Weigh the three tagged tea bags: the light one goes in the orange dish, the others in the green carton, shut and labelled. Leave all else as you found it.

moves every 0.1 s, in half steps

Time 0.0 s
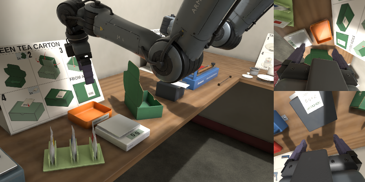C522 R542586540487599507427495432094e583526462 L464568439515597522459486590094e526529375

hold
R500494500 L500494500
R500482500e500482500 L500482500e500482500
R500466500e499464498 L500466500e500464500
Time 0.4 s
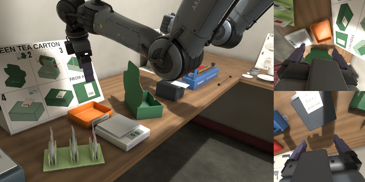C522 R542583540487599507427495432094e584525462 L464564439515597522459486590094e525527374

R498452501e501456502 L498454501e500456500
R500450500e504460505 L500450500e498458499
R500454500e503460503 L500452500e498460499
R500460500e500460500 L500460500e500460500
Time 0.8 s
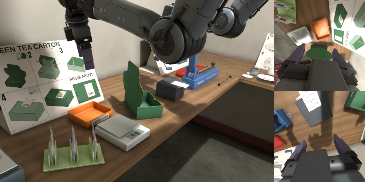C522 R542573540487599507427495432094e584515463 L463554439514597522459486590094e525518374

R500464500e498460499 L500464500e502460499
R500472500e494458493 L500474500e504460501
hold
hold
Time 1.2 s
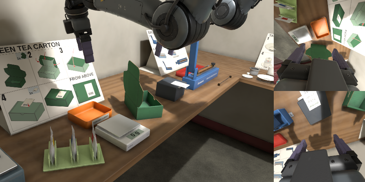C522 R541568540487599507427495432094e583508462 L463550439515597522459486590094e526510375

hold
hold
L500498500
R500500500502496499500 L501500496499500502496
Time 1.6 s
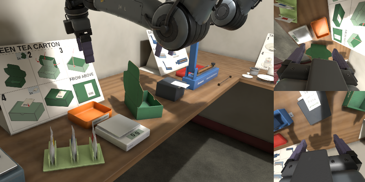C522 R542568540487599507427496431094e583508462 L463550439514597521459486590094e526511375

R502500501507484496500 L499508475496500507500
R503500503514470490500 L498516451491498513500
R505500503524452483500 L495522424487498520500
R505498505531438479500 L494526408482498526500
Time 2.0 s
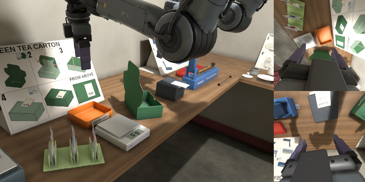C522 R542568541494598518450513414094e587510461 L462553427502599514460487591090e527515364

R504500501531434477500 L499530402481496528500
R502498501531436477500 L502532404481496528500
R501498502531434477500 L507534407482498526500
R502498499531434477500e569516493 L513536407482498526500
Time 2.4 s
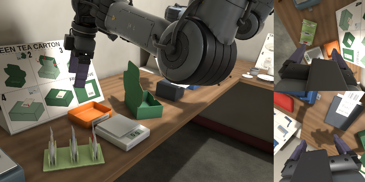C522 R543568541498592538502538408094e599515458 L462561406480598501460491591090e526518338

R501498498531436477500 L519540413481496528500
R501498496531436477500 L526542418481498528500
R498496494529436477500 L532544424482498526500
R499496490529438477500 L541546432482498526500
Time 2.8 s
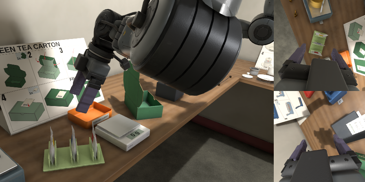C522 R543567540492583555552551431094e614517458 L468570388460591488460495591090e515509313

R499496488526442480500 L545544447484498523500
R498498486522446483500e568496505 L546542456485496521500e401442497
R499498484522448483500 L550542465485496521500e417456524
R502496479524446483500 L556542469485498521500e435476550
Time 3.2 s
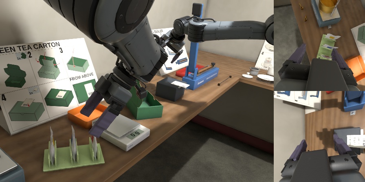C522 R542566536478574563581550469094e629516459 L478580378444580477458497591090e493496312

R501496475524442483500 L555540476485498519500e461498567
R501496468524438483500 L552534485486498516500e486512566
R504496462524434483500 L541526492489498513500
R505496451522430481500 L522512496494500508500
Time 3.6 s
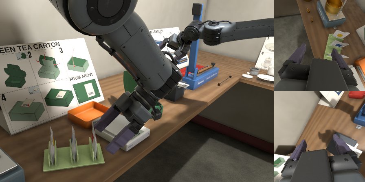C522 R543566528458567561590538520094e646511463 L488586374435570470458500591090e488497325

R504496443522430481500
R505496436520430484500e566448550 L499500502
R509496431518428484500
R516494425518428484500
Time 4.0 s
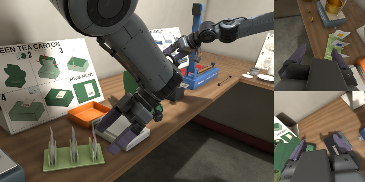C522 R544565513439567542569520569094e660500472 L488586374435569470458500591090e488497326

R519496413517428487500
R521496407513428488500
R526496401513428486500
R532498393513428488500
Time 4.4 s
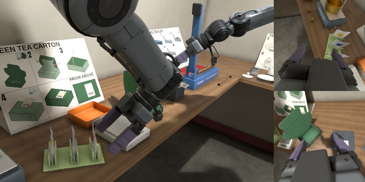C522 R549564492430571513524505597094e668487483 L488586374435570470458500591090e488497326

R535498388510430491500
R532498401508440491500
R525498426507456494500
R512500461501476498500
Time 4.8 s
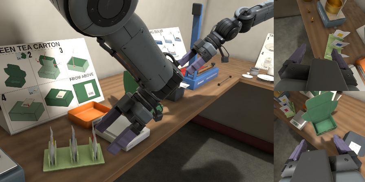C522 R554563472434574490484500599094e670480489 L488586374435569470458500591090e488497326

hold
R498500501500500500500
hold
R500500500
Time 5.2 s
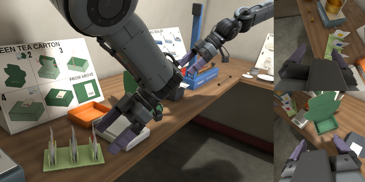C522 R554564472434574489483500599094e669480489 L488586374435569470458500591090e488497326

B501499498
B506495487
B513488471
B518483458
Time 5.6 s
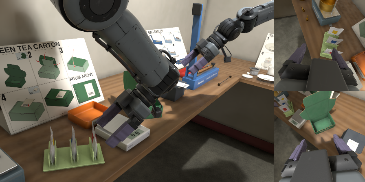C522 R559564478434574493489500599094e673480489 L487586384433569474463500593090e485497334

B518483457
B514487468
hold
hold
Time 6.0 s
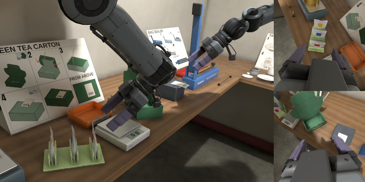C522 R565563488433574498497500600094e681480489 L486586400431569479470500595090e479497352

L500500494
hold
hold
hold
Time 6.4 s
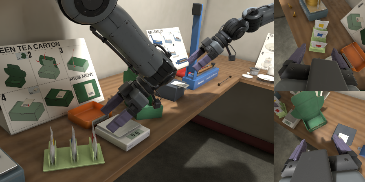C522 R565564487433574498497500600094e681480488 L486586398431569479470500595090e480497351

hold
hold
L482524495
L465548487
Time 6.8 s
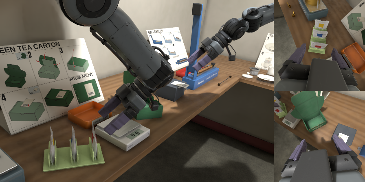C522 R565564487433574498497500600094e681480488 L483590398431569478470500595090e480498351

L462554482500498500500
L465548485
L468542488
L472532489
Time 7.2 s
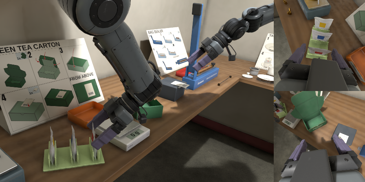C522 R565564487433574498497500600094e681480489 L476600395431569478469500595090e485501348

L484518494
hold
hold
L500498500500500500460
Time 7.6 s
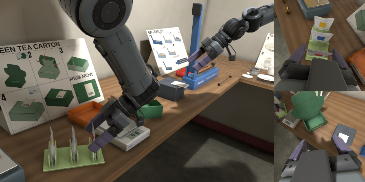C522 R565564487433574498497500600094e681480489 L474602394432569478469500595090e485501348

L498500499500500500460
L498500501500500500460
L500500500
hold
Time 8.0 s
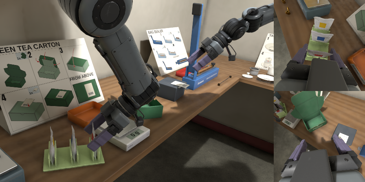C522 R565564487433574498497500600094e681480489 L474602394432569478469500595070e485501348

L500500500500500500470
hold
hold
hold
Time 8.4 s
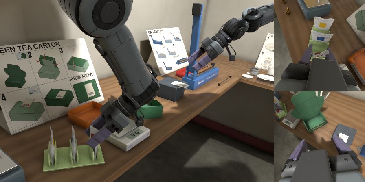C522 R565564487433574498497500600094e681480488 L474602394432569478469500595048e485501348

hold
hold
hold
hold
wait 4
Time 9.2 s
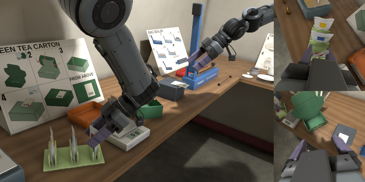C522 R565564487433574498497500600094e681480489 L474602394432569478469500595048e485501348

hold
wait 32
L500498500
L500486500
L500470500
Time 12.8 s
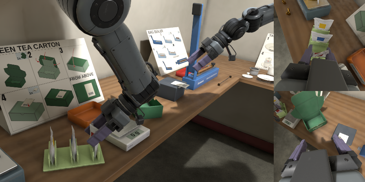C522 R565564487433574498497500600094e681480489 L474599394432569478469500595048e485501347

L500454500
L500444500
L498434501
L500434500
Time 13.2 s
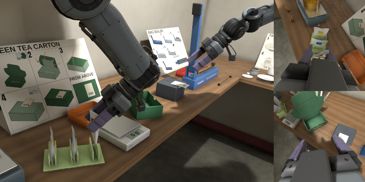C522 R565564487433574498497500600094e681480488 L474586395432570478469500595048e478495345

L500458500
L500486500
hold
hold
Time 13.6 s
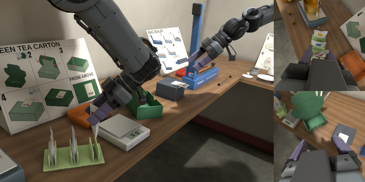C522 R565564487433574498497500600094e681480488 L474583394432569478469500595048e476492344

L513502515499512498500
L530504533500526494500
L546504551502538491500
L555504561502548491500
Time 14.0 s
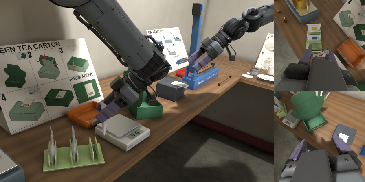C522 R565564487433574498497500600094e681480488 L482583402432573494491501600048e474491349

L561506566500552494500
L561508566501554496500
L560516564501554498500
L556522559500550500500
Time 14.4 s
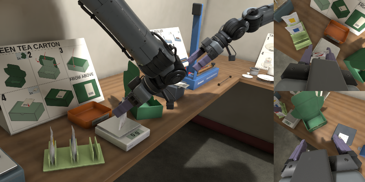C522 R565564487433574498497500600094e681480488 L496586416436574522532500595048e470487369

L545524547501540502500
L527524536501530502500
L503528524500518500500
L485532519
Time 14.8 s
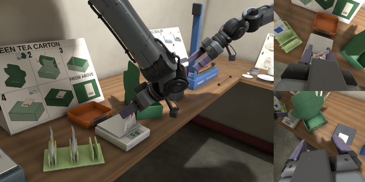C522 R565564487433574498497500600094e681480488 L500592423441573534550500587048e474487382

L471526517
L466518518500500500500
L464516519e498498499
L468518518
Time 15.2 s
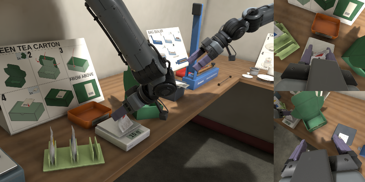C522 R565564487433574498497500600094e681480489 L492597428441573534550500587048e474488381

L470518517
L475520513500500500540
L484512509
hold
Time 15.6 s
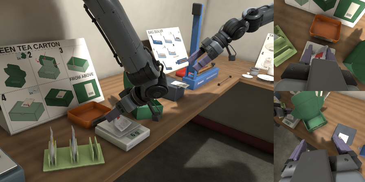C522 R565564487433574498497500600094e681480489 L488600430440573534550500587048e475489380

hold
hold
hold
hold
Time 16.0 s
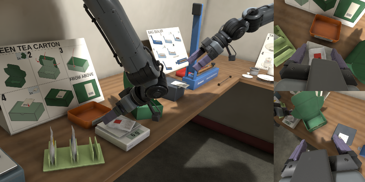C522 R565564487433574498497500600094e681480489 L488600430441573534550500587088e474489380

hold
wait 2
L510502493500484500497
L521504486500472500496
L521508486500474500500
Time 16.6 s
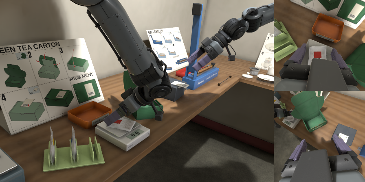C522 R565564487433574498497500600094e681480489 L490600429437573527540500592088e477493377

L512510490500482500500
L503514497500490500500
L502518499500496500497
hold
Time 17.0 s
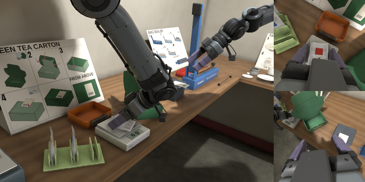C522 R565564487433574498497500600094e681480489 L492603428435573521532501595081e481497375

L500502500502500499497
L500500500
L500500500500500500497
hold
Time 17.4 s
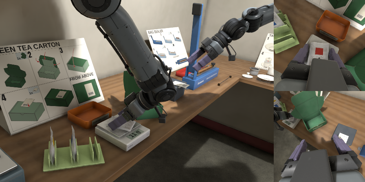C522 R565564487433574498497500600094e681480489 L492604427435573522532500595075e481497375

L500500500500500500497
hold
L500500500500500500497
hold
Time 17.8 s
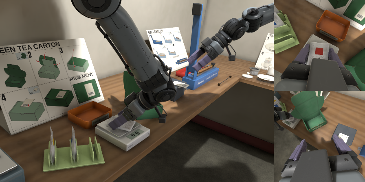C522 R565564487433574498497500600094e681480488 L492604427435573522532500595069e481497375

L500500500500500500497
hold
L500500500500500500497
hold
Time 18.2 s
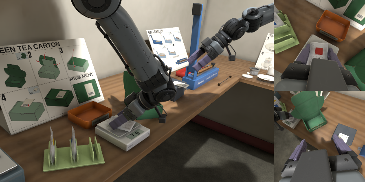C522 R565564487433574498497500600094e681480488 L492604427435573522532500595063e481497375

L500500500500500500497
hold
L500500500500500500497
hold
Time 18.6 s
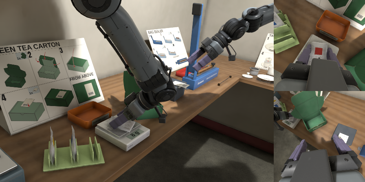C522 R565564487433574498497500600094e681480489 L492604427435573522532500595057e481497375

L500500500500500500497
hold
L500500500500500500497
hold
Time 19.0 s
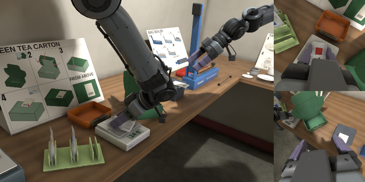C522 R565564487433574498497500600094e681480489 L492604427435573522532500595051e481497375

L500500500500500500497
hold
L500500500500500500497
hold
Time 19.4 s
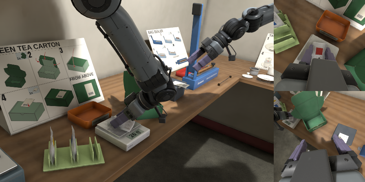C522 R565564487433574498497500600094e681480489 L492604427435573522532500595045e481497375

L500500500500500500497
hold
L500500500500500500497
hold
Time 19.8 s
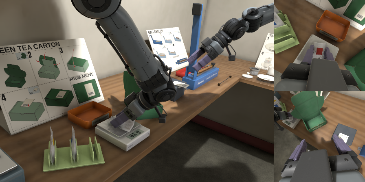C522 R565564487433574498497500600094e681480489 L492604428435573522532500595039e481497375

L500500500500500500497
hold
L502502499500500500497
hold
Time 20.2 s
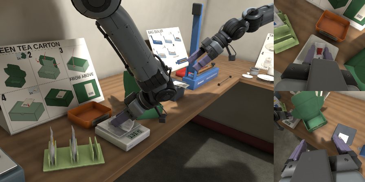C522 R565564487433574498497500600094e681480488 L492604428435573522532500595033e481497375

L500500500500500500497
L500500500
L500500500499500498497
hold
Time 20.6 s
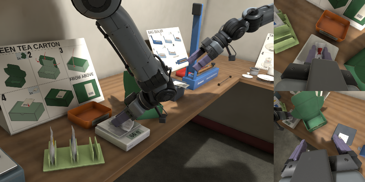C522 R565564487433574498497500600094e681480489 L492604428435573522532500595028e481497375

L500500500500500500497
hold
L500500500500500500497
hold
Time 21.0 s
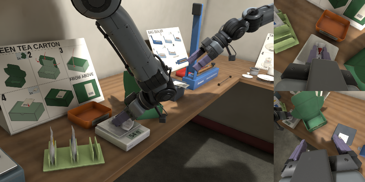C522 R565564487433574498497500600094e681480488 L492604428436573522532500595022e481497375

L500500500500500500497
hold
L500500500500500500497
hold
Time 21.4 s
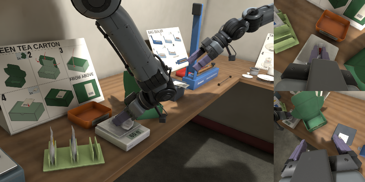C522 R565564487433574498497500600094e681480489 L492604428436573522532500595016e481497375

L500500500500500500497
hold
L500502500500500500497
hold
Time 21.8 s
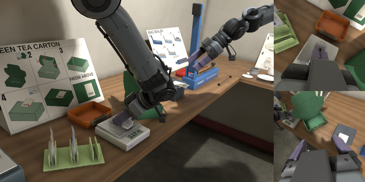C522 R565564487433574498497500600094e681480489 L492604428435573522532500595011e481497375

L500500500500500500497
hold
L499502498498500501497
hold
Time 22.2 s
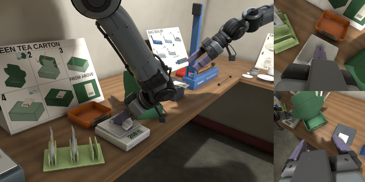C522 R565564487433574498497500600094e681480488 L492604428435573522532500595002e481497375

L499498498
L499486498
L500470500
L498454501500500500508
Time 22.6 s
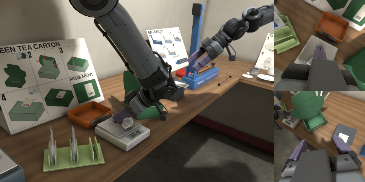C522 R565564487433574498497500600094e681480488 L492600428435573521532500595002e479496374

L498442501
L498434501
L500436500
L500460500
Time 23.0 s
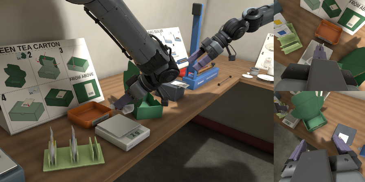C522 R565564487433574498497500600094e681480488 L492587428436573522532500595003e473490371

hold
hold
hold
hold
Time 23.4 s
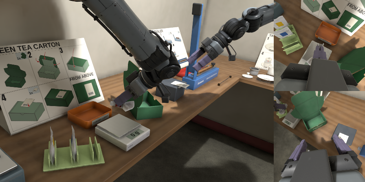C522 R565564487433574498497500600094e681480488 L492585428435573521532500595003e472489370

hold
hold
hold
L525496507498508499500
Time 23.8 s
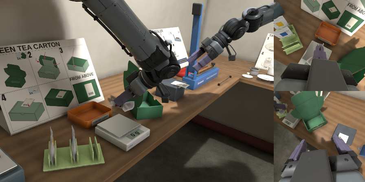C522 R565564487433574498497500600094e681480489 L492585428435573521532500595003e472489370

L552494516494518500500
L580492525491526498500
L596490529489532499500
L603490531487534499500
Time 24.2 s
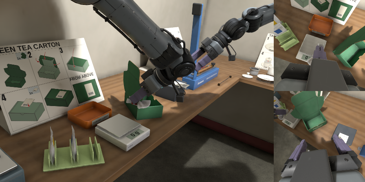C522 R565564487433574498497500600094e681480488 L508583432440575529549506587003e476491378

L601492540487536499500
L582494560489536499500
L553500583490536501500
L515508596490536503500
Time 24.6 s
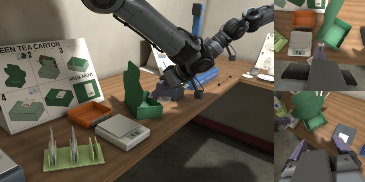C522 R565564487433574498497500600094e681480488 L526582444449578537570513570003e484496387

L487514601492536502500e509490537
L472514604494536502500
L469514601494534502500
L474518582495528504500
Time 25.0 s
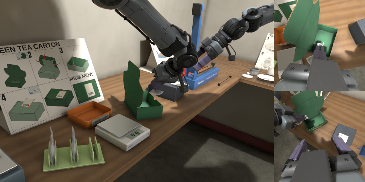C522 R565564487433574498497500600094e681480488 L522586467458579545586518548003e486493395

L475520565497522503500
L474534549498512501500
L471548537e527502530
L478556525500502500500
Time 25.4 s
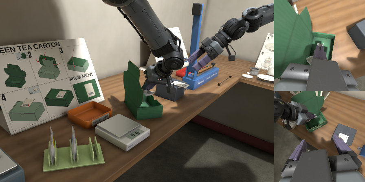C522 R565564487433574498497500600094e681480488 L517593479461579548590521539003e491492402

L482556516
L487554506
L490548503
L494544500
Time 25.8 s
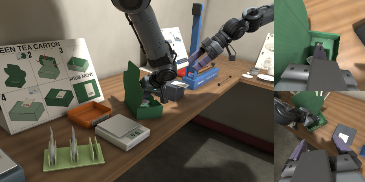C522 R565564487433574498497500600094e681480488 L514605481462579548590521538003e499496405

L495540497500500500540
L498524499500500500540
L498506501500500500540
L500500500500500500540
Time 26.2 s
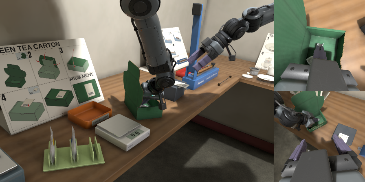C522 R565564487433574498497500600094e681480488 L513611481462579548590521538004e504498405

L500500500500500500540
L502500499500500500537
hold
hold
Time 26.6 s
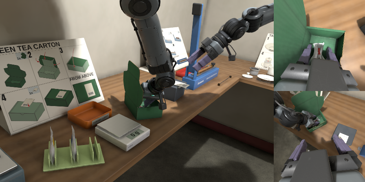C522 R565564487433574498497500600094e681480488 L513610481462579548590521538056e504498405

hold
hold
L509472489e470484498
L517442479e443472489
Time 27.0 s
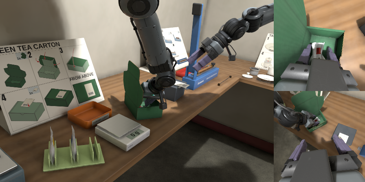C522 R565564487433574498497500600094e681480488 L514608480462579548590521538056e501497405

L516430477e439472484
L518434476500500500535e449478481
L523442479e464484483
L526448476500498500500e475490484
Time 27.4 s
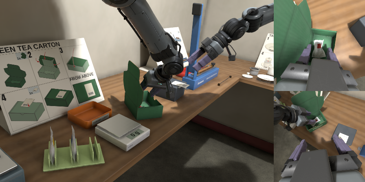C522 R565564487433574498497500600094e681480489 L518594475462579548590521538056e490492401

L529442465499488498500
L524432452499478496500
L498434434501468496500
L469446421501458496500
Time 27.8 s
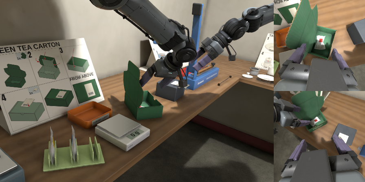C522 R565564487433574498496500600094e681480489 L522580464457580542584518551091e484494390

L453456416501454496500
L448460413501452496500
L444460414501452498500
L442462415504452501500
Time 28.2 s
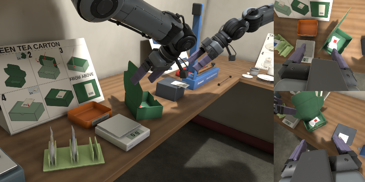C522 R565564487433574498496500600094e681480489 L510570446448582526562515577091e481498368

L444470412505454503500
L443482410505454503500
L442502408505454505500
L444520412504454507500
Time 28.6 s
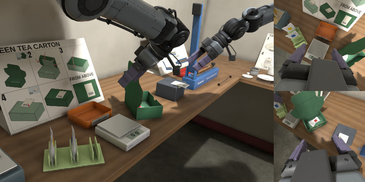C522 R565564487433574498496500600094e681480489 L497567427441580510532512594091e478496353

L446530414505454509500
L447534415507454510500
L446536414508456512500
L449538415508458512500
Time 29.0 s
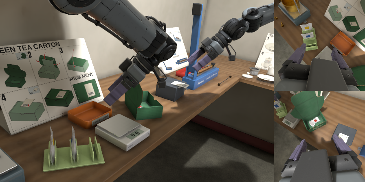C522 R565564487433574498497500600094e681480489 L485574409434575492497508600091e476492345

L448542421508458514500
L447548430508460514500
L456548454505476511500
L469542478501492504500
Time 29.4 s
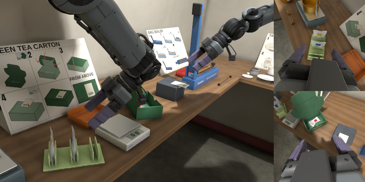C522 R565564487433574498497500600094e681480489 L473584394431569478470500595091e477493341

L484524494
L496508499
L500502500500500500500
L502500499
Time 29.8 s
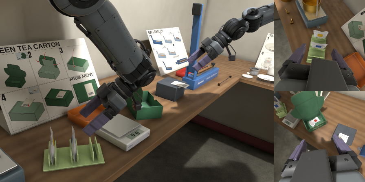C522 R565564487433574498497500600094e681480489 L471587393431569478469500595091e478493341

L499504498
L484522494
L470544490
L466550489
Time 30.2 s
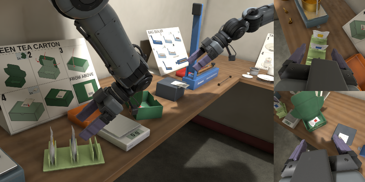C522 R565564487433574498497500600094e681480489 L468592392431569478469500595091e479495342

L468546488
L470538490
L474530491e502502506
L484516494
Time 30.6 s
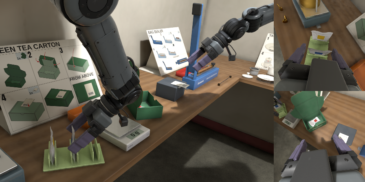C522 R565564487433574498497500600094e681480489 L461601390431569478469500595091e481497343

hold
hold
L502500499500500500460
L500500500500500500460
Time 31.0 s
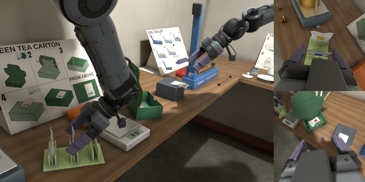C522 R565564487433574498497500600094e681480488 L460601390431569478469500595091e481497344

L500500500500500500460
hold
L500500500500500500465
hold
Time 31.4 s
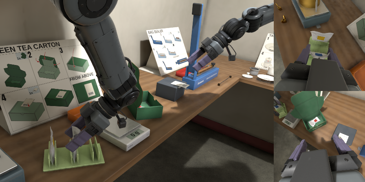C522 R565564487433574498497500600094e681480488 L460601390431569478469500595054e481497344

hold
hold
L500498500
L500486500
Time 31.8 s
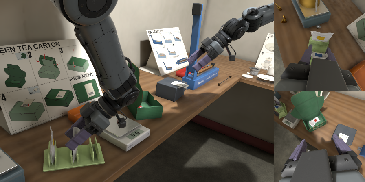C522 R565564487433574498497500600094e681480488 L460601390431569478469500595047e481497343

L500470500
L499454498
L500444500
L498434501
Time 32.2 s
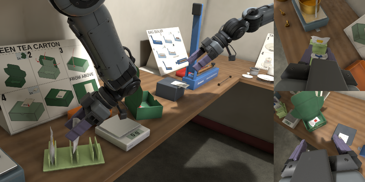C522 R565564487433574498497500600094e681480489 L461592390432569478469500595047e478492339

L498434501
L499458498
hold
hold
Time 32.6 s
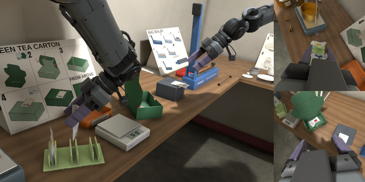C522 R565564487433574498497500600094e681480489 L460583390432569478469500595047e476489334

hold
hold
L500500500
L503500503500502500500
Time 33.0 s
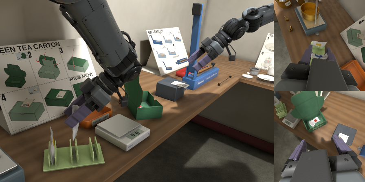C522 R565564487433574498497500600094e681480488 L460583390431569478469500595047e476489335

L517500516501510498500
L534502530500520494500
L553504545500530492500
L568504557500538492500
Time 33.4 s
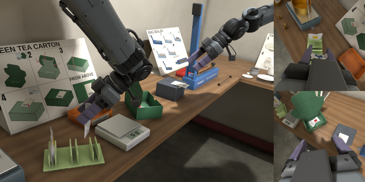C522 R565564487433574498497500600094e681480488 L470583397432572490487501599047e473487339

L571504561500542494500
L571504561501542496500
L571506561501542498500
L575510560501542498500
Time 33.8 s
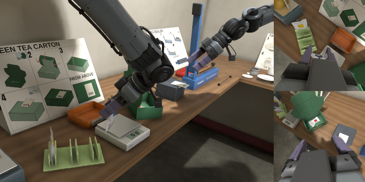C522 R565564487433574498497500600094e681480488 L486585410434574513520500598047e468485358

L573516558501542498500
L568522555500542500500
L553522547501534502500
L535522536501524502500
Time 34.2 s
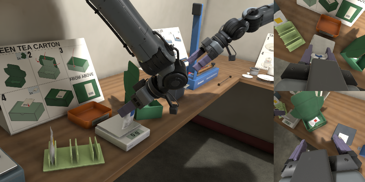C522 R565564487433574498497500600094e681480488 L500589421440573532546500589047e471485380

L509528523501512502500
L486532516500504500500e512506519
L471526517e502500508
L464516521e497498497
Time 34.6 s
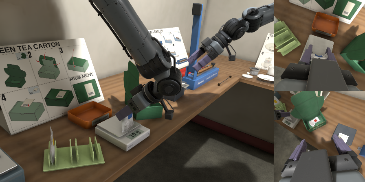C522 R565564487433574498497500600094e681480488 L496595426441573534550500587047e474486386

L465516516e497502488
L469518515e499504490
L471520517e502506491
L473518516500502500540e503508489
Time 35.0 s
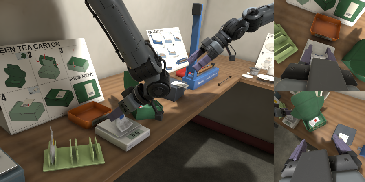C522 R565564487433574498497500600094e681480489 L490599430441573534550500587047e474487384

L484510509500502500540
L494504500500500500540
L500500500500500500540
L500500500500500500527
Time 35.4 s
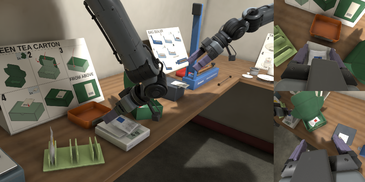C522 R565564487433574498497500600094e681480489 L488600430441573534550500587083e474488382

hold
hold
hold
hold
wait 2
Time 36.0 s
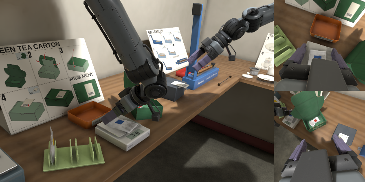C522 R565564487433574498497500600094e681480489 L488600430441573534550500587089e474488382

L515502494500496500497
L525504487500494500496
L527506486500494500500
L520508490
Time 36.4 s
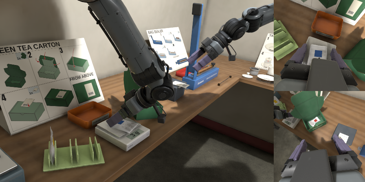C522 R565564487433574498497500600094e681480489 L493601428440573532547500589085e476490382

L511514495500498500497
L503518497
L500514500500500500497
hold
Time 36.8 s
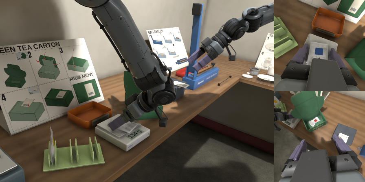C522 R565564487433574498497500600094e681480489 L494604427439573531546500589078e478492382

L500500500500500500497
hold
L500500500500500500497
hold
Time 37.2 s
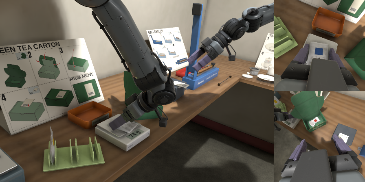C522 R565564487433574498497500600094e681480489 L494604427440573531546500589072e478492382

L500500500500500500497
hold
L500500500500500500497
hold
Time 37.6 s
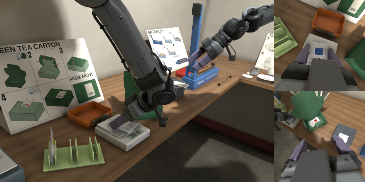C522 R565564487433574498497500600094e681480489 L494604427440573531546500589066e478492382

L500500500500500500497
hold
L500500500500500500497
hold
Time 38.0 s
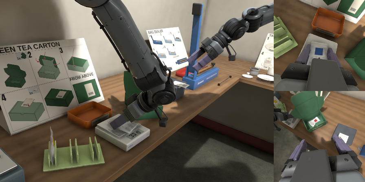C522 R565564487433574498497500600094e681480489 L494604427440573531546500589060e478492382

L500500500500500500497
hold
L500500500500500500497
hold
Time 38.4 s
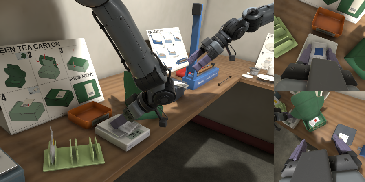C522 R565564487433574498497500600094e681480489 L494604427440573531546500589054e478492382

L500500500500500500497
hold
L500500500500500500497
hold
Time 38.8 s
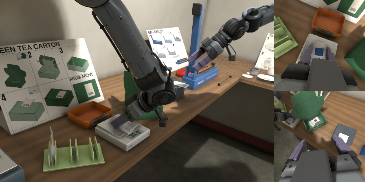C522 R565564487433574498497500600094e681480489 L494604427440573531546500589048e478492382

L500500500500500500497
hold
L500500500500500500497
hold
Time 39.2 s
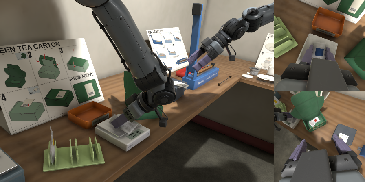C522 R565564487433574498497500600094e681480489 L494604427440573531546500589043e478492382

L500500500500500500497
hold
L500500500500500500497
hold
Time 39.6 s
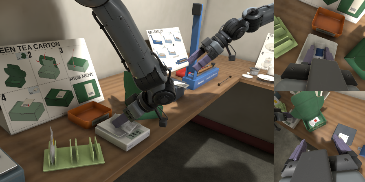C522 R565564487433574498497500600094e681480489 L494604427440573531546500589037e478492382

L500500500500500500497
hold
L500500500500500500497
hold
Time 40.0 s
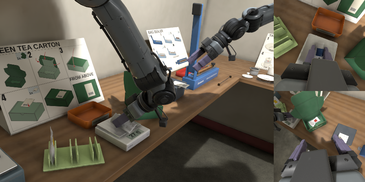C522 R565564487433574498497500600094e681480489 L494604427440573531546500589031e478492382

L500500500500500500497
hold
L498500501500500500497
hold
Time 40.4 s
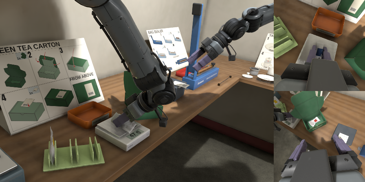C522 R565564487433574498497500600094e681480489 L494604427440573531546500589025e478492382

L500500500500500500497
hold
L500500500500500500497
hold
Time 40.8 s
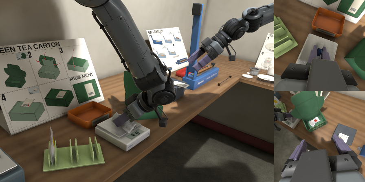C522 R565564487433574498497500600094e681480489 L494604427440573531546500589019e478492382

L500500500500500500497
hold
L500500500500500500497
hold
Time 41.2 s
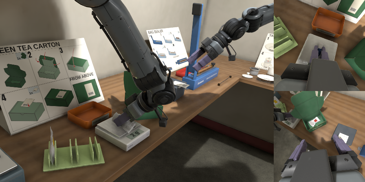C522 R565564487433574498497500600094e681480489 L494604427440573531546500589013e478492382

L500500500500500500497
hold
L500500500500500500497
hold
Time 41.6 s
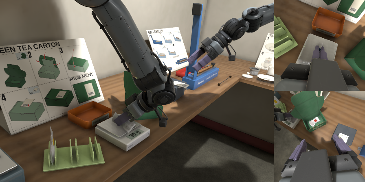C522 R565564487433574498497500600094e681480489 L494604427440573531546500589006e478492382

hold
L500498500
L500484500
L500468500
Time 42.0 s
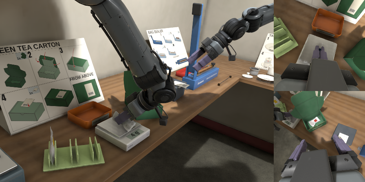C522 R565564487433574498497500600094e681480489 L494601427440573531546500589006e477492382

L498454501
L500444500
L500434500
L499436498
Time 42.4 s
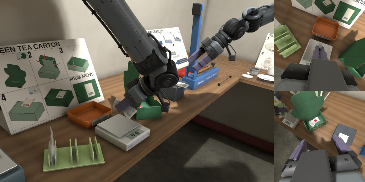C522 R565564487433574498497500600094e681480489 L494588427440573531546500589006e471485379

L500460500
hold
hold
L498500501
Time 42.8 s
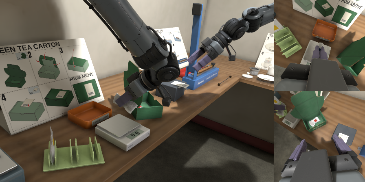C522 R565564487433574498497500600094e681480489 L494585427440573531546500589006e469483378

hold
hold
hold
hold
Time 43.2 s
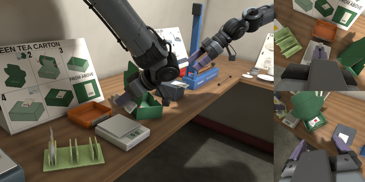C522 R565564487433574498497500600094e681480489 L494585427440573531546500589006e469483378

hold
hold
hold
hold
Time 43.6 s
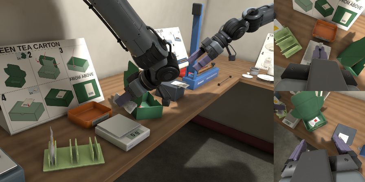C522 R565564487433574498497500600094e681480489 L493585427440573531546500589006e469483378

hold
hold
L484504511
L465508524499502498500
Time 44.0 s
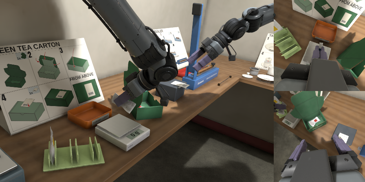C522 R565564487433574498497500600094e681480489 L491586429440573531546500589006e469483377

L446510538496502495500e492496479
L437514547496502493500e494498479
L429514551498502492500e497500482
L431514551498504494500
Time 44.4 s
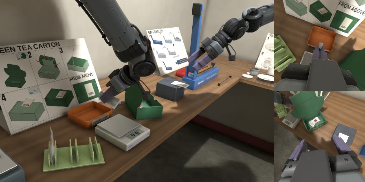C522 R565564487433574498497500600094e681480489 L477589440444577531548500588006e468483373

L429514551496504495500
L433516550496502493500
L443520541498502494500e506502521
L457528531499502496500
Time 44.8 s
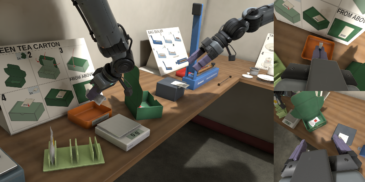C522 R565564487433574498497500600094e681480488 L464593450447579530549500587006e469484376

L471542523
L484556511
L493556504
L494550502
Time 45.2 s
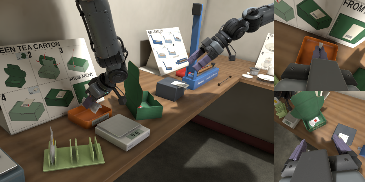C522 R565564487433574498497500600094e681480488 L461603453448580529549500587006e475489381

L497542503e527520523
L500536500500500500540
L500520500500500500540
L499508498500500500540
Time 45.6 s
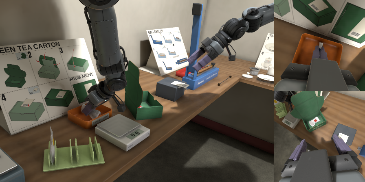C522 R565564487433574498497500600094e681480489 L460611453448580530549500587006e480493385

L500500500500502500540
L501500502500500500540
L500500500500500500533
hold
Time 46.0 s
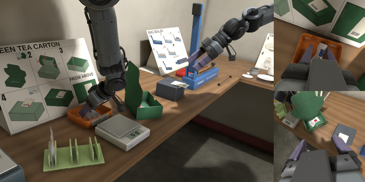C522 R565564487433574498497500600094e681480489 L460611453448580530550500587053e481493385

hold
hold
hold
L506472498
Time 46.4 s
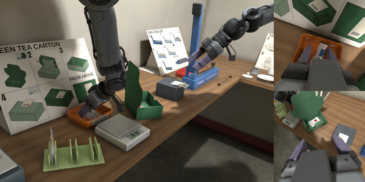C522 R565564487433574498497500600094e681480489 L461610453448580530550500587055e480493385

L509446495
L509436493e457464473
L510438493501500502535e462464476
L512440497506504507500e469466480
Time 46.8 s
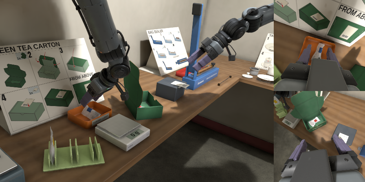C522 R565564487433574498497500600094e681480489 L463596452447579531550500586055e472486379

L509442493510506512500e472468483
L509434481510496514500e473470479
L510428462510482514500e477474469
L505446436510474512500
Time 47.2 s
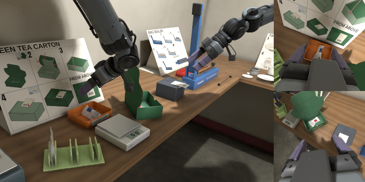C522 R565563487433574498497500600094e681480489 L465582446438571533545497589090e465479374

L499474411509470510500
L497492397509468508500
L495498395508464506500
L496500397505462505500
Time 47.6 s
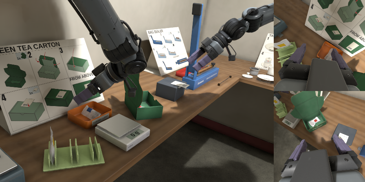C522 R565564487433574498497500600094e681480488 L463579424428566520521493598090e463478365

L497500397505462503500
L497500395502460501500
L497502395499460498500
L494512398497458497500
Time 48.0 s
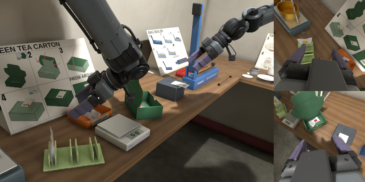C522 R565564487433574498496500600094e681480488 L462580401425567498491492599090e465480351

L488522408495458497500
L482534438492468494500
L479538469489480491500
L484524488492490494500
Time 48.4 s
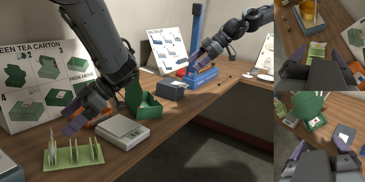C522 R565564487433574498497500600094e681480488 L458587389431569478469500595090e475489336

hold
hold
hold
L484524494
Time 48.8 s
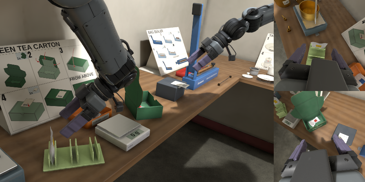C522 R565564487433574498497500600094e681480488 L457588389431569478469500595090e477490335

L468548488
L463552488
L466544489501502498500
L470538490e503508510
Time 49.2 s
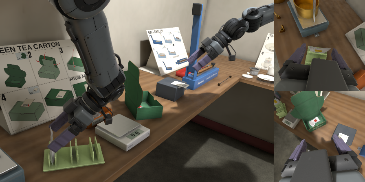C522 R565564487433574498497500600094e681480488 L449598386432570478470500595090e480494337

L472530489e501506512
L482516497
L497506497500500500500
hold
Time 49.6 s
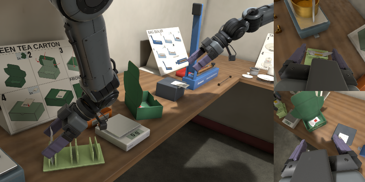C522 R565564487433574498497500600094e681480488 L446602385432570478470500595090e480495339

L498498501500500500460
L499498502500500500460
L500500500500500500460
hold
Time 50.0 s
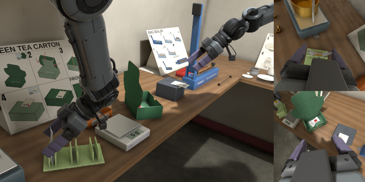C522 R565564487433574498497500600094e681480488 L446602386432570478470500595079e480494339

L500500500500500500461
hold
hold
hold
L500498500
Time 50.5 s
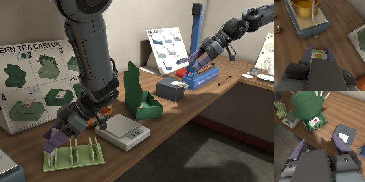C522 R565564487433574498497500600094e681480488 L446602386432570478470500595047e480494339

L500486500
L500470500
L500454500
L499444498
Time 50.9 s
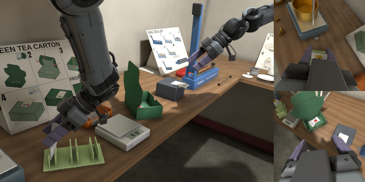C522 R565564487433574498497500600094e681480488 L446595386432570478470500595047e478492335

L499434498
L500432500
L498458501
L500488500
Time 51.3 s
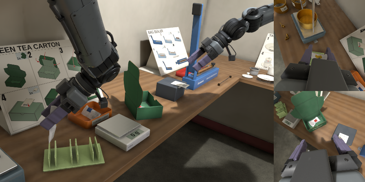C522 R565564487433574498496500600094e681480488 L446583385432570478470500595047e476486329

hold
hold
hold
hold
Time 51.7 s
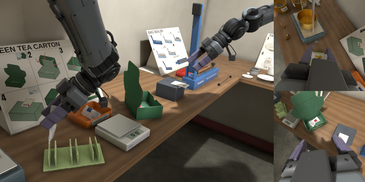C522 R565564487433574498497500600094e681480488 L446583386432570478470500595047e476486329

hold
L518502513499508498500
L540502530501518496500
L561502545500526494500
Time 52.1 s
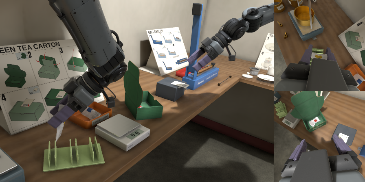C522 R565564487433574498497500600094e681480488 L452583390431571485479500598047e474485331

L576502553500532494500
L583504557500534494500
L581504558501534496500
L581504558501536496500
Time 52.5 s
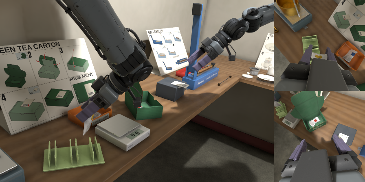C522 R565564487433574498497500600094e681480488 L470584402433574503505500600047e469483344

L583504557499536496500
L582508555499536498500
L582512555502536499500
L581516556501534502500
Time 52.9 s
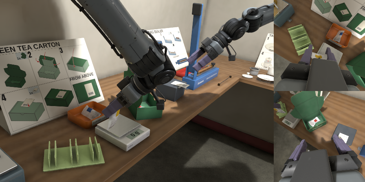C522 R565564487433574498497500600094e681480488 L489586414436574522532500595047e467483365

L578520553501532502500
L563522544501528502500
L541520534501520502500e520508555
L511526524500512500500
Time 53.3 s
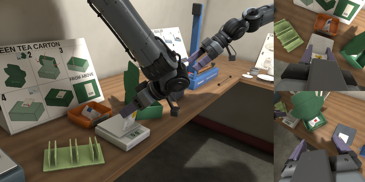C522 R565564487433574498497500600094e681480488 L501590423440573534549500587047e473486382

L487530518
L471526515
L466518518
L464516519
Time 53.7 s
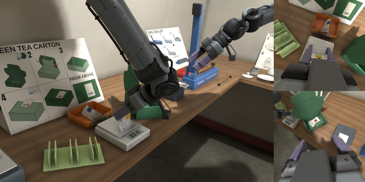C522 R565564487433574498497500600094e681480489 L494596427441573534550500587047e474488382

L468518518
L471520515
L473520514500500500540
L484512509500500500540
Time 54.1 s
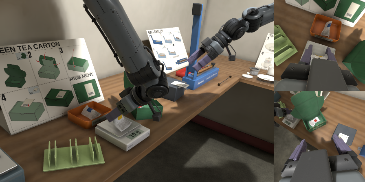C522 R565564487433574498497500600094e681480489 L488600430440573534549500587047e474489380

L497502503500500500540
L500500500500500500540
L500500500500500500539
hold
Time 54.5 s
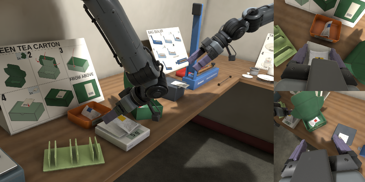C522 R565564487433574498497500600094e681480489 L488600430441573534550500587086e474489380

hold
hold
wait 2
L513502496500500500497
L528504490500500500496
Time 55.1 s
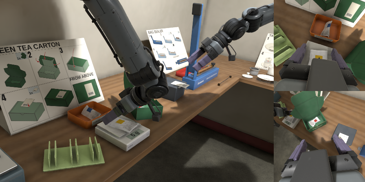C522 R565564487433574498497500600094e681480489 L489600430441573534550500587088e475489380

L530506489
L521508494500498500500
L512514497500498500497
L506518498
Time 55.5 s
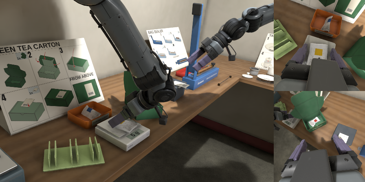C522 R565564487433574498497500600094e681480489 L494602428440573533549500587081e478492381

L502512499500500500497
L498504501
L500500500500500500497
L500500500
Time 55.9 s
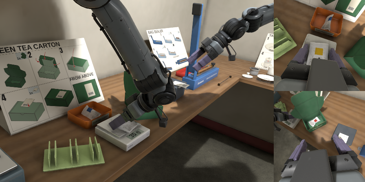C522 R565564487433574498497500600094e681480489 L494604428440573533549500587075e479493381

L500500500500500500497
hold
L500500500500500500497
hold
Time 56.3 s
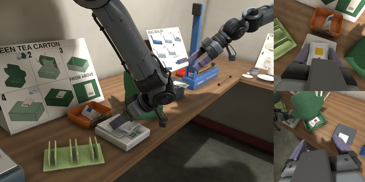C522 R565564487433574498497500600094e681480489 L494604428440573533549500587069e479493381

L500500500500500500497
hold
L500500500500500500497
hold
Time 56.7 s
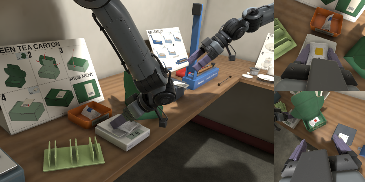C522 R565564487433574498497500600094e681480489 L494604428440573533549500587063e479493381

L500500500500500500497
hold
L500500500500500500497
hold
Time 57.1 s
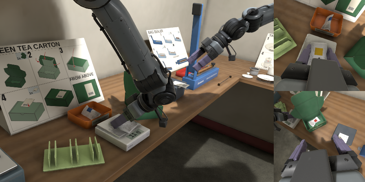C522 R565564487433574498497500600094e681480489 L494604428440573533549500587057e479493381

L500500500500500500497
hold
L500500500500500500497
hold
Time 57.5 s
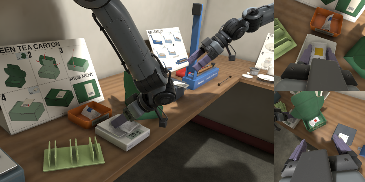C522 R565564487433574498497500600094e681480489 L494604428440573533549500587052e479493381

L500500500500500500497
hold
L500500500500500500497
hold
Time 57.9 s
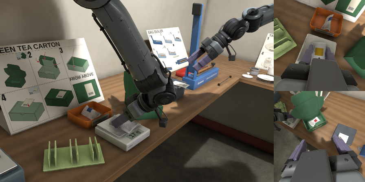C522 R565564487433574498497500600094e681480489 L494604428440573533549500587046e479493381

L500500500500500500497
hold
L500500500500500500497
hold
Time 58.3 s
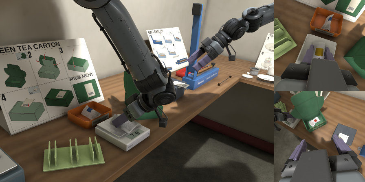C522 R565564487433574498497500600094e681480489 L494604428440573533549500587040e479493381

L500500500500500500497
hold
L500500500500500500497
hold
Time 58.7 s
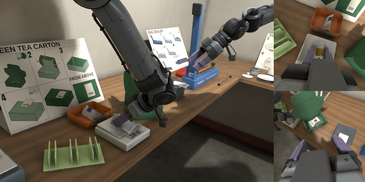C522 R565564487433574498497500600094e681480489 L494604428440573533549500587034e479493381

L500500500500500500497
hold
L500500500500500500497
hold
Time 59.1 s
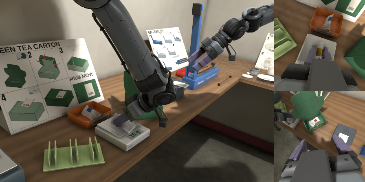C522 R565564487433574498497500600094e681480489 L494604428440573533549500587028e479493381

L500500500500500500497
hold
L500500500500500500497
hold
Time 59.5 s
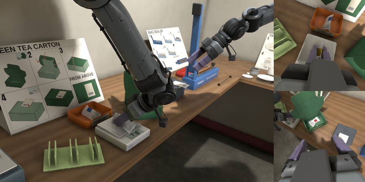C522 R565564487433574498497500600094e681480489 L494604428440573533549500587022e479493381

L500500500500500500497
hold
L500500500500500500497
hold
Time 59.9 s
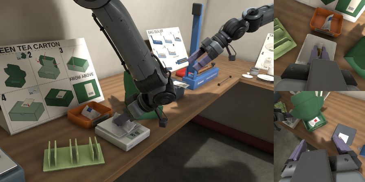C522 R565564487433574498497500600094e681480489 L494604428440573533549500587016e479493381

L500500500500500500497
hold
L500500500500500500497
hold
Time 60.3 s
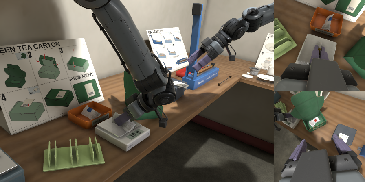C522 R565564487433574498497500600094e681480489 L494604428440573533549500587010e479493381

L500500500500500500497
hold
hold
L500498500
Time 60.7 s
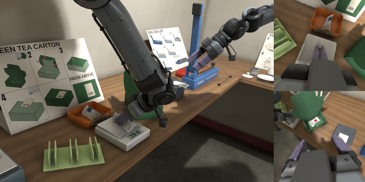C522 R565564487433574498497500600094e681480489 L494604428440573533549500587007e479493381

L500484500
L500468500
L498454501
L498444501
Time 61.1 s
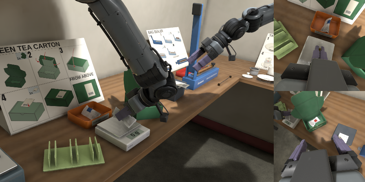C522 R565564487433574498497500600094e681480489 L494597428440573533549500587007e475490380

L500434500
L500436500
L500460500
L500486500500500500500
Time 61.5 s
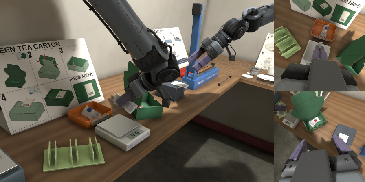C522 R565564487433574498497500600094e681480489 L494585428440573533549500587007e469483378

hold
hold
hold
hold
hold
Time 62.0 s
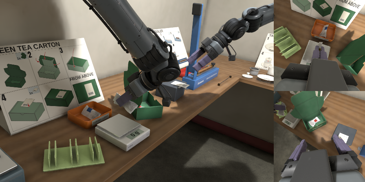C522 R565564487433574498497500600094e681480489 L494585428440573533549500587007e469483378

L523498508498508501500
L551494517494514500500
L578492525492520500500
L594490529490526501500
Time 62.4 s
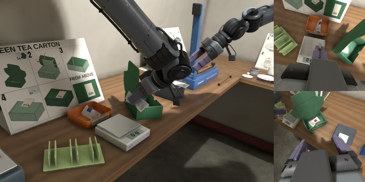C522 R565564487433574498497500600094e681480489 L507584432444575537559504581007e472485383

L603490533488528501500
L598490538488528503500
L577494557490528503500
L548500580490528503500
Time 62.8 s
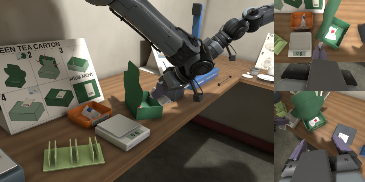C522 R565564487433574498497500600094e681480489 L526582442451577542575512565006e481491390

L512508594490528503500e521510517
L484514598492528502500e510498520
L467514601492528502500e505492524
L465516595493528504500
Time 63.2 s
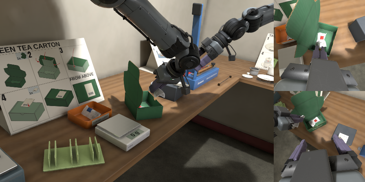C522 R565564487433574498497500600094e681480488 L523585464458578546586518547006e485492394

L468520584495524504500
L472528568496518501500
L471542552498510501500
L471558537
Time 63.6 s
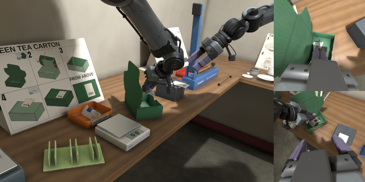C522 R565564487433574498497500600094e681480488 L517593478462578549591521537006e489491401

L475564522
L482562511e540518516
L488556503e539518514
L492548500500500500540e536518508
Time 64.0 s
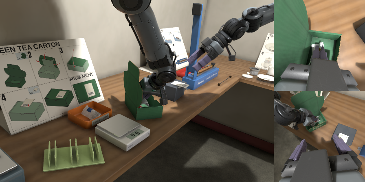C522 R565564487433574498497500600094e681480488 L513606481462578549591521537007e498496404

L495530497500500500540
L498510499500500500540
L500500500499500498540
L502498499499500498540
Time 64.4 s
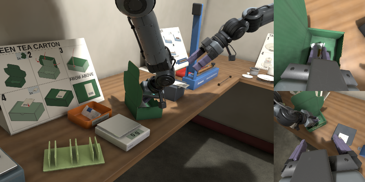C522 R565564487433574498497500600094e681480489 L513609481462579549591521537026e501497404

L500500500500500500536
L500500500
hold
hold
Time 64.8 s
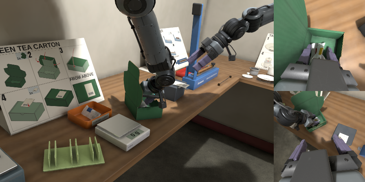C522 R565564487433574498497500600094e681480489 L513609481462579549591521537055e501497404

hold
hold
hold
L509472489
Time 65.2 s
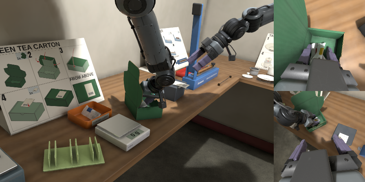C522 R565564487433574498497500600094e681480489 L513608480462579549591521537055e501497404

L517442480
L516430477
L518432476500500500489e454474484
L524442476
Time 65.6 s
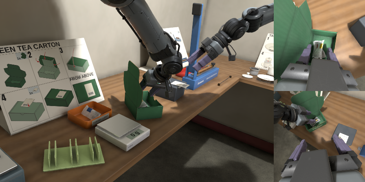C522 R565564487433574498497500600094e681480489 L518593475463579549591520537055e489492401

L526450476
L536444465498500499500
L546436451497500497500
L545444433496500495500
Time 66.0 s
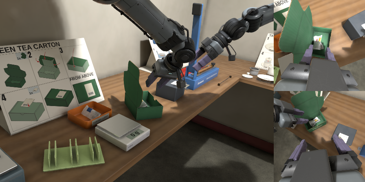C522 R565564487433574498496500600094e681480488 L526580466464580548591519536044e483490395

L538454421494502493500
L514462413494502493500
L488466414496500493500e454476440
L452468428496500493500e445462432
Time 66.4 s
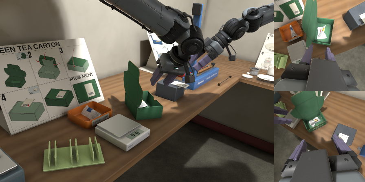C522 R565564487433574498496500600094e681480489 L526572447469584545593515534044e475488382

L429474448494500493500e446456426
L435494477496500495500e465466452
L457512502e484482486
L480514510e496494501
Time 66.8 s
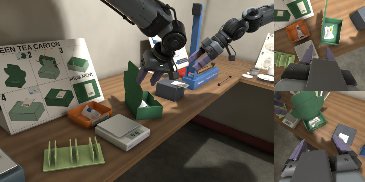C522 R565564487433574498497500600094e681480489 L514571444472586543593513534044e466481373

Le501500502
hold
hold
L491516526502500493500
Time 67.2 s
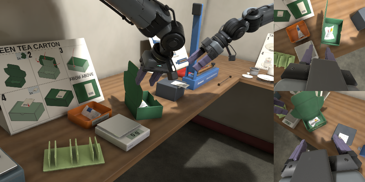C522 R565564487433574498497500600094e681480489 L514572445473586543593513534044e466481373

L481534549506500484500
L477536557508500483500
L479534552506500486500e506500521
L482532545e509504524
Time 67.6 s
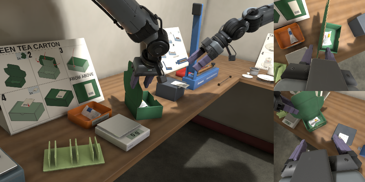C522 R565564487433574498497500600094e681480488 L509580457482586547594501535044e468481376

L484524538e511506524
L492514521499502498500
hold
L498500501500500500500
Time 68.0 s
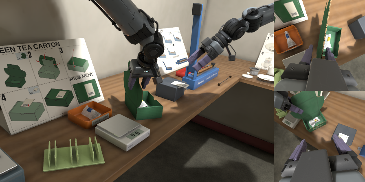C522 R565564487433574498497500600094e681480488 L508582461483587547594500534044e469482380

L498500501500500500460
L500500500500500500460
L499500498500500500460
hold
L500500500
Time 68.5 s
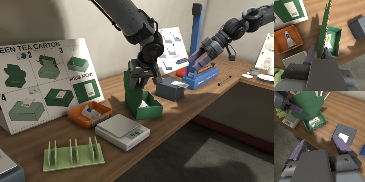C522 R565564487433574498497500600094e681480488 L508582461483587547594500534024e469482379

L500500500500500500469
hold
L500500500
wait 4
L498500494500512500500
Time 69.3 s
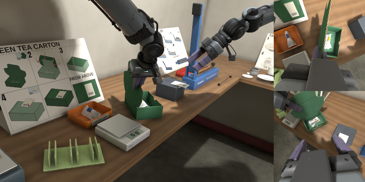C522 R565564487433574498497500600094e681480488 L508582461483587547594500534006e469482379

R496500501502498499460 L497500488500524500500
R476502505507488496460 L494500487500528500500
R453504509512476490460 L497500488500528500500
R428506518516462485460 L497500488500528500500e485476498
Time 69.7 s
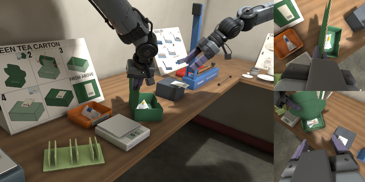C522 R560564488436577495487495599075e676484490 L507582458493587549599500515006e466478377

R412508521520452482468 L497500490500530500500
R403506524522446483500 L497500490500530500500
R402506522520444484500 L498500492500528500500
R404506521516444483500 L500500492500528500500
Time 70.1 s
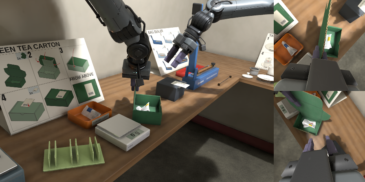C522 R540566493450586485449485585043e648495499 L507582456504587550600500493006e463473377

R405506523515444485500 L502500491500528500500
R405506523513442488500 L502500493500528500500
R408508520509442487500 L503500495500526500500
R416520514507446490500 L501500496500516500500
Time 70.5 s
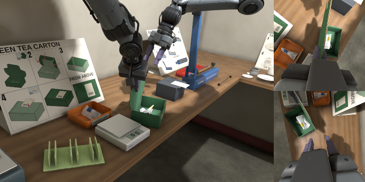C522 R519568499468592475417486553043e613493506 L507582455514587548596500472006e462471377

R428538502506450492500e350452491
R455550496502466493500
R476550503
R496538499502500499500
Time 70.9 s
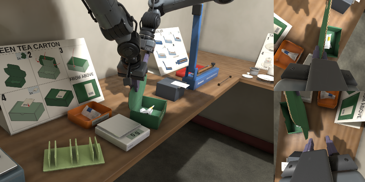C522 R508577499479593470405489530043e588486503 L507582454515587548595500470006e461470377

R502516499
L501500502
hold
hold
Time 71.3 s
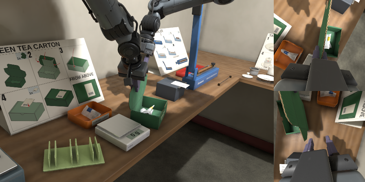C522 R508579499479593471405488530043e588487502 L507582455515587548595500470006e461470377

hold
hold
hold
hold
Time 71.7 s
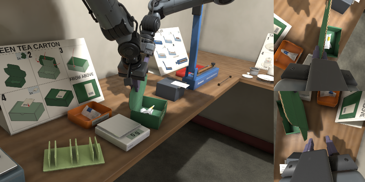C522 R508579499479593471405488530043e588487502 L507582455515587548595500470006e461470377

R509526493497500490500
R518548489493500483500
R523538485494500485500
R530522487497500490500
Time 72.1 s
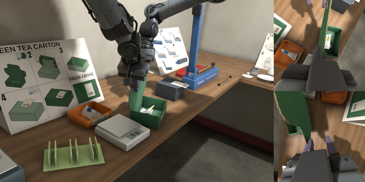C522 R511586497488594467405498531043e580486497 L507582454515587548595500470006e461470377

R535512486496500495500
R535504477494500500500
R526500468490500503500
R518502462488500503500
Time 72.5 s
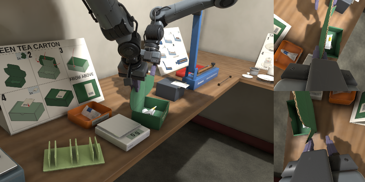C522 R518587491488592462405500531043e588490499 L507582454515587547595500469006e461470377

R511502457487500504500
R504502457485500504500
R491502463487500504500
R480500473490500503500
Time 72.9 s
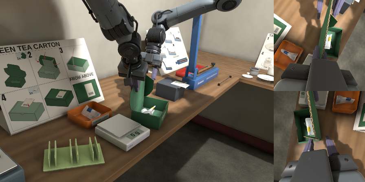C522 R518588483485587453405500531044e590492497 L507582455515587548595500470006e461470377

R483500484
hold
hold
R501500502500500500460
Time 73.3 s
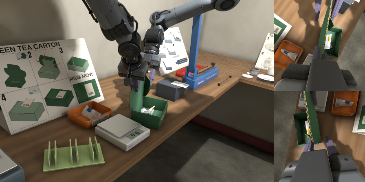C522 R516588482485587452405500531044e588492496 L507582455515587548595500470006e461470377

R498500501500500500460
R498500501500500500460
hold
hold
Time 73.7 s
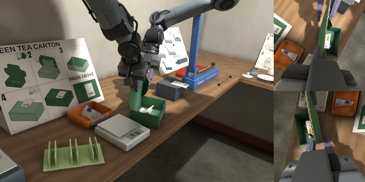C522 R516588482485587452405500530031e587492496 L507582455515587548595500470006e461470377

R500498500500500500469
hold
R500500500 L498500499500500500500
hold
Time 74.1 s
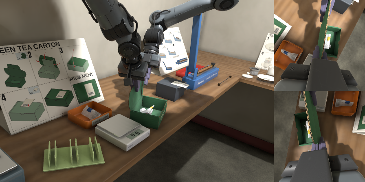C522 R516588482485587452405501530005e587492496 L507582454515586548595500469006e461470377

hold
hold
L500500500
hold
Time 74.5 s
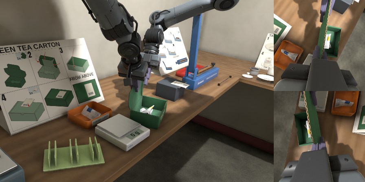C522 R516588482485587452405501530005e587492496 L507582455515586548595500469006e461470377

L500500500500500500538
hold
hold
hold
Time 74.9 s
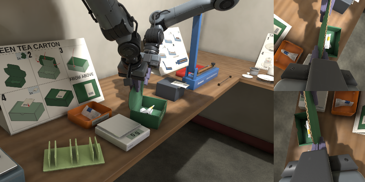C522 R516588482485587452405501530005e587492496 L507582455515587548595500469019e461470377

hold
hold
hold
hold
L499498496
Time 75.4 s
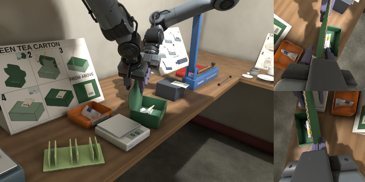C522 R516588482485587452405501530005e587492496 L507582455515586548595500469044e461470377

L492486473502500508500
L484470444506500519500e488494429
L480462429507500523500e487490410
L476464430506500521500e491488411
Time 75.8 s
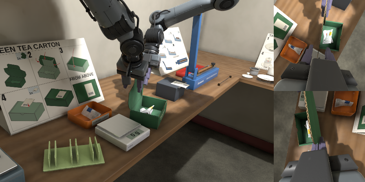C522 R516588482485587452405500530005e587492496 L504577444506586551594512469044e459468365

L463474457505500517500e497492426
L449488481503500510500
L442500500
L440512509499500498500
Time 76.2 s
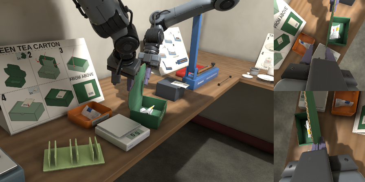C522 R516588482485587452405500530005e587492496 L494574439499585553593520470044e457466354

L465530508497500488500
L491548507494500479500
L513556502493500477500
L523552500494500479500e511526530
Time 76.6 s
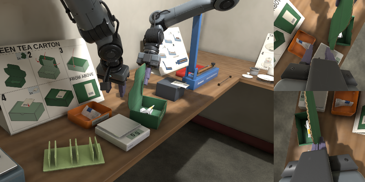C522 R516588482485587452405500530005e587492496 L490583441510586549595507469044e459469358

L530534497496500487500
L534516494498500494500
L537506498
L538502504
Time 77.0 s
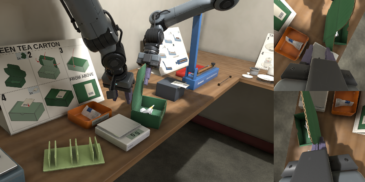C522 R516588482485587452405501530005e587492496 L497588440515587548595500469044e460473360

L538500516
L534498524
L529498529
L526500532e505508532
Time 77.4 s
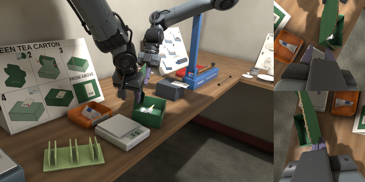C522 R516588482485586452405500530005e587492496 L505588444515587548595500469044e462476364

L511500532
L497498532
L492500521
L496500509
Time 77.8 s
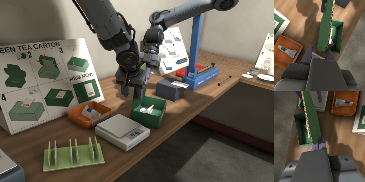C522 R516588482485587452405500530005e587492496 L506588450515587548595500469044e463476369

hold
L498500501500498500460
L498500501500500500460
L500500500500500500460
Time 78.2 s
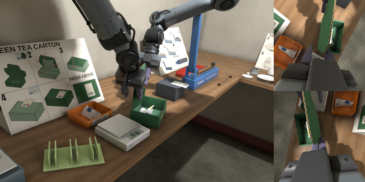C522 R516588482485587452405500530005e587492496 L506588450515587548595500469044e463476369

hold
L500500500500500500462
hold
hold
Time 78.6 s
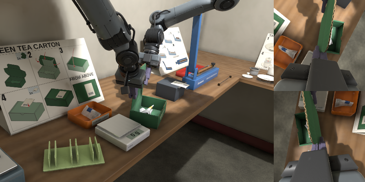C522 R516588482485587452405500530005e587492496 L506588450515587548595500469005e463476369

hold
hold
hold
hold
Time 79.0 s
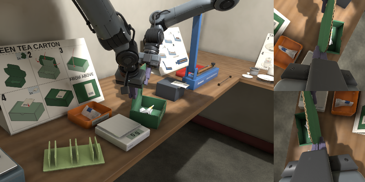C522 R516588482485587452405500530005e587492496 L506588450515587548595500469005e463476369

hold
R500500500500500500533
hold
hold
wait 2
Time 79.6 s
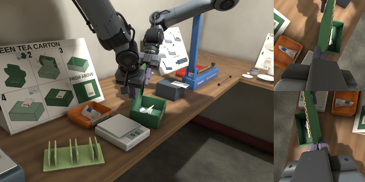C522 R516588482485587452405500530018e587492496 L506588450515587547595500469005e463476369

hold
hold
hold
R503492510505500503500
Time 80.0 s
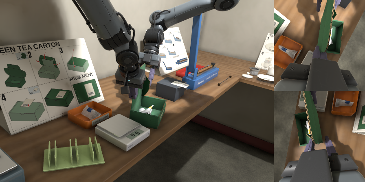C522 R516588482485587452405500530038e587492496 L506588450515587547595500469005e463476370

R509478533514500504500
R507466548519502507500
R485456544516502514500
R463452529511500518500
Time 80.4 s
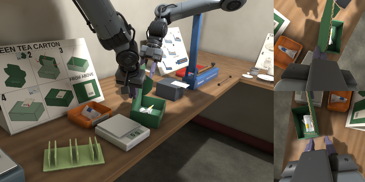C522 R516581490479590463405491531038e598492502 L506588450515587547595500469005e463476370

R447452517507500519500
R448456494502500516500
R464464454497500511500
R476470424493498506500
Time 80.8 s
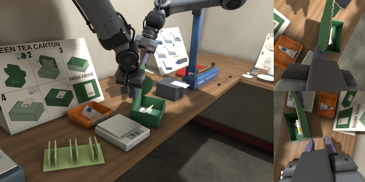C522 R506571488469589465407479530038e598491503 L506588450515587547595500469005e463476369

R483474411490498503500
R485476417490498503500
R494478427492498502500
R507484444494498502500
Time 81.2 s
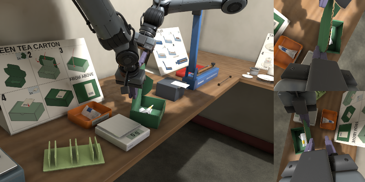C522 R503566470468585459407479530038e597495499 L506588450515587547595500469005e463476369

R524492468
R537504485497500497500
R539514491495500489500
R533524491495500483500
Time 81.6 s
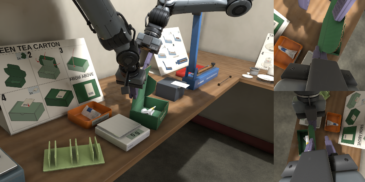C522 R509566465470585457406483531038e602497499 L506588450515587548595501469005e463476370

R529536492494500479500
R526542495494500481500
R524542495497498482500
R522534496498498486500
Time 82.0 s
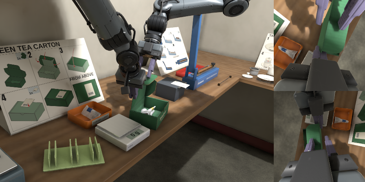C522 R514573463482586453405497531038e597497497 L506588450515587548595501468005e463476370

R512518497
R504508501
hold
hold
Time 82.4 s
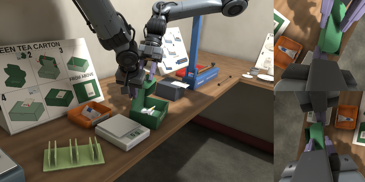C522 R515575463484586452405500531038e596497496 L506588450515587547595500469005e463476370

R500502500
hold
L500500500500498500540
L502500499500498500540
L504500499500500500540
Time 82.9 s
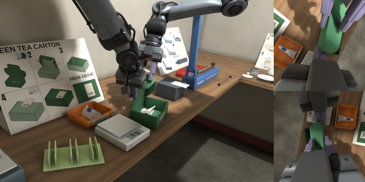C522 R515576463485587453405500531038e596497496 L506588450515587548595500469008e463477369

L510500497500500500540
L515498496499500498534
L519498494
L519500494
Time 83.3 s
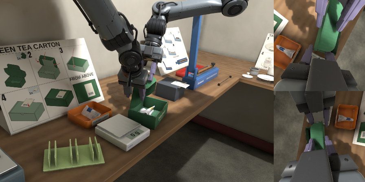C522 R515576463485587452405500531038e596497496 L508588449515587547595500469045e463477369

L521500494
L518498491501500502500
L504488472502500506500
L487476454502500508500e484476459
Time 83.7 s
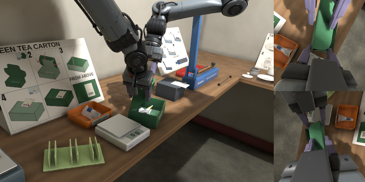C522 R515576463485587453405500531038e596497496 L512586446514587548595502469056e463477367

L461482459502500506500e483472461
L443494481e488476472
L429504500499500498500e490480488
L418512511498500494538e492484502
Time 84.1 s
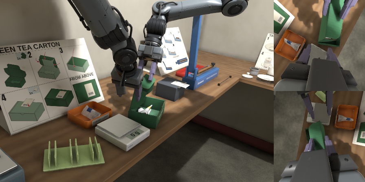C522 R515576463484587452405500531038e596497496 L502584440512587549595504469056e460472361

L426520523497500490500e497494518
L439526534497500488500e503504532
L467536551496500487500e514520556
L488544566495500483500e526534576
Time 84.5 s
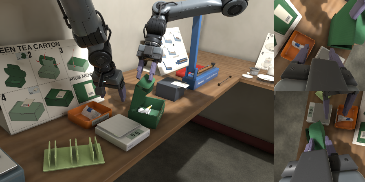C522 R515576463484587452405500531038e596497496 L487590448520587546595495469079e461473368

L501548577495500483500e537542585
L503548574495500483500e546544589
L507546567496500487500
L509544562497498490500
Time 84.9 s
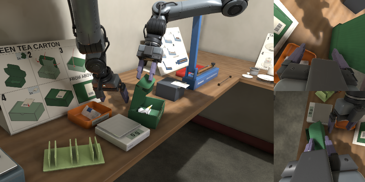C522 R515576463485587452405500531038e596497496 L488601465531585543593481469094e472483386

L517544553
L520542546
L512526528
L503510510
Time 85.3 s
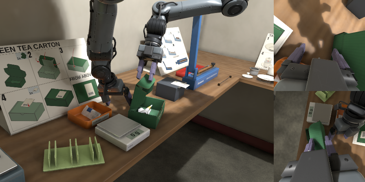C522 R515576463485587452405500531038e596497496 L493609474533584542593479470094e486490398

L496502499
hold
hold
hold
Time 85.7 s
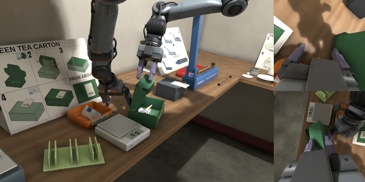C522 R515576463485587453405500531038e596497496 L492609474532585542593479470094e486491398

R506508498 L508500498
R513516496 L515500496
R521522494501500502500 L519500493
R523524493501500504500 L517500495
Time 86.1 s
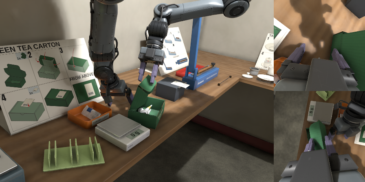C522 R518578462484587453405499531038e599498496 L495609473532585542593479470094e485490397

R527526492502500508500 L512500497
R529528492503500512500
R529534492504500515497
R525536493505500517509
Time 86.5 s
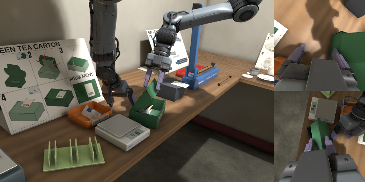C522 R523584461477586455405491530039e609502495 L496609473532585543593480470094e484490396

R519534494505502517500
R513532496504502515500
R510530497504500513500
R507526496503500510500
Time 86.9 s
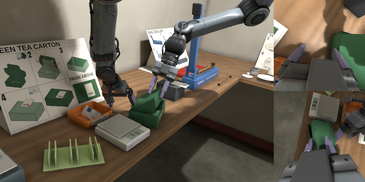C522 R527591459468585458407480530039e619504494 L496609473532585542593480470094e484490396

R505526496
R507528496500500500500
R507526496497500488500
R505526496493500477500 L500500500
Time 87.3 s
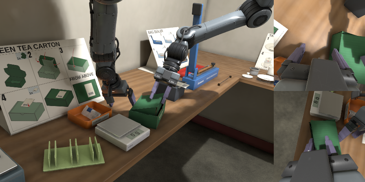C522 R530596459469585457406481530039e618505492 L496609473532585542593480470094e484490396

R501526498492500471500 L492496502
R502526499492500471500 L485492504
R504518499494500479500 L482482503
R504506499 L480474497
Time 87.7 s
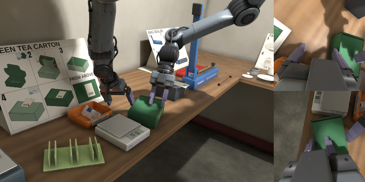C522 R530601459483586452405498531038e606505490 L493607474532585542593480470094e483489396

R505480503 L482468495
R507458509 L481464493
R508448512 L482462495
R507452510 L484462494
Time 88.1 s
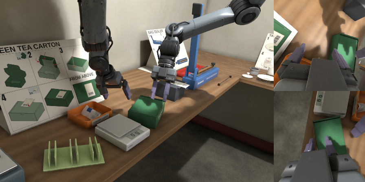C522 R531594460485587452405500531038e609503493 L489599473532585543593480470094e475484392

R504472505 L490478495
R501490502500500500500
hold
hold
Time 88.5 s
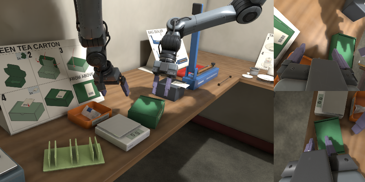C522 R532590461485587453405500531038e611502495 L488597472532585542593479470094e473482391

R510484512502502501508 L497484488500502500460e483482490
R525472528508504506500 L496470472502504499460e468470470
R545478549516510514500 L518472455516512499460e465482437
R565490558525516522500 L549484440533522499500e473500414
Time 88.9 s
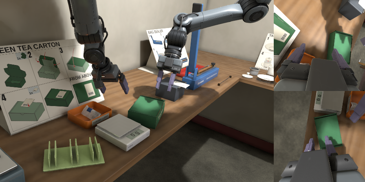C522 R537585467478589459406493534039e622501498 L488592467534582545592481465092e467478384

R578498563532520526500 L568492433544528500460e487512410
R575498566533520528500 L567492437546528501460
R574498568533520528500 L553494452540522503460
R574498568533520528500 L539496462530516502460
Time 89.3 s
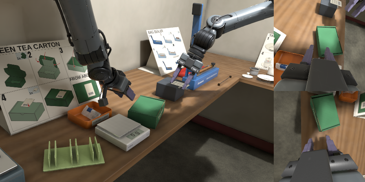C522 R554585480457589486416466542046e653493499 L501590453544566561583496444034e466481367

R576496568533520528500 L523498479517508501466
R576496570535520527500
R577496572535520527500
R574500570535520527500
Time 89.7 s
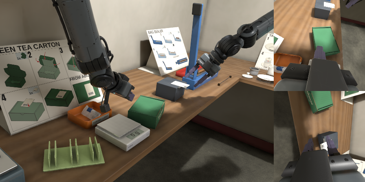C522 R571584495441579516431441541046e673483495 L504590450546562564581500441000e466482364

R559520566535520527500
R537544558534518526500
R509552537524514518500
R493548519513508511500
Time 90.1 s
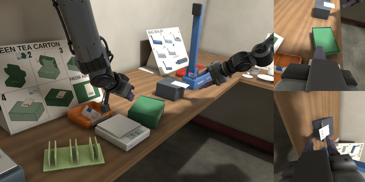C522 R580591506433563539447422534046e674489486 L504590450546562564581500441000e466482364

R490530509
hold
hold
hold
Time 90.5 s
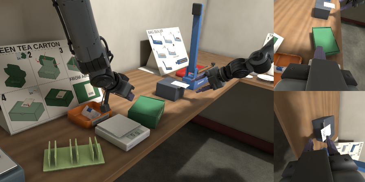C522 R578595507432560542449420532046e672493483 L504590450546562564581500441000e466482364

R483504513500502500500
R468504526
R462502528
R469502521500502500500
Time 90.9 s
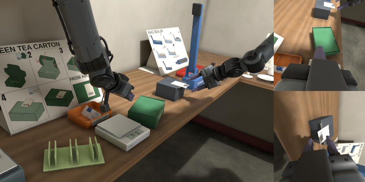C522 R573595512432560543449420532046e668495484 L504590450546562564581500441000e466482364

R474504518
R477502515
R486500508
hold
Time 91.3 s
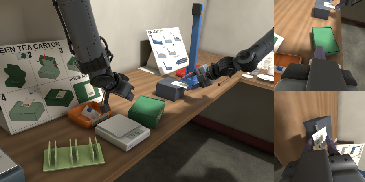C522 R568596515433560543450420533046e665497485 L504590450546562564581500441000e466482364

hold
R500500500500500500460
R501500502500500500460
R500500500500500500460
hold
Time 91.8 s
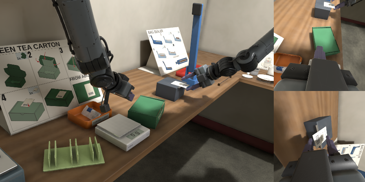C522 R568596515433560543450420533046e665497485 L504590450546562564581500441000e466482364

hold
R500500500500500500465
hold
hold
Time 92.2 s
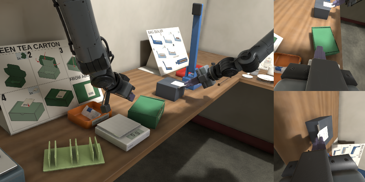C522 R570596514433560543449420533003e666497485 L505590450546562564581500441000e466482364

L496498501
hold
R500498500
R500486500
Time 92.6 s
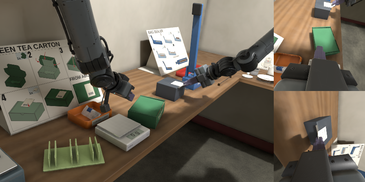C522 R569595515433560543450420533000e665497485 L504590450546562564581500441000e466482364

R500474500
R500462500
R502452499e519470524
R500442500
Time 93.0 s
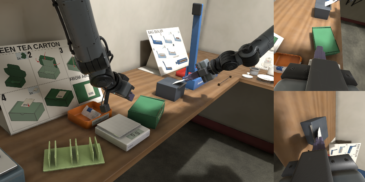C522 R569587515433560543450420533000e669492488 L504590450546562564581500441000e466482364

R498442501
R500464500
hold
hold
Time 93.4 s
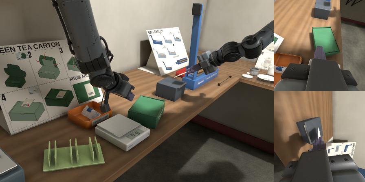C522 R569580515433560543449420533000e672488491 L504590450546562564581500441000e466482364

hold
R483496484499498498500
R463494465498494494500
R443494446498492492500
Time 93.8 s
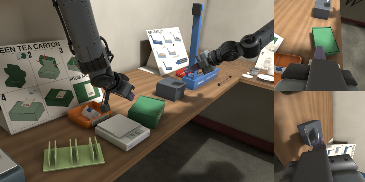C522 R565579511433562542448421532000e671489490 L504590450546562564581500441000e466482364

R434494436497490490500
R428492429495490491500
R428492429495490491500
R428496429495488491500
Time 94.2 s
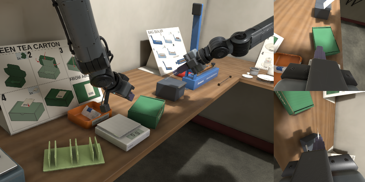C522 R549577497435567535440426530000e663497487 L504590450546562564581500441000e466482364

R430502429495488491500
R430506429495490491500
R428508429495490491500
R428510429495488491500
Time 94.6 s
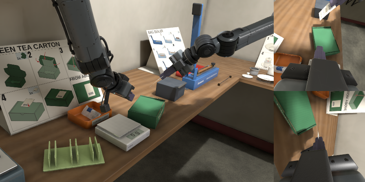C522 R532578482437573527433431528000e650506482 L504590450546562564581500441000e466482364

R431512432496488493500
R444510443496490495500
R459508458498492494500
R479504479
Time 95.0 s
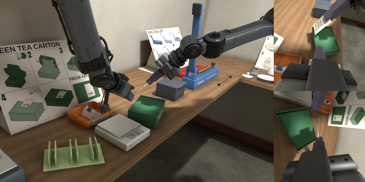C522 R519581470439576521428435524000e637512478 L504590450546562564581500441000e466482364

R493500491
hold
hold
R504524499
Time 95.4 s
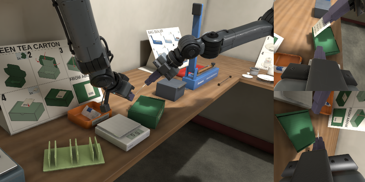C522 R518581469439577520427436524000e636512477 L504590450546562564581500441000e466482364

R511546495
R516544491
R521530492499498498500
R523524493497498490500
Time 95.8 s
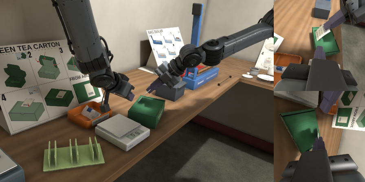C522 R522589467439577520427436523000e636513475 L504590450546562564581500441000e466482364

R524524495495500483500 L504502505
R519524494494500479500 L515512523
R517524495493500477500 L529522542
R514524498493500477500 L537526550
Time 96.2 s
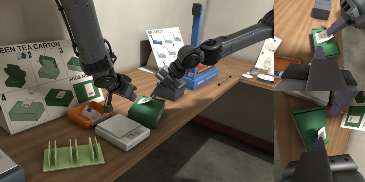C522 R526595466451586516418449526000e635513474 L507592455546562564581500441000e469485368

R508526500494500479500 L535526548
R503522497495500483500 L529524544e528524546
R502518499496500487500 L525522537
R502510499498500492500 L520520527
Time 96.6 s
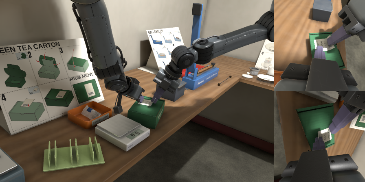C522 R527599465462592512413460528000e631515471 L514597463546562564581500441000e475491377

L513520517
R501502498499500498500 L505512511
R499500498499500498516
L500508494
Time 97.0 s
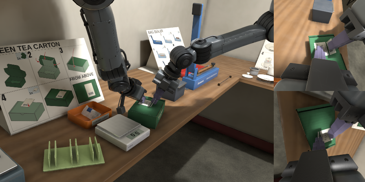C522 R527600465465593512411463528000e630515471 L516599468546561564581501441000e478493380

hold
hold
hold
hold
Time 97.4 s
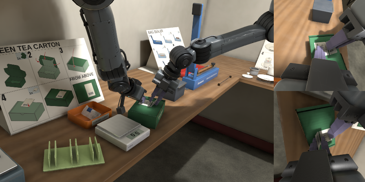C522 R527600465465593511411463528016e630515471 L516599468546561564581501441000e478493379

R504500499
R518500497498500492500
R533498493496500485500
R538500489494500481500
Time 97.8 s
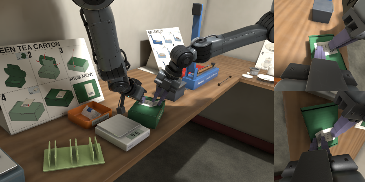C522 R531600464470595510410468529016e631515470 L516599468546561564581501441000e478493379

R536504488494500479500 L500506492
R519502494493500475500 L493492481
R500498500492502473500 L482476468
R483498505494500479500 L466456456
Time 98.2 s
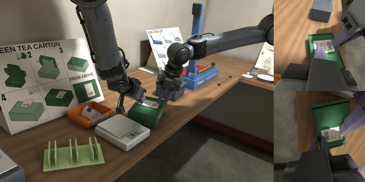C522 R536600463487599504406486530016e627517463 L515597464546562564581500441000e475491376

R476500511497500488500 L458448441
R477502515498500492500 L463450429e454448434
R477504515498500492500 L467454422e460448432
R475504515498500494500 L464454417e467448428
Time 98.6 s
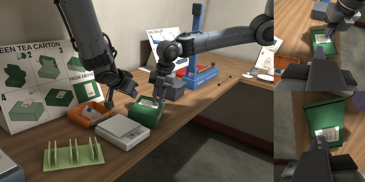C522 R531600466495600502405494530016e617518461 L506586449546562564581500442000e464480362

R477502515498500494500 L465458423e476452430
R486500510 L482476453e488472460
R495500504 L498494484
L502500501
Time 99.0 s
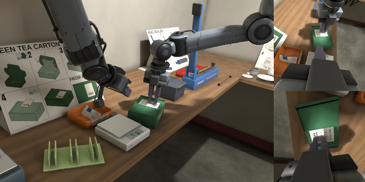C522 R527601468497600501405497530016e612517461 L501580439546562564581500441000e461473353

hold
hold
hold
R502510501
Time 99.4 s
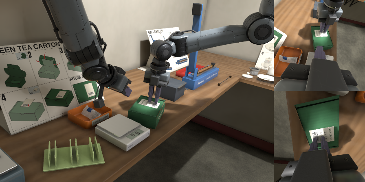C522 R527601468497600501405497530016e612517461 L501580439546562564581500441000e461473353

R501518502
R500514500
R500504500500502500500
R502498499
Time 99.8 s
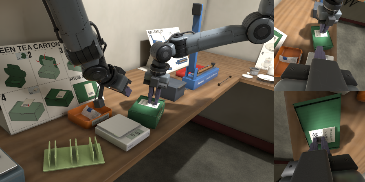C522 R527603468497600501405497531016e611517462 L501580439546562564581500441000e461473353

R501490496
R494490481
R490496463
R492508471
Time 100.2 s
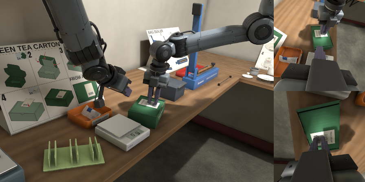C522 R526601464497600501405497531016e611517460 L501580439546562564581500441000e461473353

R497516490
hold
hold
R501498502
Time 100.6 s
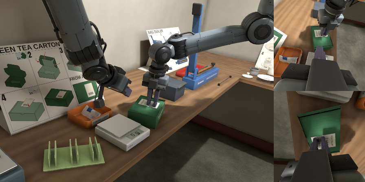C522 R526603463497600501405497531016e610517460 L501580439546562564581500441000e461473353

R497490503
R475488507
R455494511
R463506510
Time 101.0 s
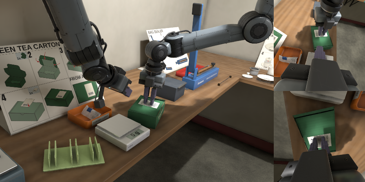C522 R521601465497600501405497531016e605516461 L501580439546562564581500441000e461473353

R489514505
R504512501
hold
R504498499
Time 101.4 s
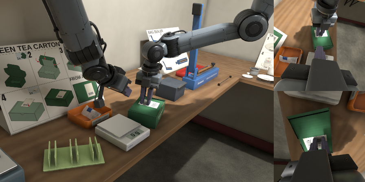C522 R519602465497600501405497531016e603515461 L501580439546562564581500441000e461473353

R505490503
R506490521
R510498537
R508508527
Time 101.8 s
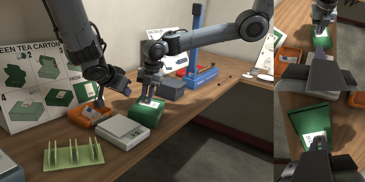C522 R521601469497600501405497531016e605515462 L501580439546562564581500441000e461473353

R503514510
R500512500 L499500498
R499504498
R501486498
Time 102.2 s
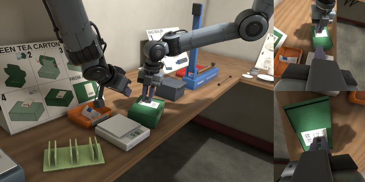C522 R521602471497600501405497531016e605515463 L501580439546562564581500441000e461473353

R501468498
R500474500
hold
hold
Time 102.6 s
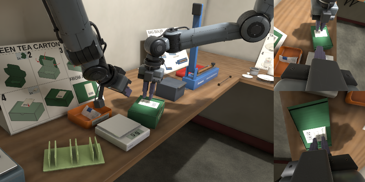C522 R521598470497600501405497531016e606516462 L501580439546562564581500441000e461473353

R503476503500500500540 L493494491500500500540
R508452512503500503540 L487490483500500500540
R515434531510500514540 L482484472500500500540
R526426549517500522540 L479480471499500498540
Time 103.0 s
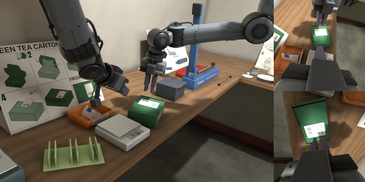C522 R523589474492600504405491531019e612517461 L498578435546562564581500441005e460470349

R534424559520500527540 L482484474499500498540
R532426560520500527540 L486488479500500500540
R529438550517500522540 L493494490500500500540
R521454536511500518532 L497498497500500500540
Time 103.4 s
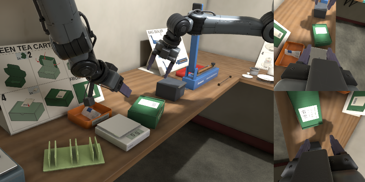C522 R530573485474595519409470528076e632515471 L495575431546562564581500442063e459467345

R510476520 L500500500502500499532
hold
R499500498501500502500
hold
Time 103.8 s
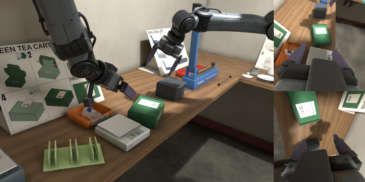C522 R531570488470593521410465527094e636514474 L495575431546561564581500442094e459467345

hold
hold
hold
hold
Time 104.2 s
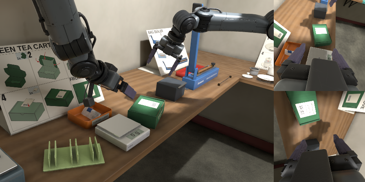C522 R531570488470593522410465527094e636513474 L495575431546561564581500442094e459467345

hold
hold
hold
hold
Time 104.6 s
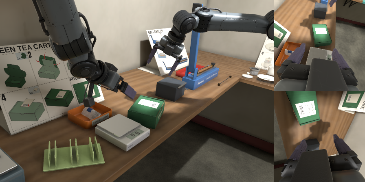C522 R531570488470593522410465527094e636513474 L495575431546561564581500442094e459467345

hold
hold
hold
hold
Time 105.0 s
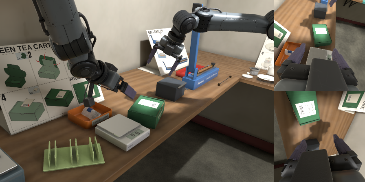C522 R531570488470593522410465527094e636513474 L495575431546561564581500442094e459467345

done
